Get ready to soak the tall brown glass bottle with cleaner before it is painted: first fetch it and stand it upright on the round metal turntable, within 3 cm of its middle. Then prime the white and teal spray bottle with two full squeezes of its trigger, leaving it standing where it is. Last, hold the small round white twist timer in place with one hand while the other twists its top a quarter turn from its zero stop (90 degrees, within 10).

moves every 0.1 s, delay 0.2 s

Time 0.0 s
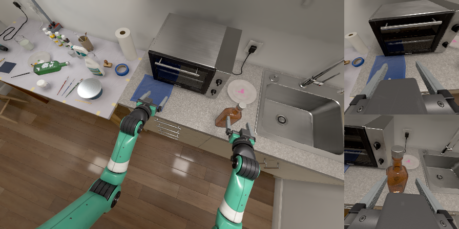C568 R574647302528554579594500467080e537625196 L480647335528554579594500467080e443625230

hold
R500497500 L500497500
R500490500e500491500 L500490500e500491500
R500481500e500482500 L500480500e500482500
R500471500e500474501 L500471500e500474501
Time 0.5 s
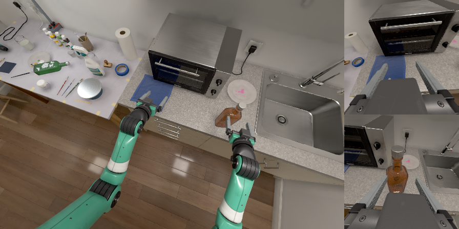C568 R574646302528554579594500467080e537624196 L480647335528554579594500467080e443624230

R500468500e500471501 L500468500e500471501
R500467500e500470501 L500467500e500470501
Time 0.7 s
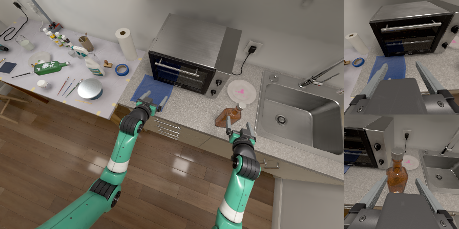C568 R574646302528554579594500467080e537623196 L480646335528554579594500467080e443623230

R500470500e500470500 L500470500e500470500
R500476500e500471499 L500477500e500471499
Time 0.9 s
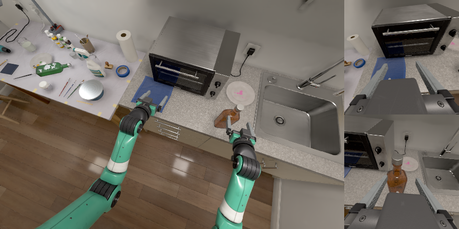C568 R574645302528554579594500467080e537624196 L480646335528554579594500467080e443624230

L500486500
hold
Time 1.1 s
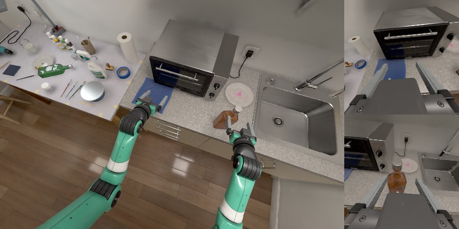C568 R574645302528554579594500467080e537623196 L480645335528554579594500467080e443623230

hold
hold
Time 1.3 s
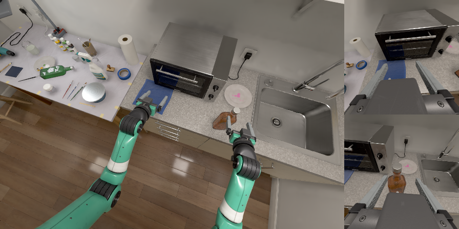C568 R574646302528554579594500467080e537624196 L480647335528554579594500467080e443624230

hold
hold
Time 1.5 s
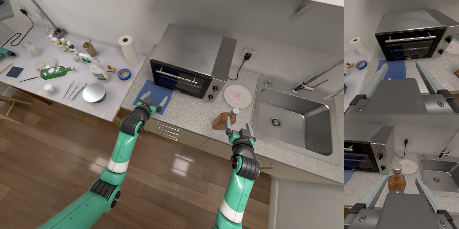C568 R574647301528554579594500467080e537625196 L480647335528554579594500467080e443625230

R498506508498499501500
R497514516496498501480
R498523528494498502500
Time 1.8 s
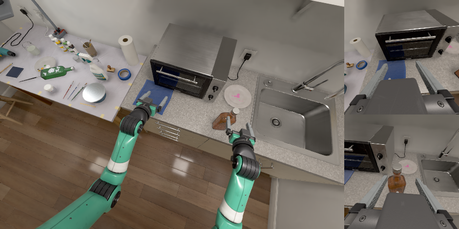C568 R574647302528554579594500467080e537624197 L480647335528554579594500467080e443625230

R500529536492498503500
R502529536492498503500
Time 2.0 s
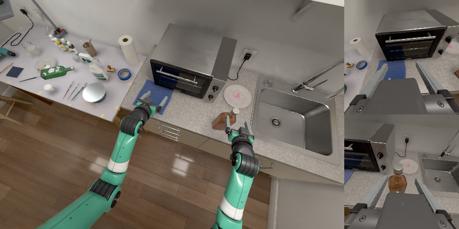C568 R574649304527556578595500468070e537624198 L480647335528554579594500467080e443625230

R504525533493499503500
R505520526494499502500
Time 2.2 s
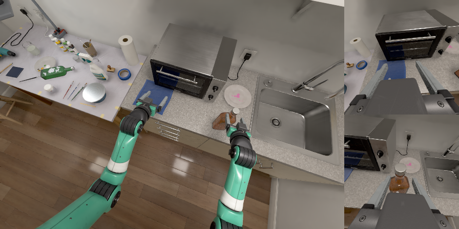C568 R574655311525560576595500469060e539620207 L480647335528554579594500467080e443625230

R506515521495500501500
R504510514
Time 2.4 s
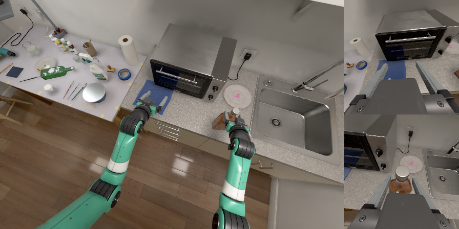C568 R574658316524563574595500469060e541617212 L480647335528554579594500467080e443625230

hold
hold
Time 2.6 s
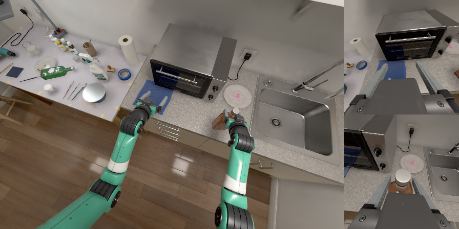C568 R575660319524565572595500469060e542614216 L480647335528554579594500467080e443625230

R501501501500500500460
R501500500500500500460
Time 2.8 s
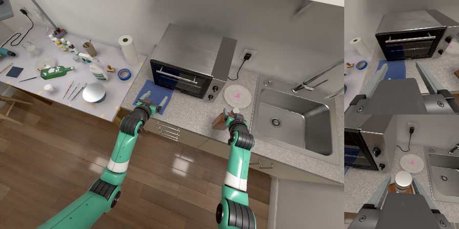C568 R575661319524565572595500469060e542613217 L480647335528554579594500467080e443625230

R501500500500500501460
R500500500500500500460
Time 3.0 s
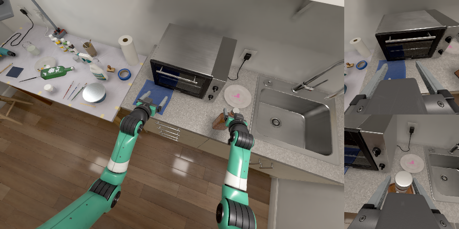C568 R576661319524565572595500469050e543613217 L480647335528554579594500467080e443625230

R500500500500500500464
hold
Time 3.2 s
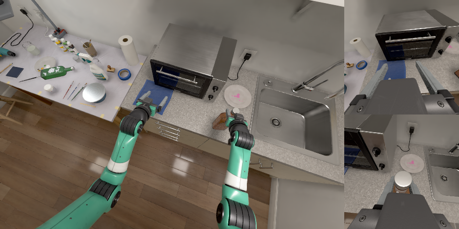C568 R576661319523565572595500469029e543613217 L480647335528554579594500467080e443625230

R500499500
R500493500
R500486500
R500478501
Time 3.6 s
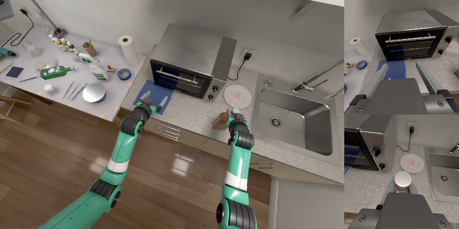C568 R576661319523565572595500469029e543613217 L480647335528554579594500467080e443625230

R500475502
R500479501
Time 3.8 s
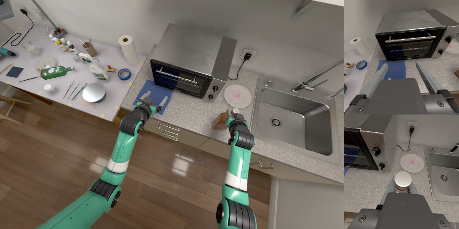C568 R576659319523566572595500469029e543613217 L480647335528554579594500467080e443624230

hold
hold
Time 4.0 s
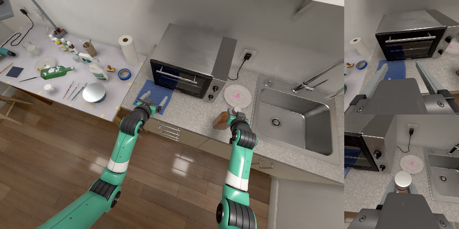C568 R575655319523566572595500469029e543613217 L480647335528554579594500467080e443624230

hold
hold
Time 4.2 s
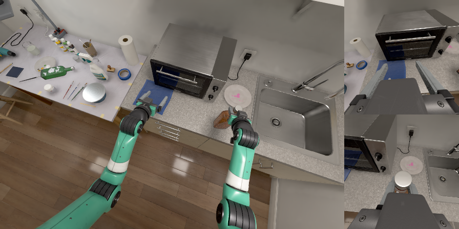C568 R575653319523566572595500469029e543613217 L480647335528554579594500467080e443625230

hold
hold
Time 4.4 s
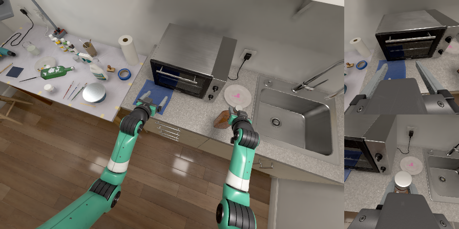C568 R575653319523565572595500469029e543613217 L480647335528554579594500467080e443625230

hold
R501498501
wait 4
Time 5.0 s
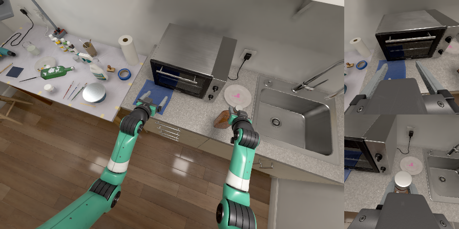C568 R576653320524565572595500469029e543613217 L480647335528554579594500467080e443625230

B500501500
B500504500
B501510500
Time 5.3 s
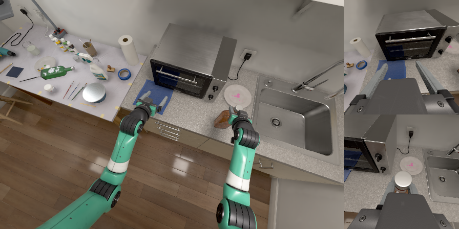C568 R576653320524565572595500469029e543613217 L480647335528554579594500467080e443625230

B501515500
B501521500
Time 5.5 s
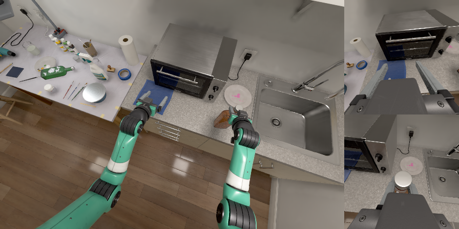C568 R576653319524565572595500469029e543613217 L480647335528554579594500467080e443624230

B501525500
B502531500
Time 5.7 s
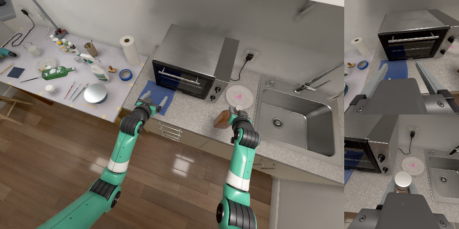C568 R576653320524565572595500469029e543613217 L480647335528554579594500467080e443625230

B502535500
B502540500
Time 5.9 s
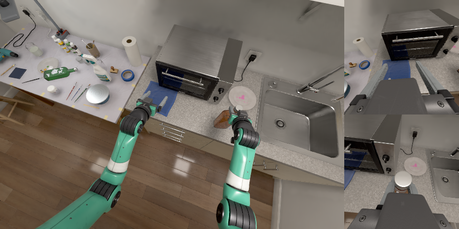C568 R576653319524565572595500469029e543613217 L480647335528554579594500467080e443625230

B503544500
B503549500
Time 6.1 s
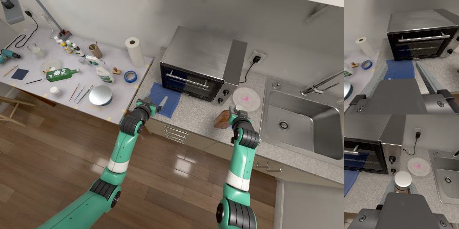C568 R576653320523565572595500469029e543613217 L480647335528554579594500467080e443625230

B503553501
B503557501
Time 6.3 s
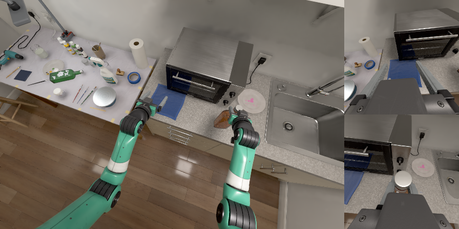C568 R576653320524565572595500469029e543613217 L480647335528554579594500467080e443625230

B504560500
B504563500
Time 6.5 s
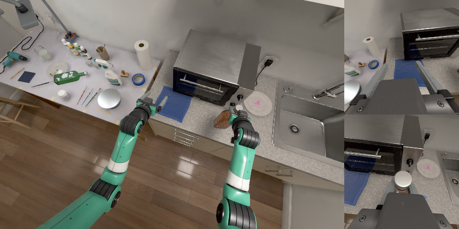C568 R576653319523565572595500469029e543613217 L480647335528554579594500467080e443624230

B504566500
B504569500
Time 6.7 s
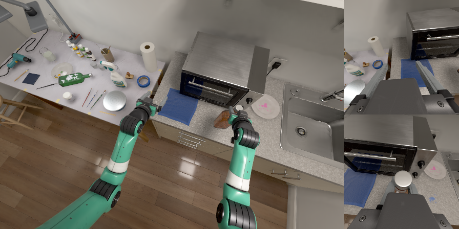C568 R576653320524565572595500469029e543613217 L480647335528554579594500467080e443625230

B504571500
B504573500
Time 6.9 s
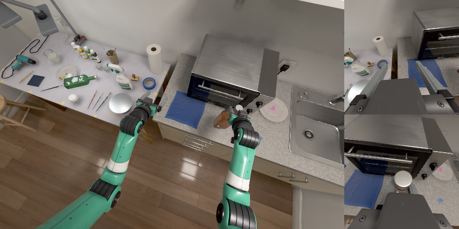C568 R576653320523565572595500469029e543613217 L480647335528554579594500467080e443625230

B504575500
B504577500
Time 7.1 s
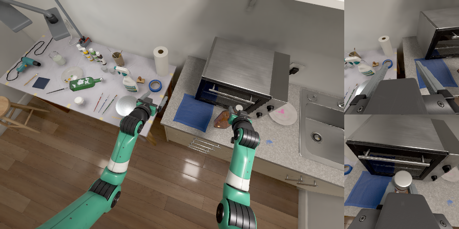C568 R576653319524565572595500469029e543613217 L480647335528554579594500467080e443625230

B505578501
B505578501
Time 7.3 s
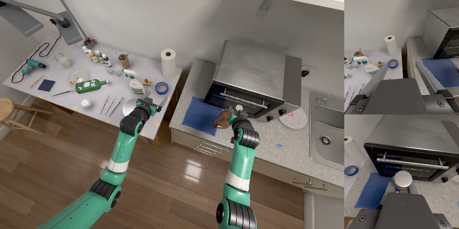C568 R576653320523565572595500469029e543613217 L480647335528554579594500467080e443625230

B505578500
B504578500
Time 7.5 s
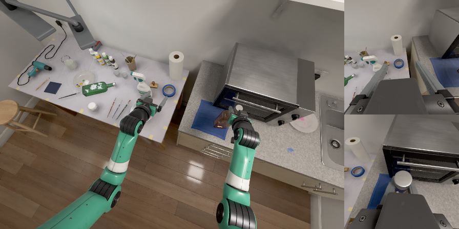C568 R576653320523565572595500469029e543613217 L480647335528554579594500467080e443625230

B504578500
B504578500
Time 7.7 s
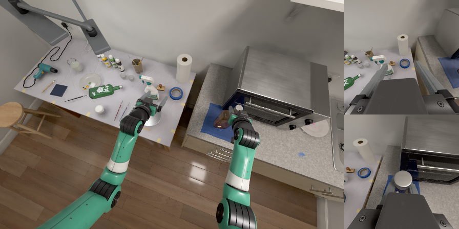C568 R576653320524565572595500469029e543613217 L480647335528554579594500467080e443625230

B505576500
B505574501
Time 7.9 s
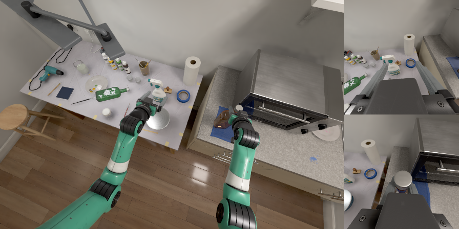C568 R576653320524565572595500469029e543613217 L480647335528554579594500467080e443625230

B504572501
B504571500
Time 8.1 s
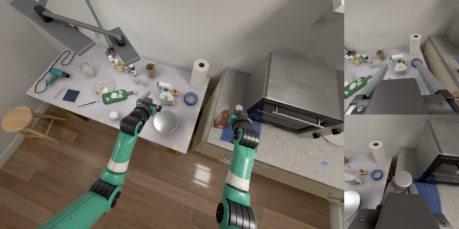C568 R576653320524565572595500469029e543613217 L480647335528554579594500467080e443625230

B504569500
B504565500
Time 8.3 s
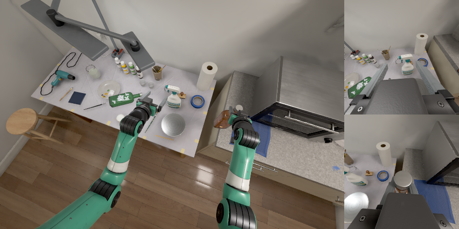C568 R576653320523565572595500469029e546613216 L480647335528554579594500467080e446625228

B503562500
B503558500
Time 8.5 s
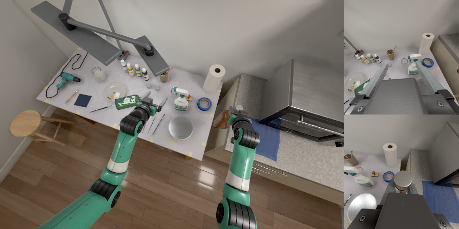C568 R576653320523565572595500469029e543613217 L480647335528554579594500467080e443625230

B503555500
B503551500
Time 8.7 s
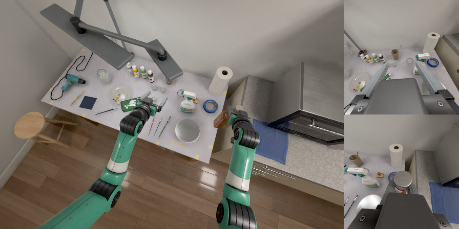C568 R576653320523565572595500469029e543613217 L480647335528554579594500467080e443625230

B503547500
B503543500
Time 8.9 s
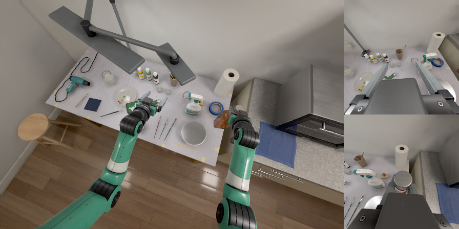C568 R576653320524565572595500469029e545613216 L480647335528554579594500467080e445625229

B503538500
B502533500
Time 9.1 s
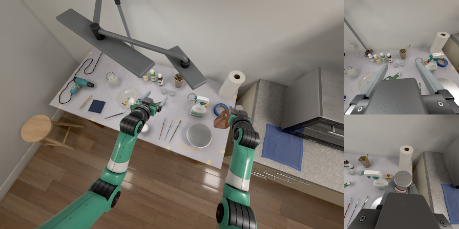C568 R576653320524565572595500469029e543613217 L480647335528554579594500467080e443625230

B501528501
B501523501
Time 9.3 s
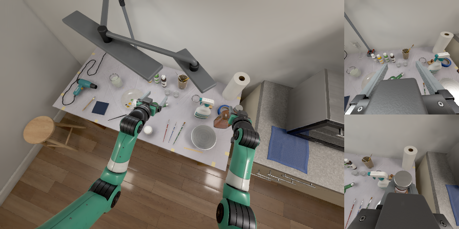C568 R576653320523565572595500469029e544613216 L480647335528554579594500467080e444625229

B501518500
B501513500
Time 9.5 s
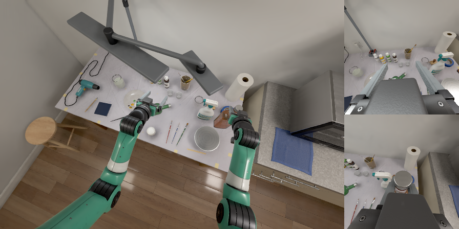C568 R576653320523565572595500469029e543613217 L480647335528554579594500467080e443625230

B501508500
hold
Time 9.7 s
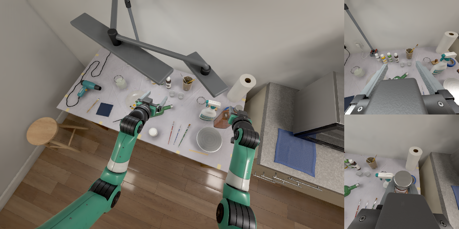C568 R576653320524565572595500469029e543613217 L480647335528554579594500467080e443625230

hold
hold
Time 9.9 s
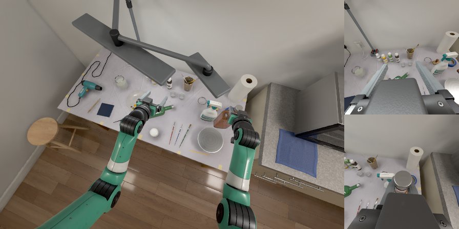C568 R576653320524565572595500469029e543613217 L480647335528554579594500467080e443625230

hold
R499505495
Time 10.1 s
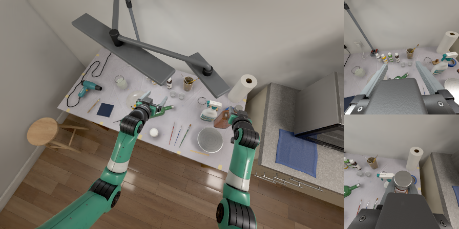C568 R576653320524565572595500469029e543613217 L480647335528554579594500467080e443625230

R498514489
R495526479
R493536471
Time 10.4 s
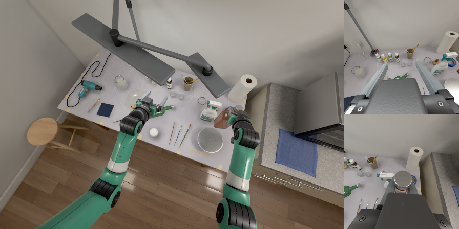C568 R576654319524565572595500469029e542614216 L480647335528554579594500467080e443625230

R491543463
R490547459499501501500
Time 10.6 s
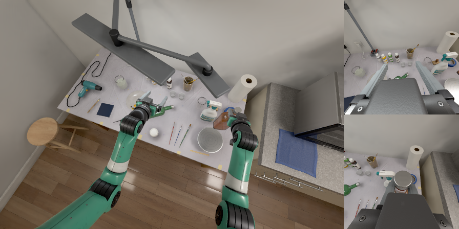C568 R575658316524565572595500469029e541616212 L480647335528554579594500467080e443624230

R490545460
R491540465
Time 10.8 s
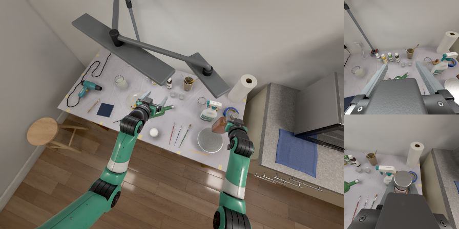C568 R574665310524565572595500469029e540620207 L480647335528554579594500467080e443624230

R493531475
R496524484
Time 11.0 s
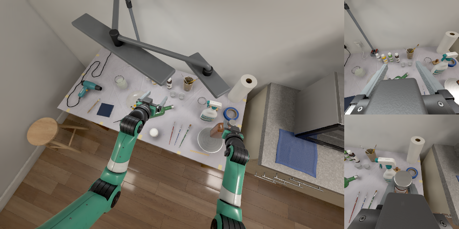C568 R572672304524565572595500469029e538622202 L480647335528554579594500467080e443624230

R498518492
R500514497
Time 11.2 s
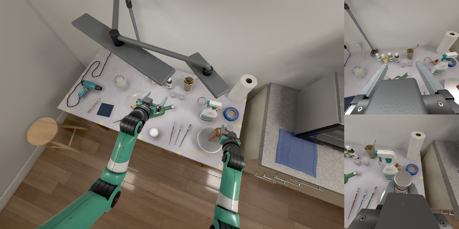C568 R571677300524566572595500468029e537623199 L480647335528554579594500467080e443624230

R500509499
hold
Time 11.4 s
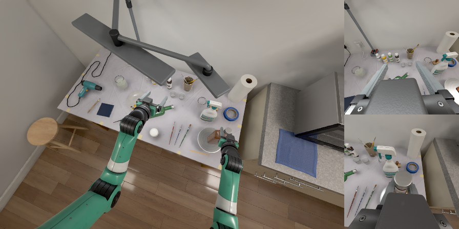C568 R571680299524565572595500468029e537623199 L480647335528554579594500467080e443624230

R500502499
hold
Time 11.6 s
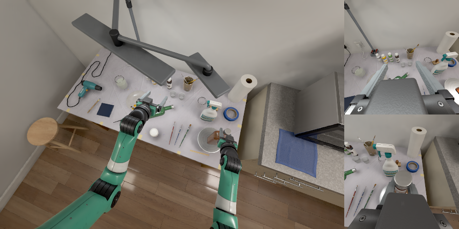C568 R571681299524565572595500468028e537623199 L480647335528554579594500467080e443624230

hold
hold
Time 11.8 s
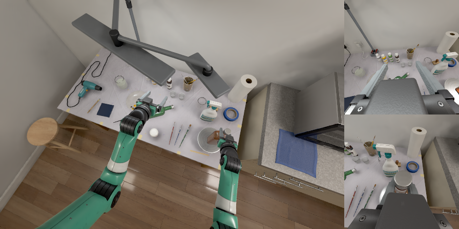C568 R571681299524565572595500468028e537623199 L480647335528554579594500467080e443625230

R500503499500500500518
hold
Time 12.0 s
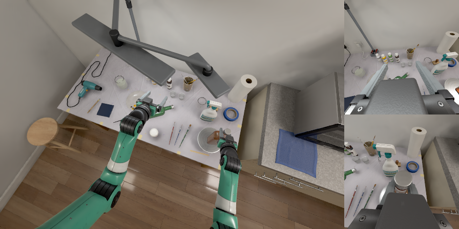C568 R571681299524565572595500468028e537623199 L480647335528554579594500467080e443625230

hold
hold
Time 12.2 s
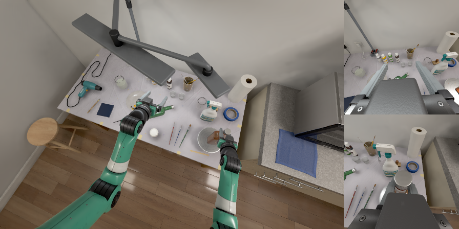C568 R571681299524565572595500468036e537623199 L480647335528554579594500467080e443625230

R500499499500500500534 L499500499
R498494494 L496504493501501500500
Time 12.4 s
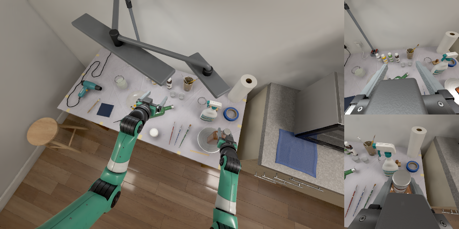C568 R571682299524565572595500468046e537623199 L480647335528554579594500467080e443625230

R495487486 L491510486501503499500
R491477475501500499500 L485518474503505498500
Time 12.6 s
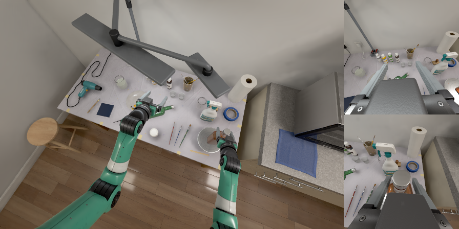C568 R571681299524565572595500468075e537624199 L480647335528554579594500466080e442625229

R487467467502500499500 L479525465504508498500
R482456470504501499500 L473530456505509498500
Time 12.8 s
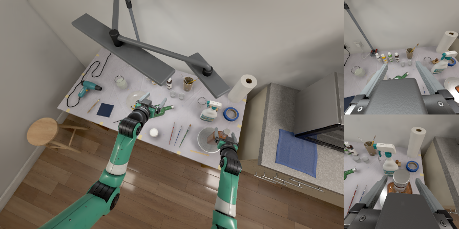C568 R570679296524565572595500468080e536625195 L478649332530553579593500464080e441626226

R477448480506502500500 L470534451505510497500
R475446504509503500500 L469535448505510497500
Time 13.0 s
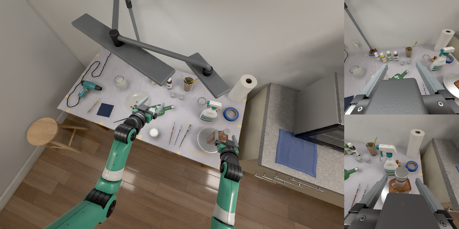C568 R567673290524564573595500468080e533627188 L474653326535551579592500460080e438628218

R474447525511504501500 L468536447505511497500
R473450542512504501500 L469534449506510497500
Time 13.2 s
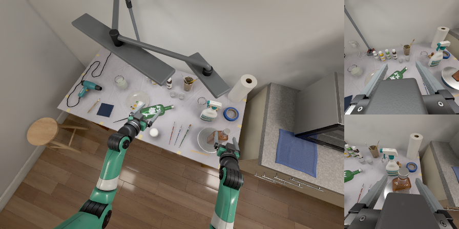C568 R564665289525561575594501467080e532628184 L470659318540548578589499455080e435628209

R473450551512505501500 L471532452506510497500
R473452553512505501500 L476526460506508498500
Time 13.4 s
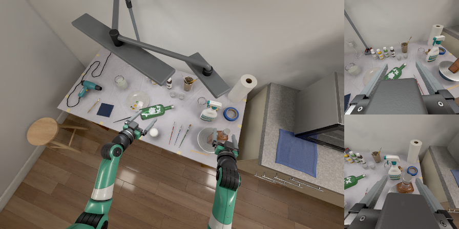C568 R560657294527557578594504465080e531627187 L465665310545546576586499450080e434628202

R473452554512505501500 L482519469505506498500
R474454552511504501500 L489511481
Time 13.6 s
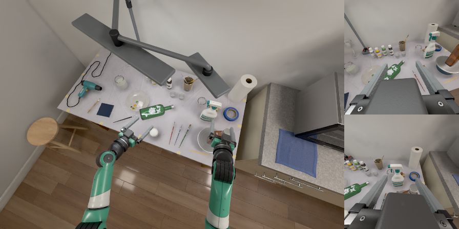C568 R556650302529552580593506463080e531626193 L461669303549543575584499446080e436628197

R475456549511504501500
R479463541509503501500 L498502496
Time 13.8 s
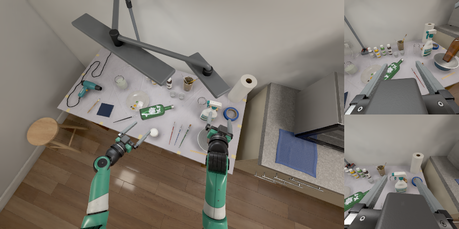C568 R552643310531547582591509461080e530624199 L458672299551541575583500444080e437628195

R484471532507503501500 L499501499500501500500
R489482520
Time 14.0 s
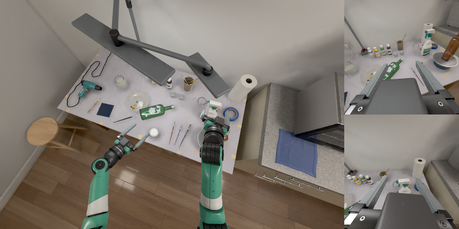C568 R548636317532543584591512459080e528621206 L458672298552540575582500443080e437628195

R494490510 L500500500
R497496504501500500500
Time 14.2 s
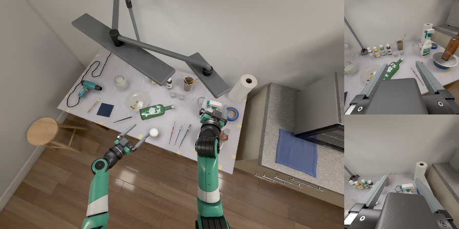C568 R546633321533541585590513458080e527619209 L458672298552540575582500443080e437628195

hold
hold
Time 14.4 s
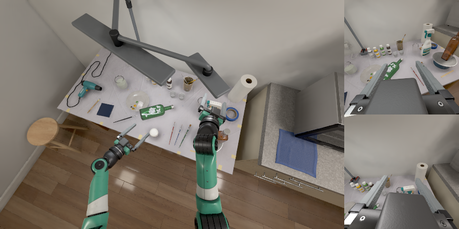C568 R545632322533541585590514458080e527619210 L458672298552541575582500443080e437628195

hold
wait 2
R501501499
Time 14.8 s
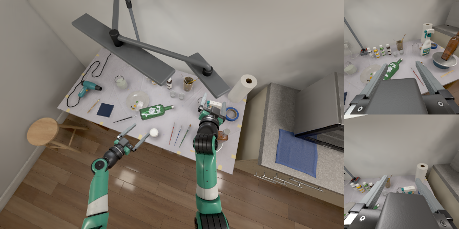C568 R545632322533540585590514459080e527619210 L458672298553541575582500443080e437628195

hold
hold
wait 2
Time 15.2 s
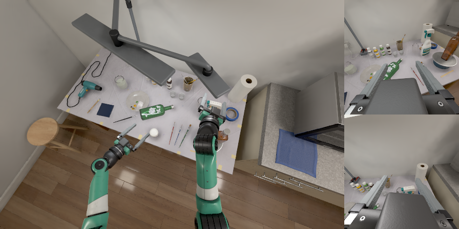C568 R546632322533540585590514459080e527619210 L458672298553541575582500443080e437628195

R500501500 L500501500
R500504500e500504500 L500504500e500504500
R500509500e500509500 L500509500e500509500
R500515500e500516500 L500515500e500515500
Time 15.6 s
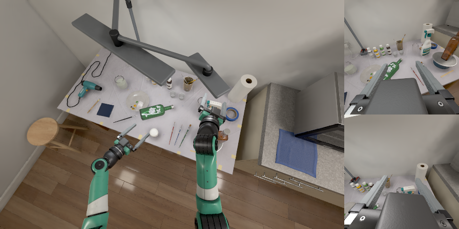C568 R546632322533540585590514459080e527619210 L458672298553541575582500443080e437628195

R500521500e500522500 L500521500e500521499
R500526500e500526500 L500526500e500526500
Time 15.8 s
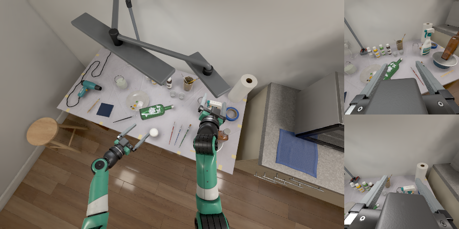C568 R546632322533540585590514459080e527619210 L458672298553541575582500443080e437628195

R500532500e500529499 L500532500e500529501
R500535500e500530499 L500535500e500530502
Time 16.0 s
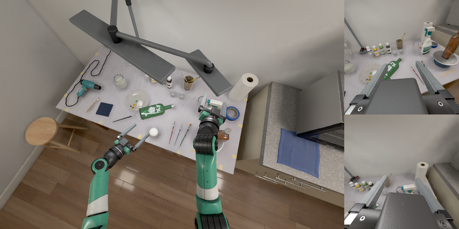C568 R546632322533540585590514459080e527619210 L458673298553541575582500443080e437628195

R500534500e500530499 L500534500e500530501
R500533500e500530499 L500533500e500530501
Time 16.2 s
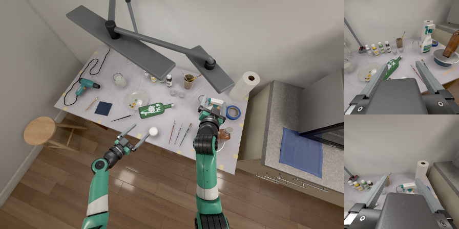C568 R546633322533540585590514459080e527619210 L458673298553541575582500443080e437628195

R500531500e500530499 L500531500e500530500
R500529500e500530500 L500530500e500530500
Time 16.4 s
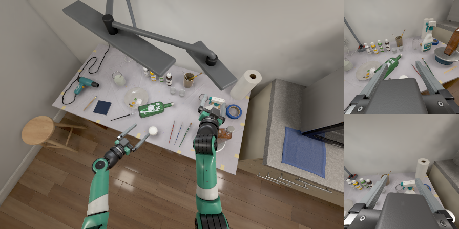C568 R546634322533540585590514459080e527619210 L458674298553541575582500443080e437628196

R500529500e500530500 L500529500e500530500
R500530500e500530500 L500530500e500530500
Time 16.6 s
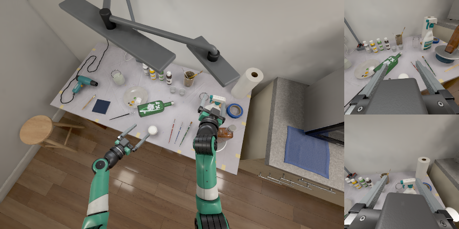C568 R546634322533540585590514459080e527619209 L458674298553541575582500443080e437628196

R500529500e500530500 L500529500e500530499
R500530500e500530500 L500531500e500530500
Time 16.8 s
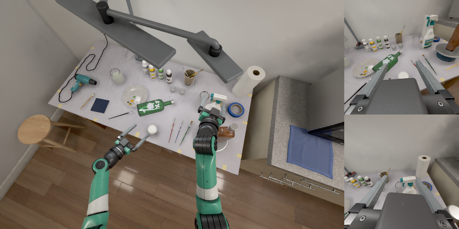C568 R546634322533540585590514459080e527619209 L458674298553541575582500443080e437628196

R500529500e500530500 L500529500e500530500
R500530500e500530500 L500531500e500530500
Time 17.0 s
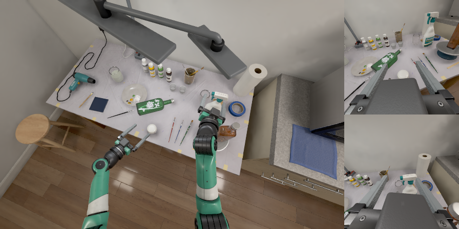C568 R546634322533540585590514459080e527618209 L458674298553541575582500443080e437627196

R500530500e500530500 L500529500e500530500
R500530500e500530500 L500530500e500530500
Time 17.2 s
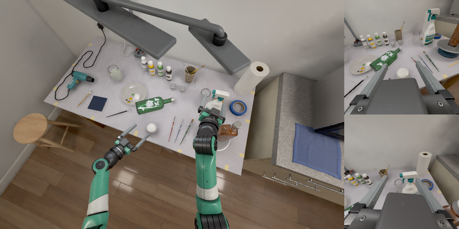C568 R546634322533540585590514459080e527619209 L458674298553541575582500443080e437628196

R500529500e500530500 L500529500e500530499
R500529500e500530500 L500530500e500530499
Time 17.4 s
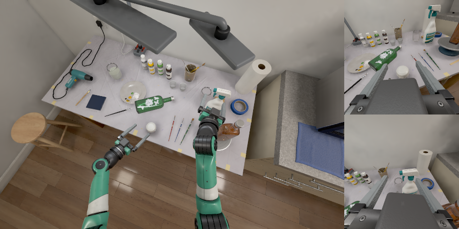C568 R546634322533540585590514459080e527619209 L458674298553541575582500443080e437628196

R500530500e500530500 L500530500e500530500
R500530500e500530500 L500530500e500530500
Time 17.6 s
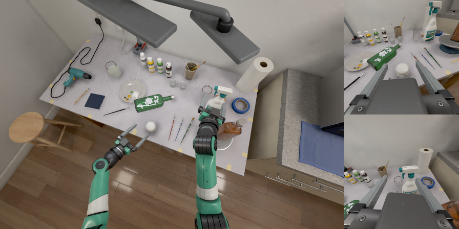C568 R546634322533540585590514459080e527619209 L458674298553541575582500443080e437628196

R500531500e500530500 L500530500e500530500
R500529500e500530500 L500529500e500530500
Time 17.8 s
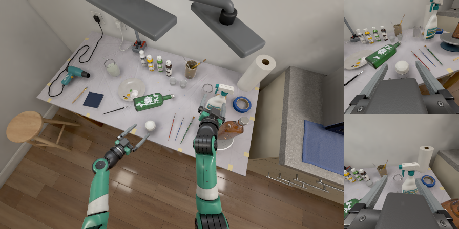C568 R546634322533540585590514459080e527619209 L458674298553541575582500443080e437628196

R500529500e500530500 L500529500e500530499
R500529500e500530500 L500529500e500530499
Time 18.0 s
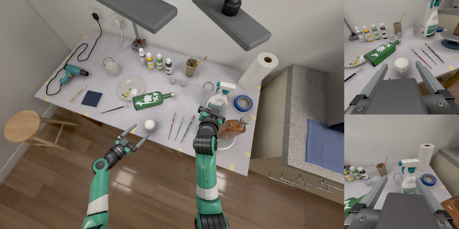C568 R546634322533540585590514459080e527619209 L458674298553541575582500443080e437628196

R500530500e500530500 L500530500e500530500
R500529500e500530500 L500530500e500530500
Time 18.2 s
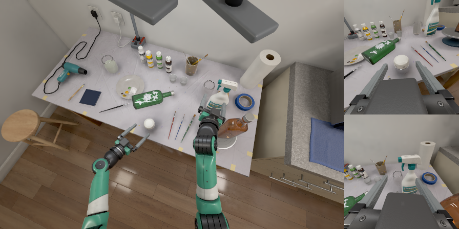C568 R546633322533540585590514459080e527619209 L458674298553541575582500443080e437628195

R500527500e500530500 L500528500e500530499
R500523500e500529501 L500523500e500529498
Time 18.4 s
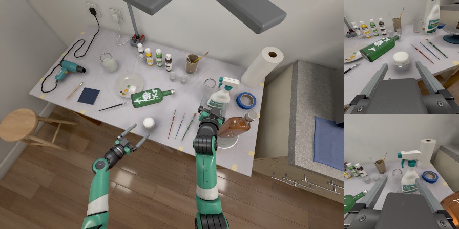C568 R546633322533540585590514459080e527619209 L458674298553541575582500443080e437628196

R500518500e500523501 L500517500e500523498
R500512500e500515501 L500511500e500515498
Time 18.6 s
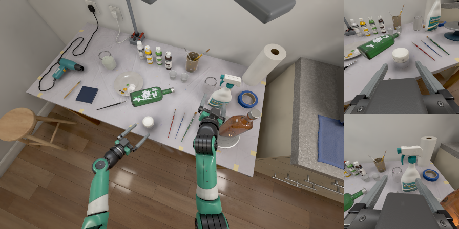C568 R546633322533540585590514459080e527619210 L458673298553541575582500443080e437628195

hold
hold
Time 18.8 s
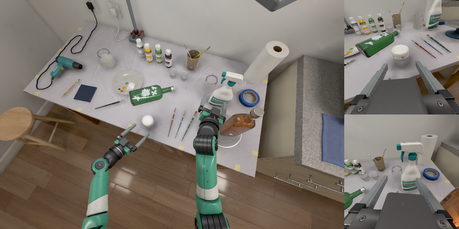C568 R546632322533540585590514459080e527619210 L458672298552541575582500443080e437628195

hold
hold
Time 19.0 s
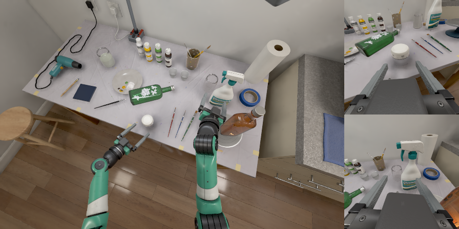C568 R546632322533540585590514459080e527619210 L458672298552541575582500443080e437628195

R503500507499500501500
R507498516497499502500
R513496529495499503500
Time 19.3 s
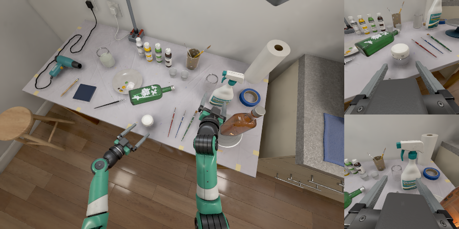C568 R546632322533540585590514459080e527619210 L458672298552541575582500443080e437628195

R519495537493499503500
R524495536493499503500
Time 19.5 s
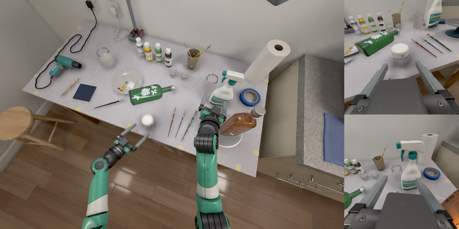C568 R546632324533541585590514459080e527618212 L458672298552541575582500443080e437628195

R528496531493499503500
R528498523495499503500
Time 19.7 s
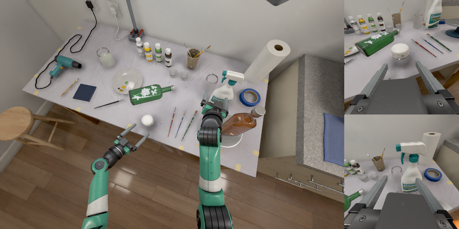C568 R549631329532544584590514459080e529615217 L458672298553541575582500443080e437628195

R526499518496499502500
R522499518
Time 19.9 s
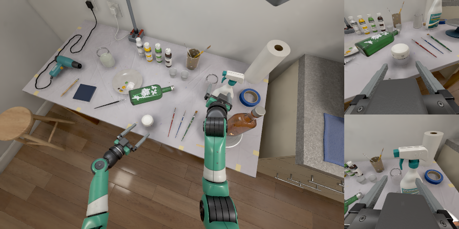C568 R554630335530549582590514459080e532608225 L458672298553540575582500443080e437628195

R518499519498499501500
R515500521
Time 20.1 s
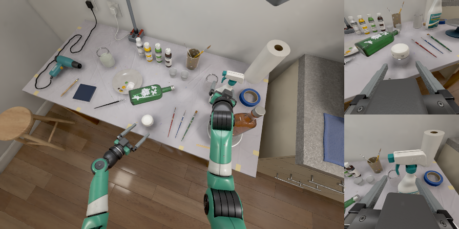C568 R558630338529551581590514459080e534605228 L458672298553540575582500443080e437628195

R512500521499500501481
R509500515
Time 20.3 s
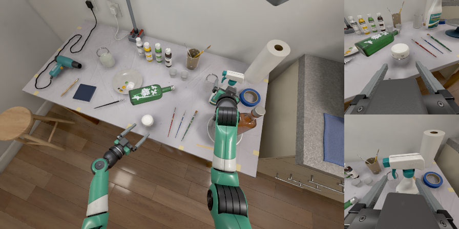C568 R560630341529552581590514459080e536601232 L458672298553541575582500443080e437628195

R506500508499500500470
R505500502
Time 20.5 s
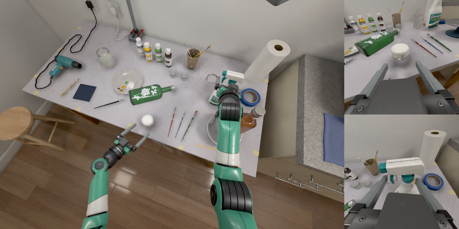C568 R562630344528552581590514459073e537596235 L458672298553540575582500443080e437628195

R504500500500500500490
R505499499501500501490
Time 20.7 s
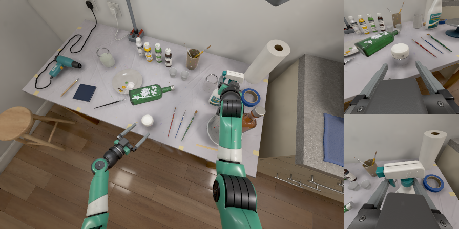C568 R563630345529552580590513459055e537595236 L458672298553541575582500443080e437628195

R504499498501500501490
R503500499
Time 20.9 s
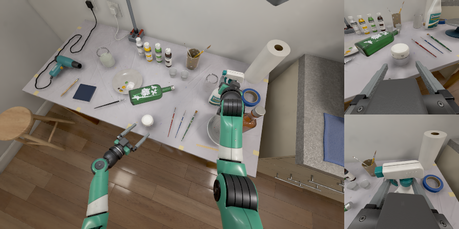C568 R564630345529553580590513459054e537595236 L458672298553541575582500443080e437628195

hold
hold
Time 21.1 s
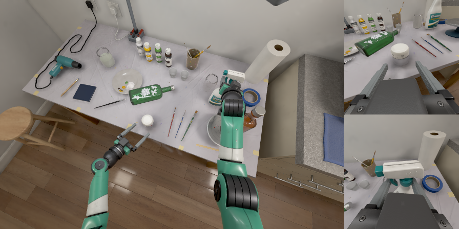C568 R565630345529552580590513459054e538596235 L458672298553541575582500443080e437628195

hold
hold
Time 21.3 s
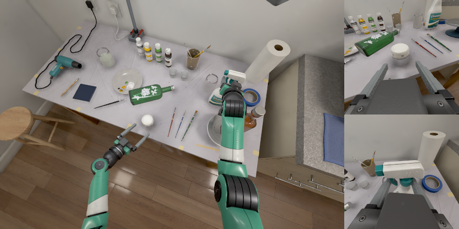C568 R565630345529552580590513459053e538596235 L458672298553541575582500443080e437628195

hold
hold
R499500501
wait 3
R499500500501500502524
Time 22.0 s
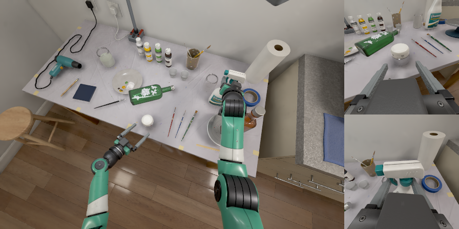C568 R565630345529552580590512459053e538595235 L458672298553541575582500443080e437628195

hold
hold
hold
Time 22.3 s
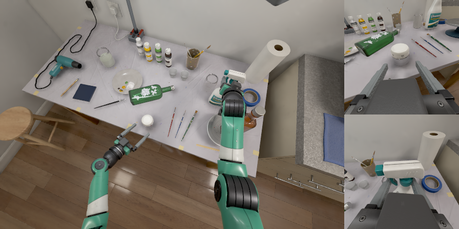C568 R565630345529552580590513459066e538596235 L458672298553541575582500443080e437628195

R499499501
R494499503500500501500
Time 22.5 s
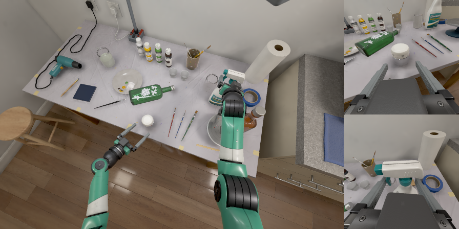C568 R565630345529552580590514459078e538596235 L458672298553541575582500443080e437628195

R493499504500500501484
hold
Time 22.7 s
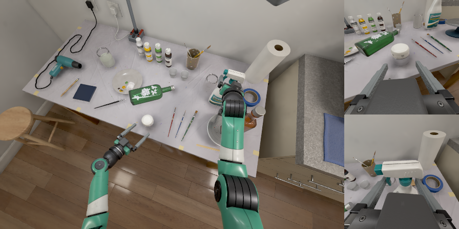C568 R565630345528552580590514459077e538596235 L458672298553541575582500443080e437628195

R500499501500500501473
R504501498
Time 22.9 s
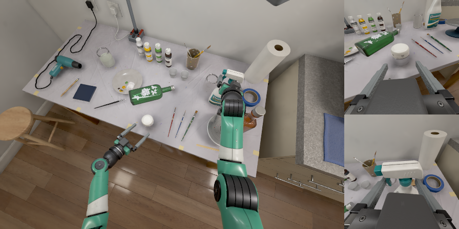C568 R563630346528553580590515459075e537595236 L458672298553541575582500443080e437628195

R504500498501500501490
R505500498501500501490
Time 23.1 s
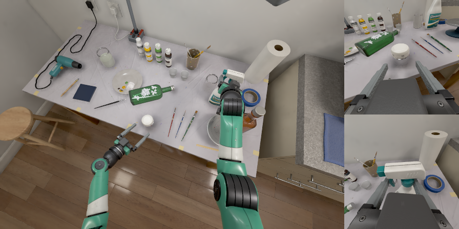C568 R563630346528553580590514459055e537595236 L458672298553541575582500443080e437628195

R504500498501500501490
hold
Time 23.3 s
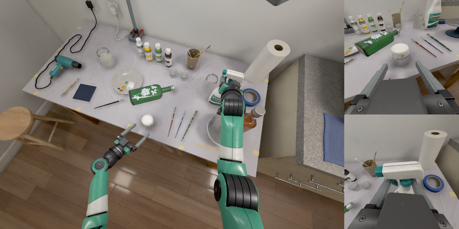C568 R564630345528553580590514459055e538595235 L458672298553541575582500443080e437628195

hold
hold
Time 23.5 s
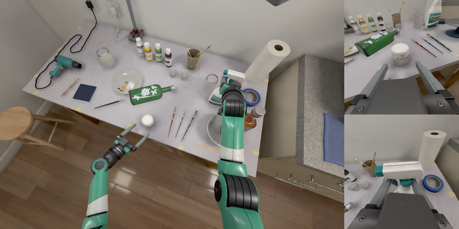C568 R565630345528552580590515459054e538596235 L458672298553541575582500443080e437628195

hold
R500501500500500501523
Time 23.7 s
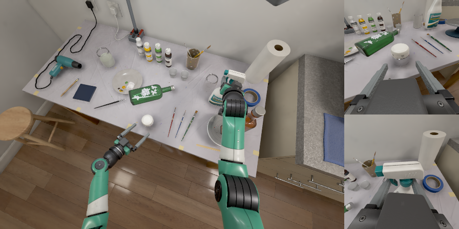C568 R565630345528552580590515459054e538596235 L458672298553541575582500443080e437628195

hold
hold
hold
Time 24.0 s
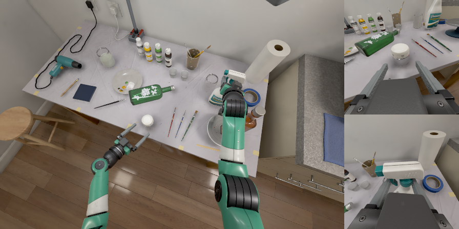C568 R565630345528553580590515459070e538596235 L458672298553541575582500443080e437628195

hold
hold
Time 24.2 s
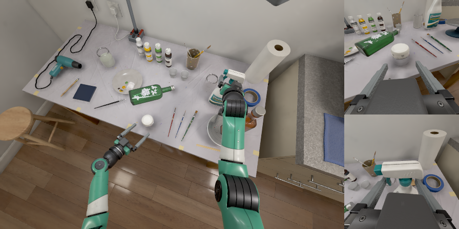C568 R565630345528553580590515459077e538596235 L458672298553541575582500443080e437628195

R499499501500500500503
R496500502500500499500
R492500498
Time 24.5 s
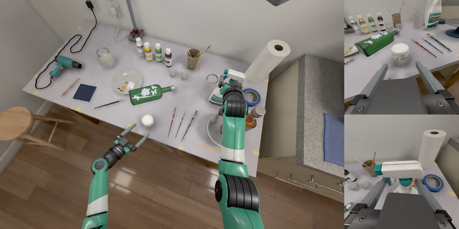C568 R565630345527553580590516459080e538596235 L458672298553541575582500443080e437628195

R489500489
R481500479502500499500
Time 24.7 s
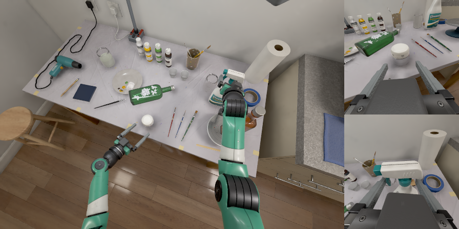C568 R564630345528553580590515459080e538595235 L458672298553541575582500443080e437628195

R470500470504501498500
R455499469506501497500
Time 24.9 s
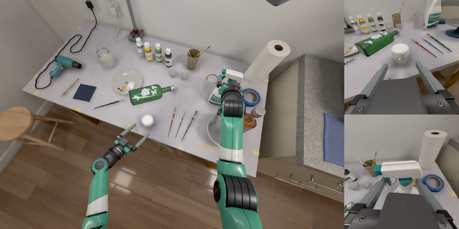C568 R563630344528552580590515459080e536599233 L458672298553541575582500443080e437628195

R442499472507501496500
R434502476506498496500
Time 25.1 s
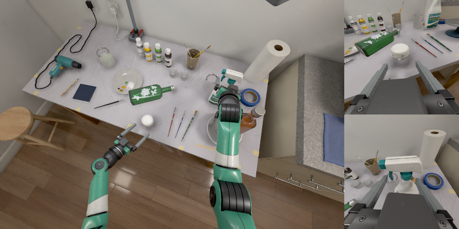C568 R558630339529550581590515459080e533606227 L458672298553541575582500443080e437628195

R431508477503492497500
R434514477501486497500
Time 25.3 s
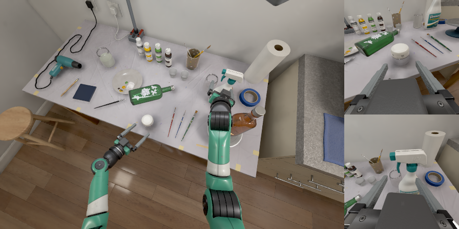C568 R549630335530547583590514459080e528610222 L458672298553541575582500443080e437628195

R440520476498480497500
R445524475497477496500
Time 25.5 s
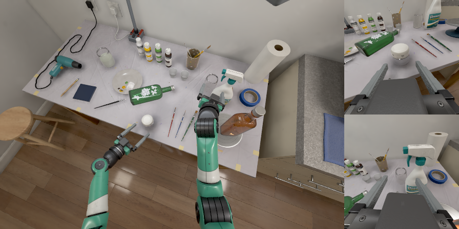C568 R541630332529545584591514461080e526612220 L458672298552541575582500443080e437628195

R447527474496475496500
R448528474496474496500
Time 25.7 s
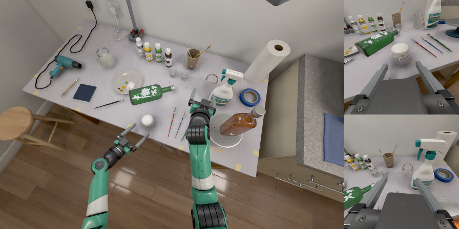C568 R529634328520545587595512472080e524617213 L458672298553541575582500443080e437628195

R448527474496474496500
R449527474496474496500
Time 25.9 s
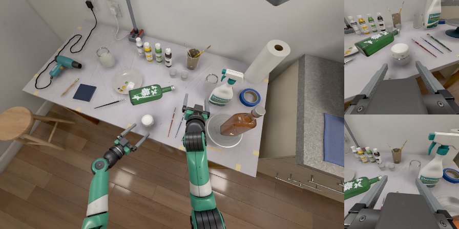C568 R524637325512547588598509481080e524618211 L458672298553541575582500443080e437628195

R449527473496474497500
R449528472496473497500
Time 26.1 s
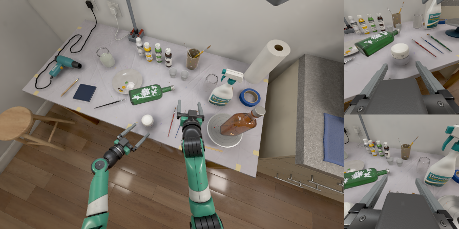C568 R514642320499549587600506498080e523621206 L458672298553541575582500443080e437628195

R449528472496473497500
R450527472496474496500
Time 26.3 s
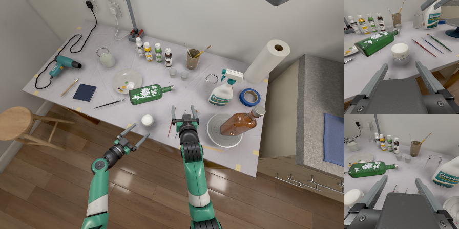C568 R506646316488551585599504511080e523622203 L458672298553541575582500443080e437628195

R450528471495474496500
R451527471495474496500
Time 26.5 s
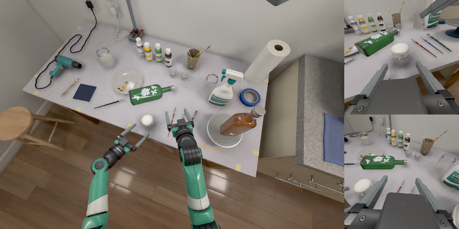C568 R500650313480552583598503522080e524623202 L458672298553541575582500443080e437628195

R452527472495475497500
R458523475496478497500
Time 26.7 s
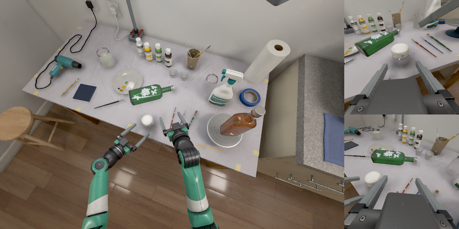C568 R491655307468555577593502538080e523623200 L458672298553541575582500443080e437628195

R465519479497482498500
R475513485498487498500
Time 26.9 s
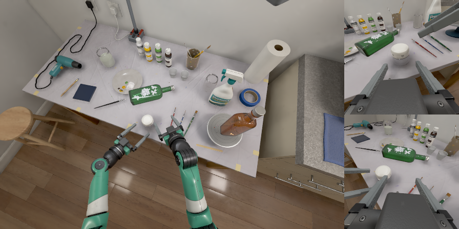C568 R484659303459558571587501549080e522623200 L458672298553541575582500443080e437628195

R485508491499492499500
hold
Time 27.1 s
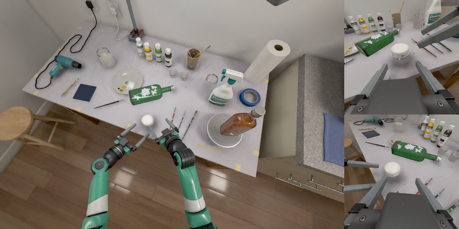C568 R478662300453560565582501557080e522623200 L458672298552541575582500443080e437628195

hold
hold
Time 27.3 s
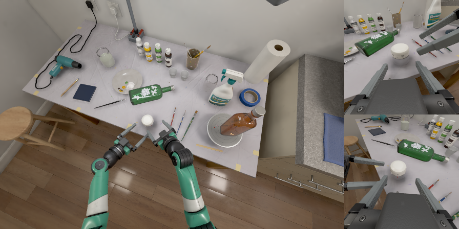C568 R476663298451560563579500561080e522623200 L458672298553541575582500443080e437628195

hold
L505503508502498499500
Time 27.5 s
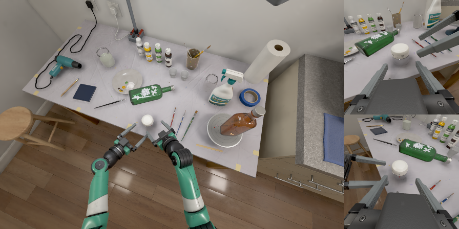C568 R475663298451560563579500562080e522623200 L458672298553541575582500443080e437628195

R500500501 L511506517505497497500
R496501505498498498500 L517508527507495496500
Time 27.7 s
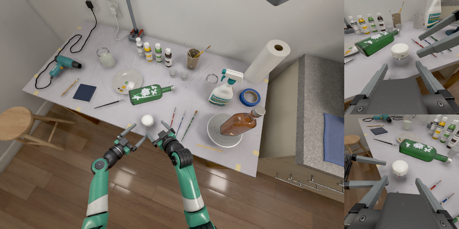C568 R475663298451560563579500562080e522623200 L458672298552541575582500443080e437628195

R491504510496496497500 L519510531508494495500
R483507518493494494500 L518510530507494495500
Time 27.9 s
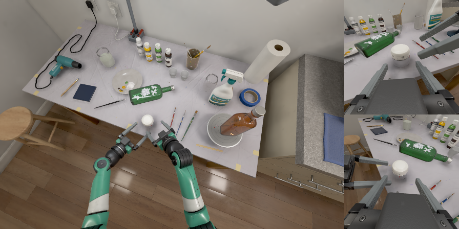C568 R475663298451561562579500562080e521623201 L461673301552536577583500444080e436628198

R477509523491492492500 L515510525506494496473
R476509524491492492500 L509507516
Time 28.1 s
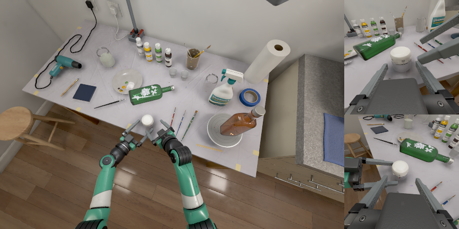C568 R473664300450563559577500564080e520621205 L464675306550531581585500447080e435628202

R478508522492492492500
R482507517493493493500
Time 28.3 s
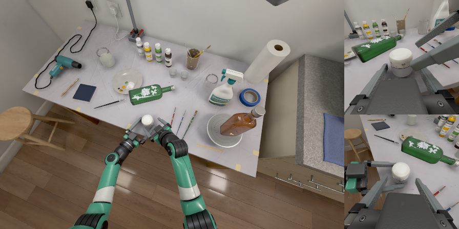C568 R469666304451568554574500567080e517616213 L466676310548528583586500449070e434629205

R485505513494495494500
R491503509496497496500 L501502500
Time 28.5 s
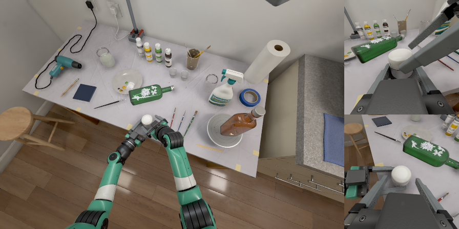C568 R466667307451572549571500570080e514611220 L466676311548528583587500450061e435629206

hold
L501502500500500500490
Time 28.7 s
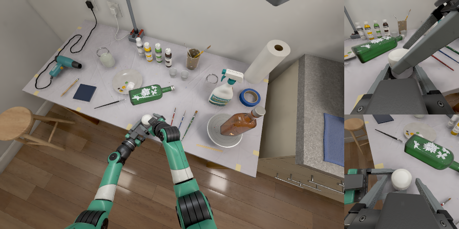C568 R465668309452574547570500571080e513608223 L466676311548528583587500450061e435629206

R500501500500499500473
R500500500
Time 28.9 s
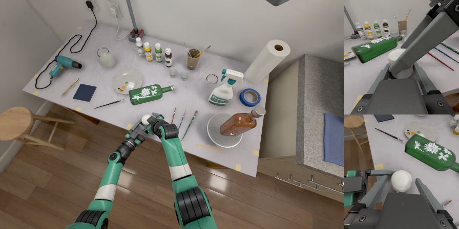C568 R464668309453576545569500572080e512605226 L466676311548527583587500450061e435629206

R500500500500500500500
hold
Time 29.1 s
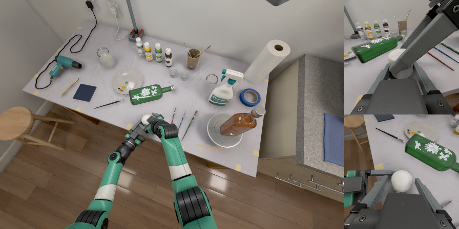C568 R464668309452575545569500572063e512605226 L466676311548527584587500450061e435629206

R500500500500501500500
R500500500500506500500
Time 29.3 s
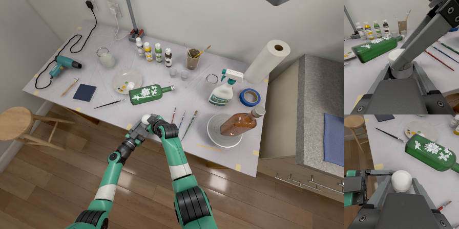C568 R464668309453575545569500572061e512605226 L466676311548527584587500450061e435629206

R500500500500512500500
R500500501500519500490
R501500501500524500500
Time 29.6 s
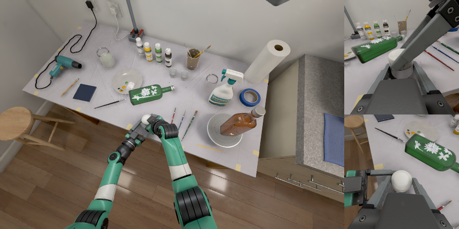C568 R464668309454575546571500571061e511606225 L466676311548527584587500450061e435629206

R501500501500527500500
R501500501500528500500
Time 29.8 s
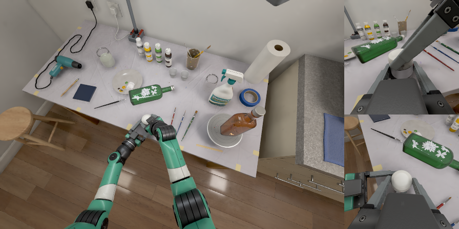C568 R464668310459576551577500563061e510608222 L466676311548527584587500450061e434629206

R501500501500528500500
R501500501501528500500
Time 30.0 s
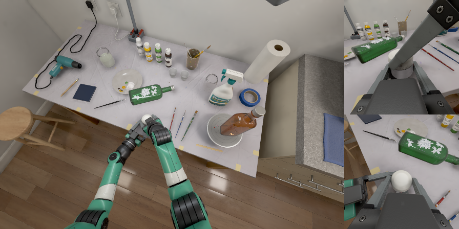C568 R464668310466576556586500552061e508609220 L466676311548527584587500450061e434629206

R501500500501528500500
R501500500501528500500
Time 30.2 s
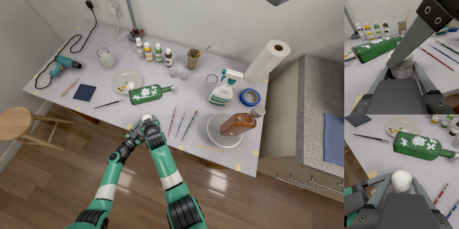C568 R464668310475576560592500539061e506609219 L466676311548527584587500450061e435629207

R501500500500526500500
R501500500500523500500
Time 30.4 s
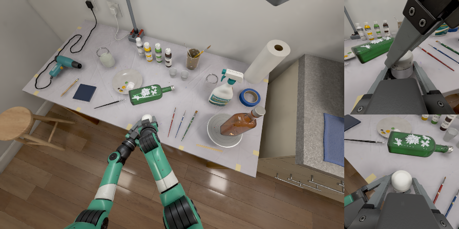C568 R465668310484576563597500525061e502608219 L466676311548527584587500450061e434629206

R501500500500516500500
R501500500500509500512
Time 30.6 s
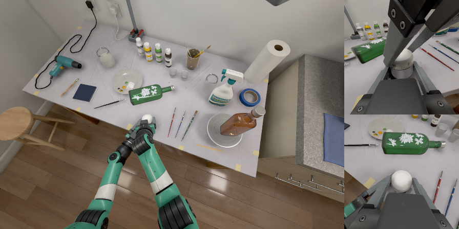C568 R465668310492576565599500512061e499605220 L466676311548527584587500450061e435629206

hold
hold
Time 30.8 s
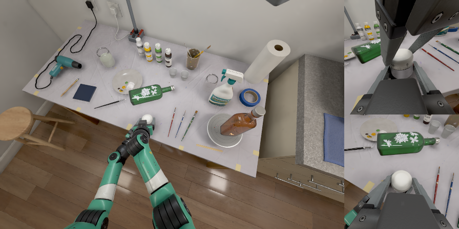C568 R465668310498576565600500503061e497603221 L466676311548527584587500450061e435629206

R500500500500501500500
R500500500500500500500
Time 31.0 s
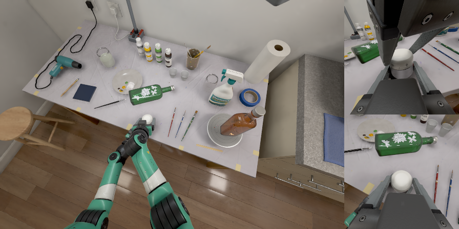C568 R465668310499576565600500501072e497603221 L466676311548527584587500450061e435629206

R500500500500494500500
R500500500500488500500
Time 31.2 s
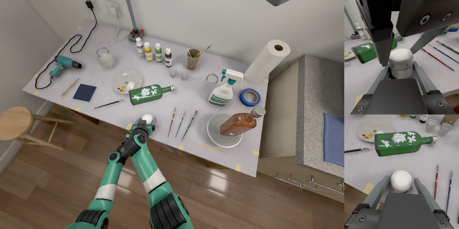C568 R465668310499576565600500501073e497602221 L466676311548527584587500450061e434629206

R500500499500481500500
R499500499500476500500
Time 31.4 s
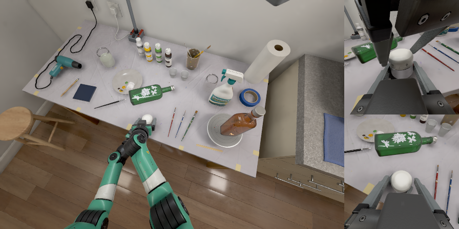C568 R465668310498576565600500503073e498604220 L466676311548527584587500450061e435629206

R498500499500474500500
R499500500501473500500
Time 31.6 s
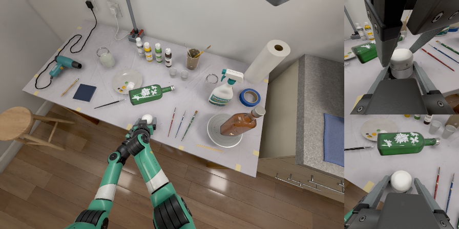C568 R465668310491576565599500513073e501607219 L466676311548527584587500450061e435629206

R499500500501472500500
R499499500501472501500
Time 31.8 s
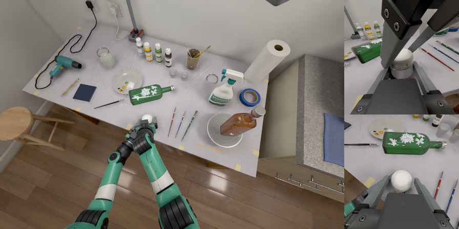C568 R464668310485576563597500523073e503608219 L466676311548527584587500450061e435629206

R499500499500472501500
R499500499500472500500
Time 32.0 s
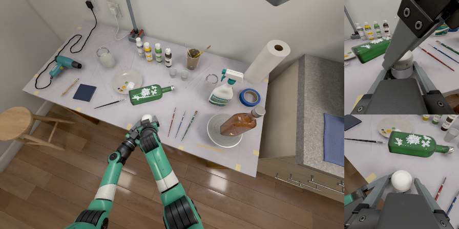C568 R464668310474576560592500540073e507609219 L466676311548527584587500450061e434629206

R499499499500474500500
R499499499500477500500
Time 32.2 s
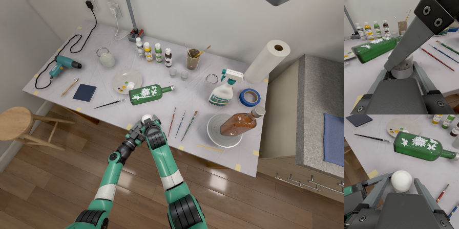C568 R464668310465576555585500553073e509608221 L466676311548527584587500450061e434629206

R499499499500484500500
hold
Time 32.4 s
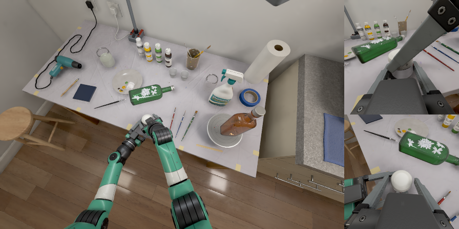C568 R464668310458576550577500564073e511606224 L466676311548527584587500450061e434629206

hold
R500500500500498500481
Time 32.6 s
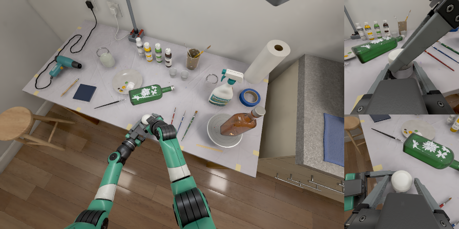C568 R464668310454576546571500571073e512605226 L466676311548527584587500450061e434629206

hold
hold
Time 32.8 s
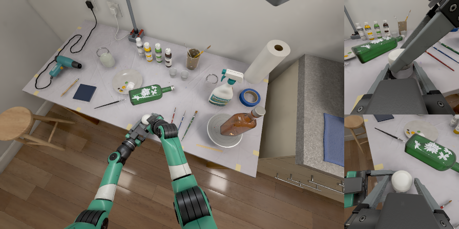C568 R464668309453576545569500572073e512604226 L466676311548527584587500450061e435629206

hold
R500500499500501500500
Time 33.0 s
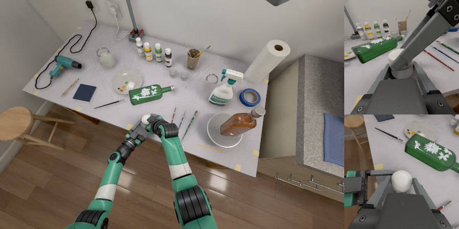C568 R464668310453576545569500572061e512604226 L466676311548527584587500451061e434629206

R500500499500506500500
R500500500500513500490
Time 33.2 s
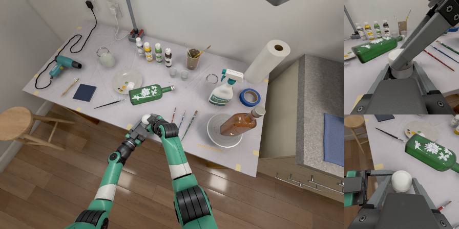C568 R464668310453576545569500572061e512604226 L466676311548527584587500451061e434629206

R500500500500520500500
R500500500501524500500
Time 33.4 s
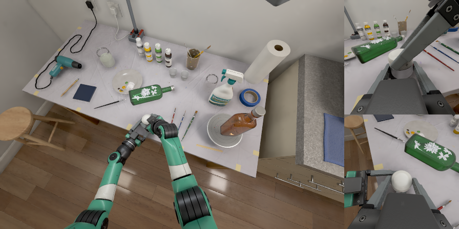C568 R464668310455576547572500569061e511605225 L466676311548527584587500450061e434629206

R501500500501526500500
R501500500501527500500
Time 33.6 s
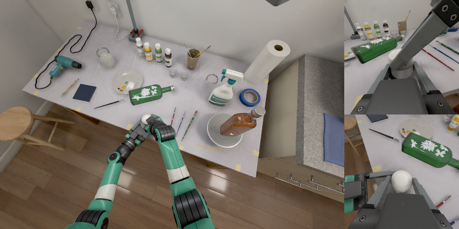C568 R464668310461576552580500560061e510608222 L466676311548527584587500450061e434629206

R501500500501528500500
R501500500501528500500
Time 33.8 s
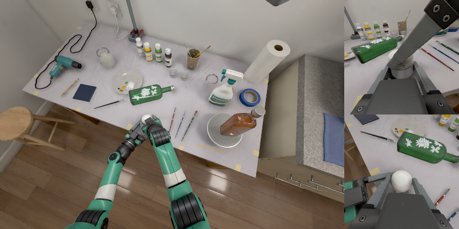C568 R464668310468576557587500549061e508609220 L466676311548527584587500450061e435629206

R501500500501528500500
R501500500501528500500
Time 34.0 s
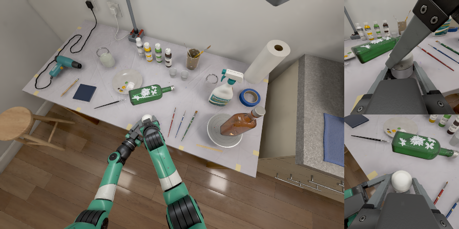C568 R464668310477576561593500536061e506609219 L466676311548527584587500450061e434629206

R501501500500526500500
R501501500500523500500
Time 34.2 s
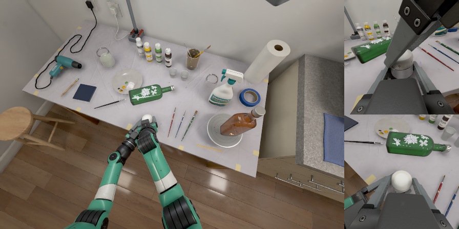C568 R465668310486576564598500522061e503608219 L466676311548527584587500450061e434629206

R501500500500516500500
hold
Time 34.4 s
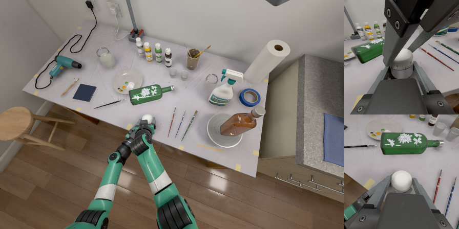C568 R465668310494576565600500509061e499605220 L466676311548527584587500450061e434629206

hold
hold
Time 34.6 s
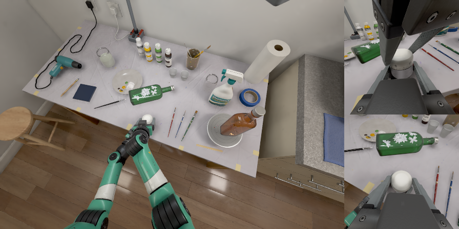C568 R465668310498575566600500502061e497603221 L466676311548527584587500450061e435629206

hold
hold
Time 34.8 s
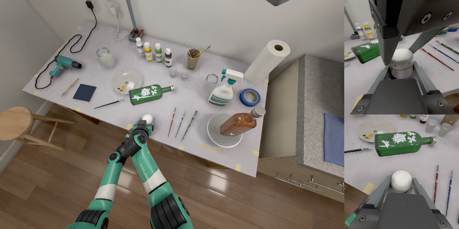C568 R465668310499575566600500501061e497603221 L466676311548527583587500450061e435629206

hold
hold
hold
R501500499
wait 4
R501500499500501500514 L500502499499500500514
hold
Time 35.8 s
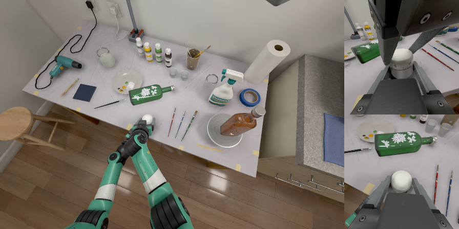C568 R465668310499575566600500501061e497603221 L466676311548527584587500450061e435629206

hold
R500500500500500500500
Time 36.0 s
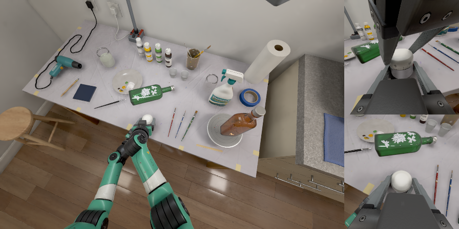C568 R465668310499575566600500501061e497603221 L466676311548527583587500450070e435629206

hold
hold
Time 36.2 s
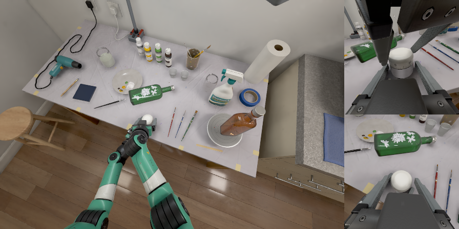C568 R465668310500575566600500500075e497603221 L466677310548527583587500450075e434629206

R500499499501500500505 L500500500500500500505
R500496498504500500500
R500491494508500500500 L498500497499500501500
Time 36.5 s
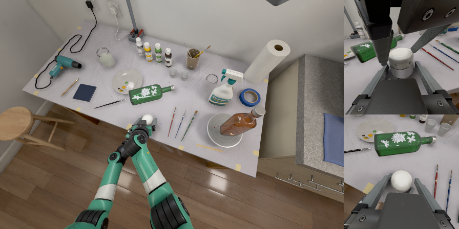C568 R465668310499575566600500500080e497603220 L466677310548528583587500450075e435629206

R501486490513500499500 L494499490498500501500
R506481483515498500500 L488498480496499502500
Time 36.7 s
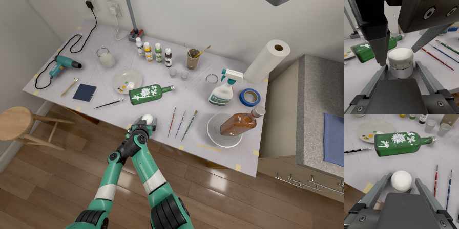C568 R465667310499574567600500500080e498605218 L466677310548528583587500450080e435629206

R515479473515495500500 L482498469494498503500
R525478463514491501500 L478496462491497505500
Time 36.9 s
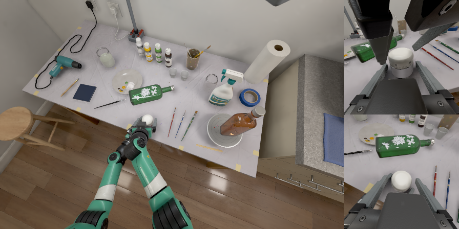C568 R465665308499570572600500501080e500610213 L465676309548529583587500450080e435629204

R533478455512488501500 L475494457488495506500
R536479452511486501500 L473493456485492508500
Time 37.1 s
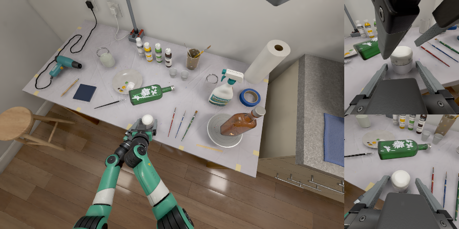C568 R467662304497564577600500503080e505618205 L462676304547532582587500451080e435628197

R536480453510486501500 L472493457484491508500
R532482458509487501500 L474493462485491507500
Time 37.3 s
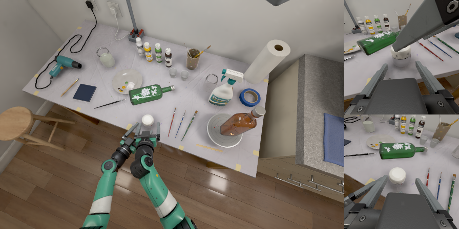C568 R472659298492559580600501510080e513624195 L459675298544539581588499453080e436627190

R526484466508489501500 L478494469488492506500
R519488475 L484496478492494504500
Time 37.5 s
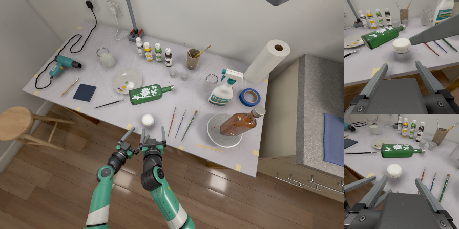C568 R477656290485555582599501517080e520627186 L455674291538548579590499457080e438625183

R511493486503496500500 L490498487495496503500
R505496493502498500500
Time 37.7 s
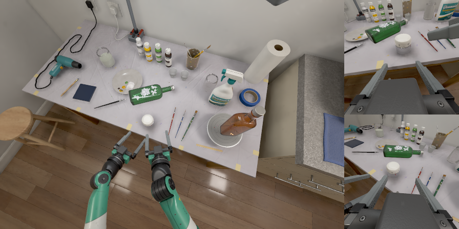C568 R482653285480552583597500523080e525628180 L451673286534554577592499460080e439623180

R502499498
hold
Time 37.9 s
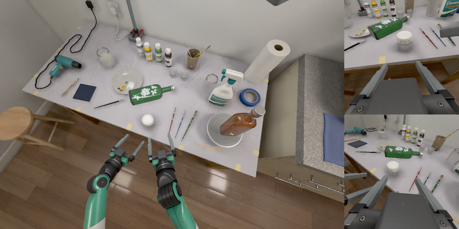C568 R483652283478550584597500525080e526628178 L450673284531556577593500463080e439623178

hold
hold
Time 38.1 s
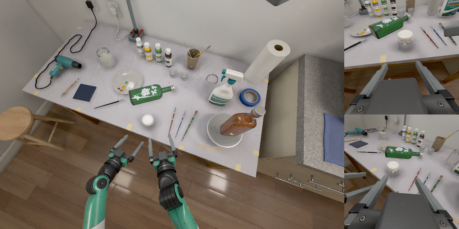C568 R484652282478550584597500526080e526628177 L450673284531557577593500463080e439623178

hold
hold
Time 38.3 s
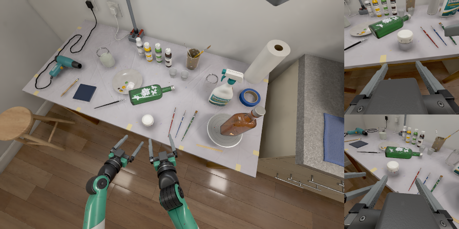C568 R484652282478550584597500526080e526628177 L450673284531557576593500463080e439623178

hold
hold
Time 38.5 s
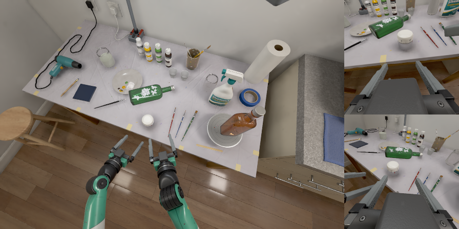C568 R484652282478550584597500526080e526628177 L450673284531557576593500463080e439623178

hold
hold
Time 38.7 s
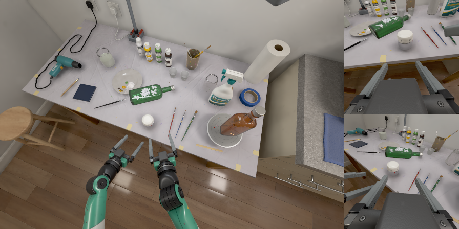C568 R484652282478550584597500526080e526628177 L450673284531557576593500463080e439623178

hold
hold
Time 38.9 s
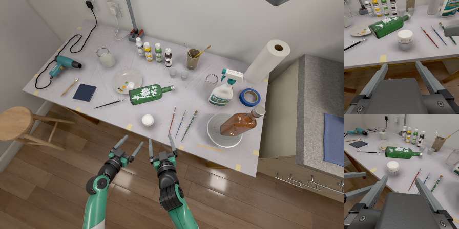C568 R484652282478550584597500526080e526628177 L450673284531557576593500463080e439623178

hold
hold
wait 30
done
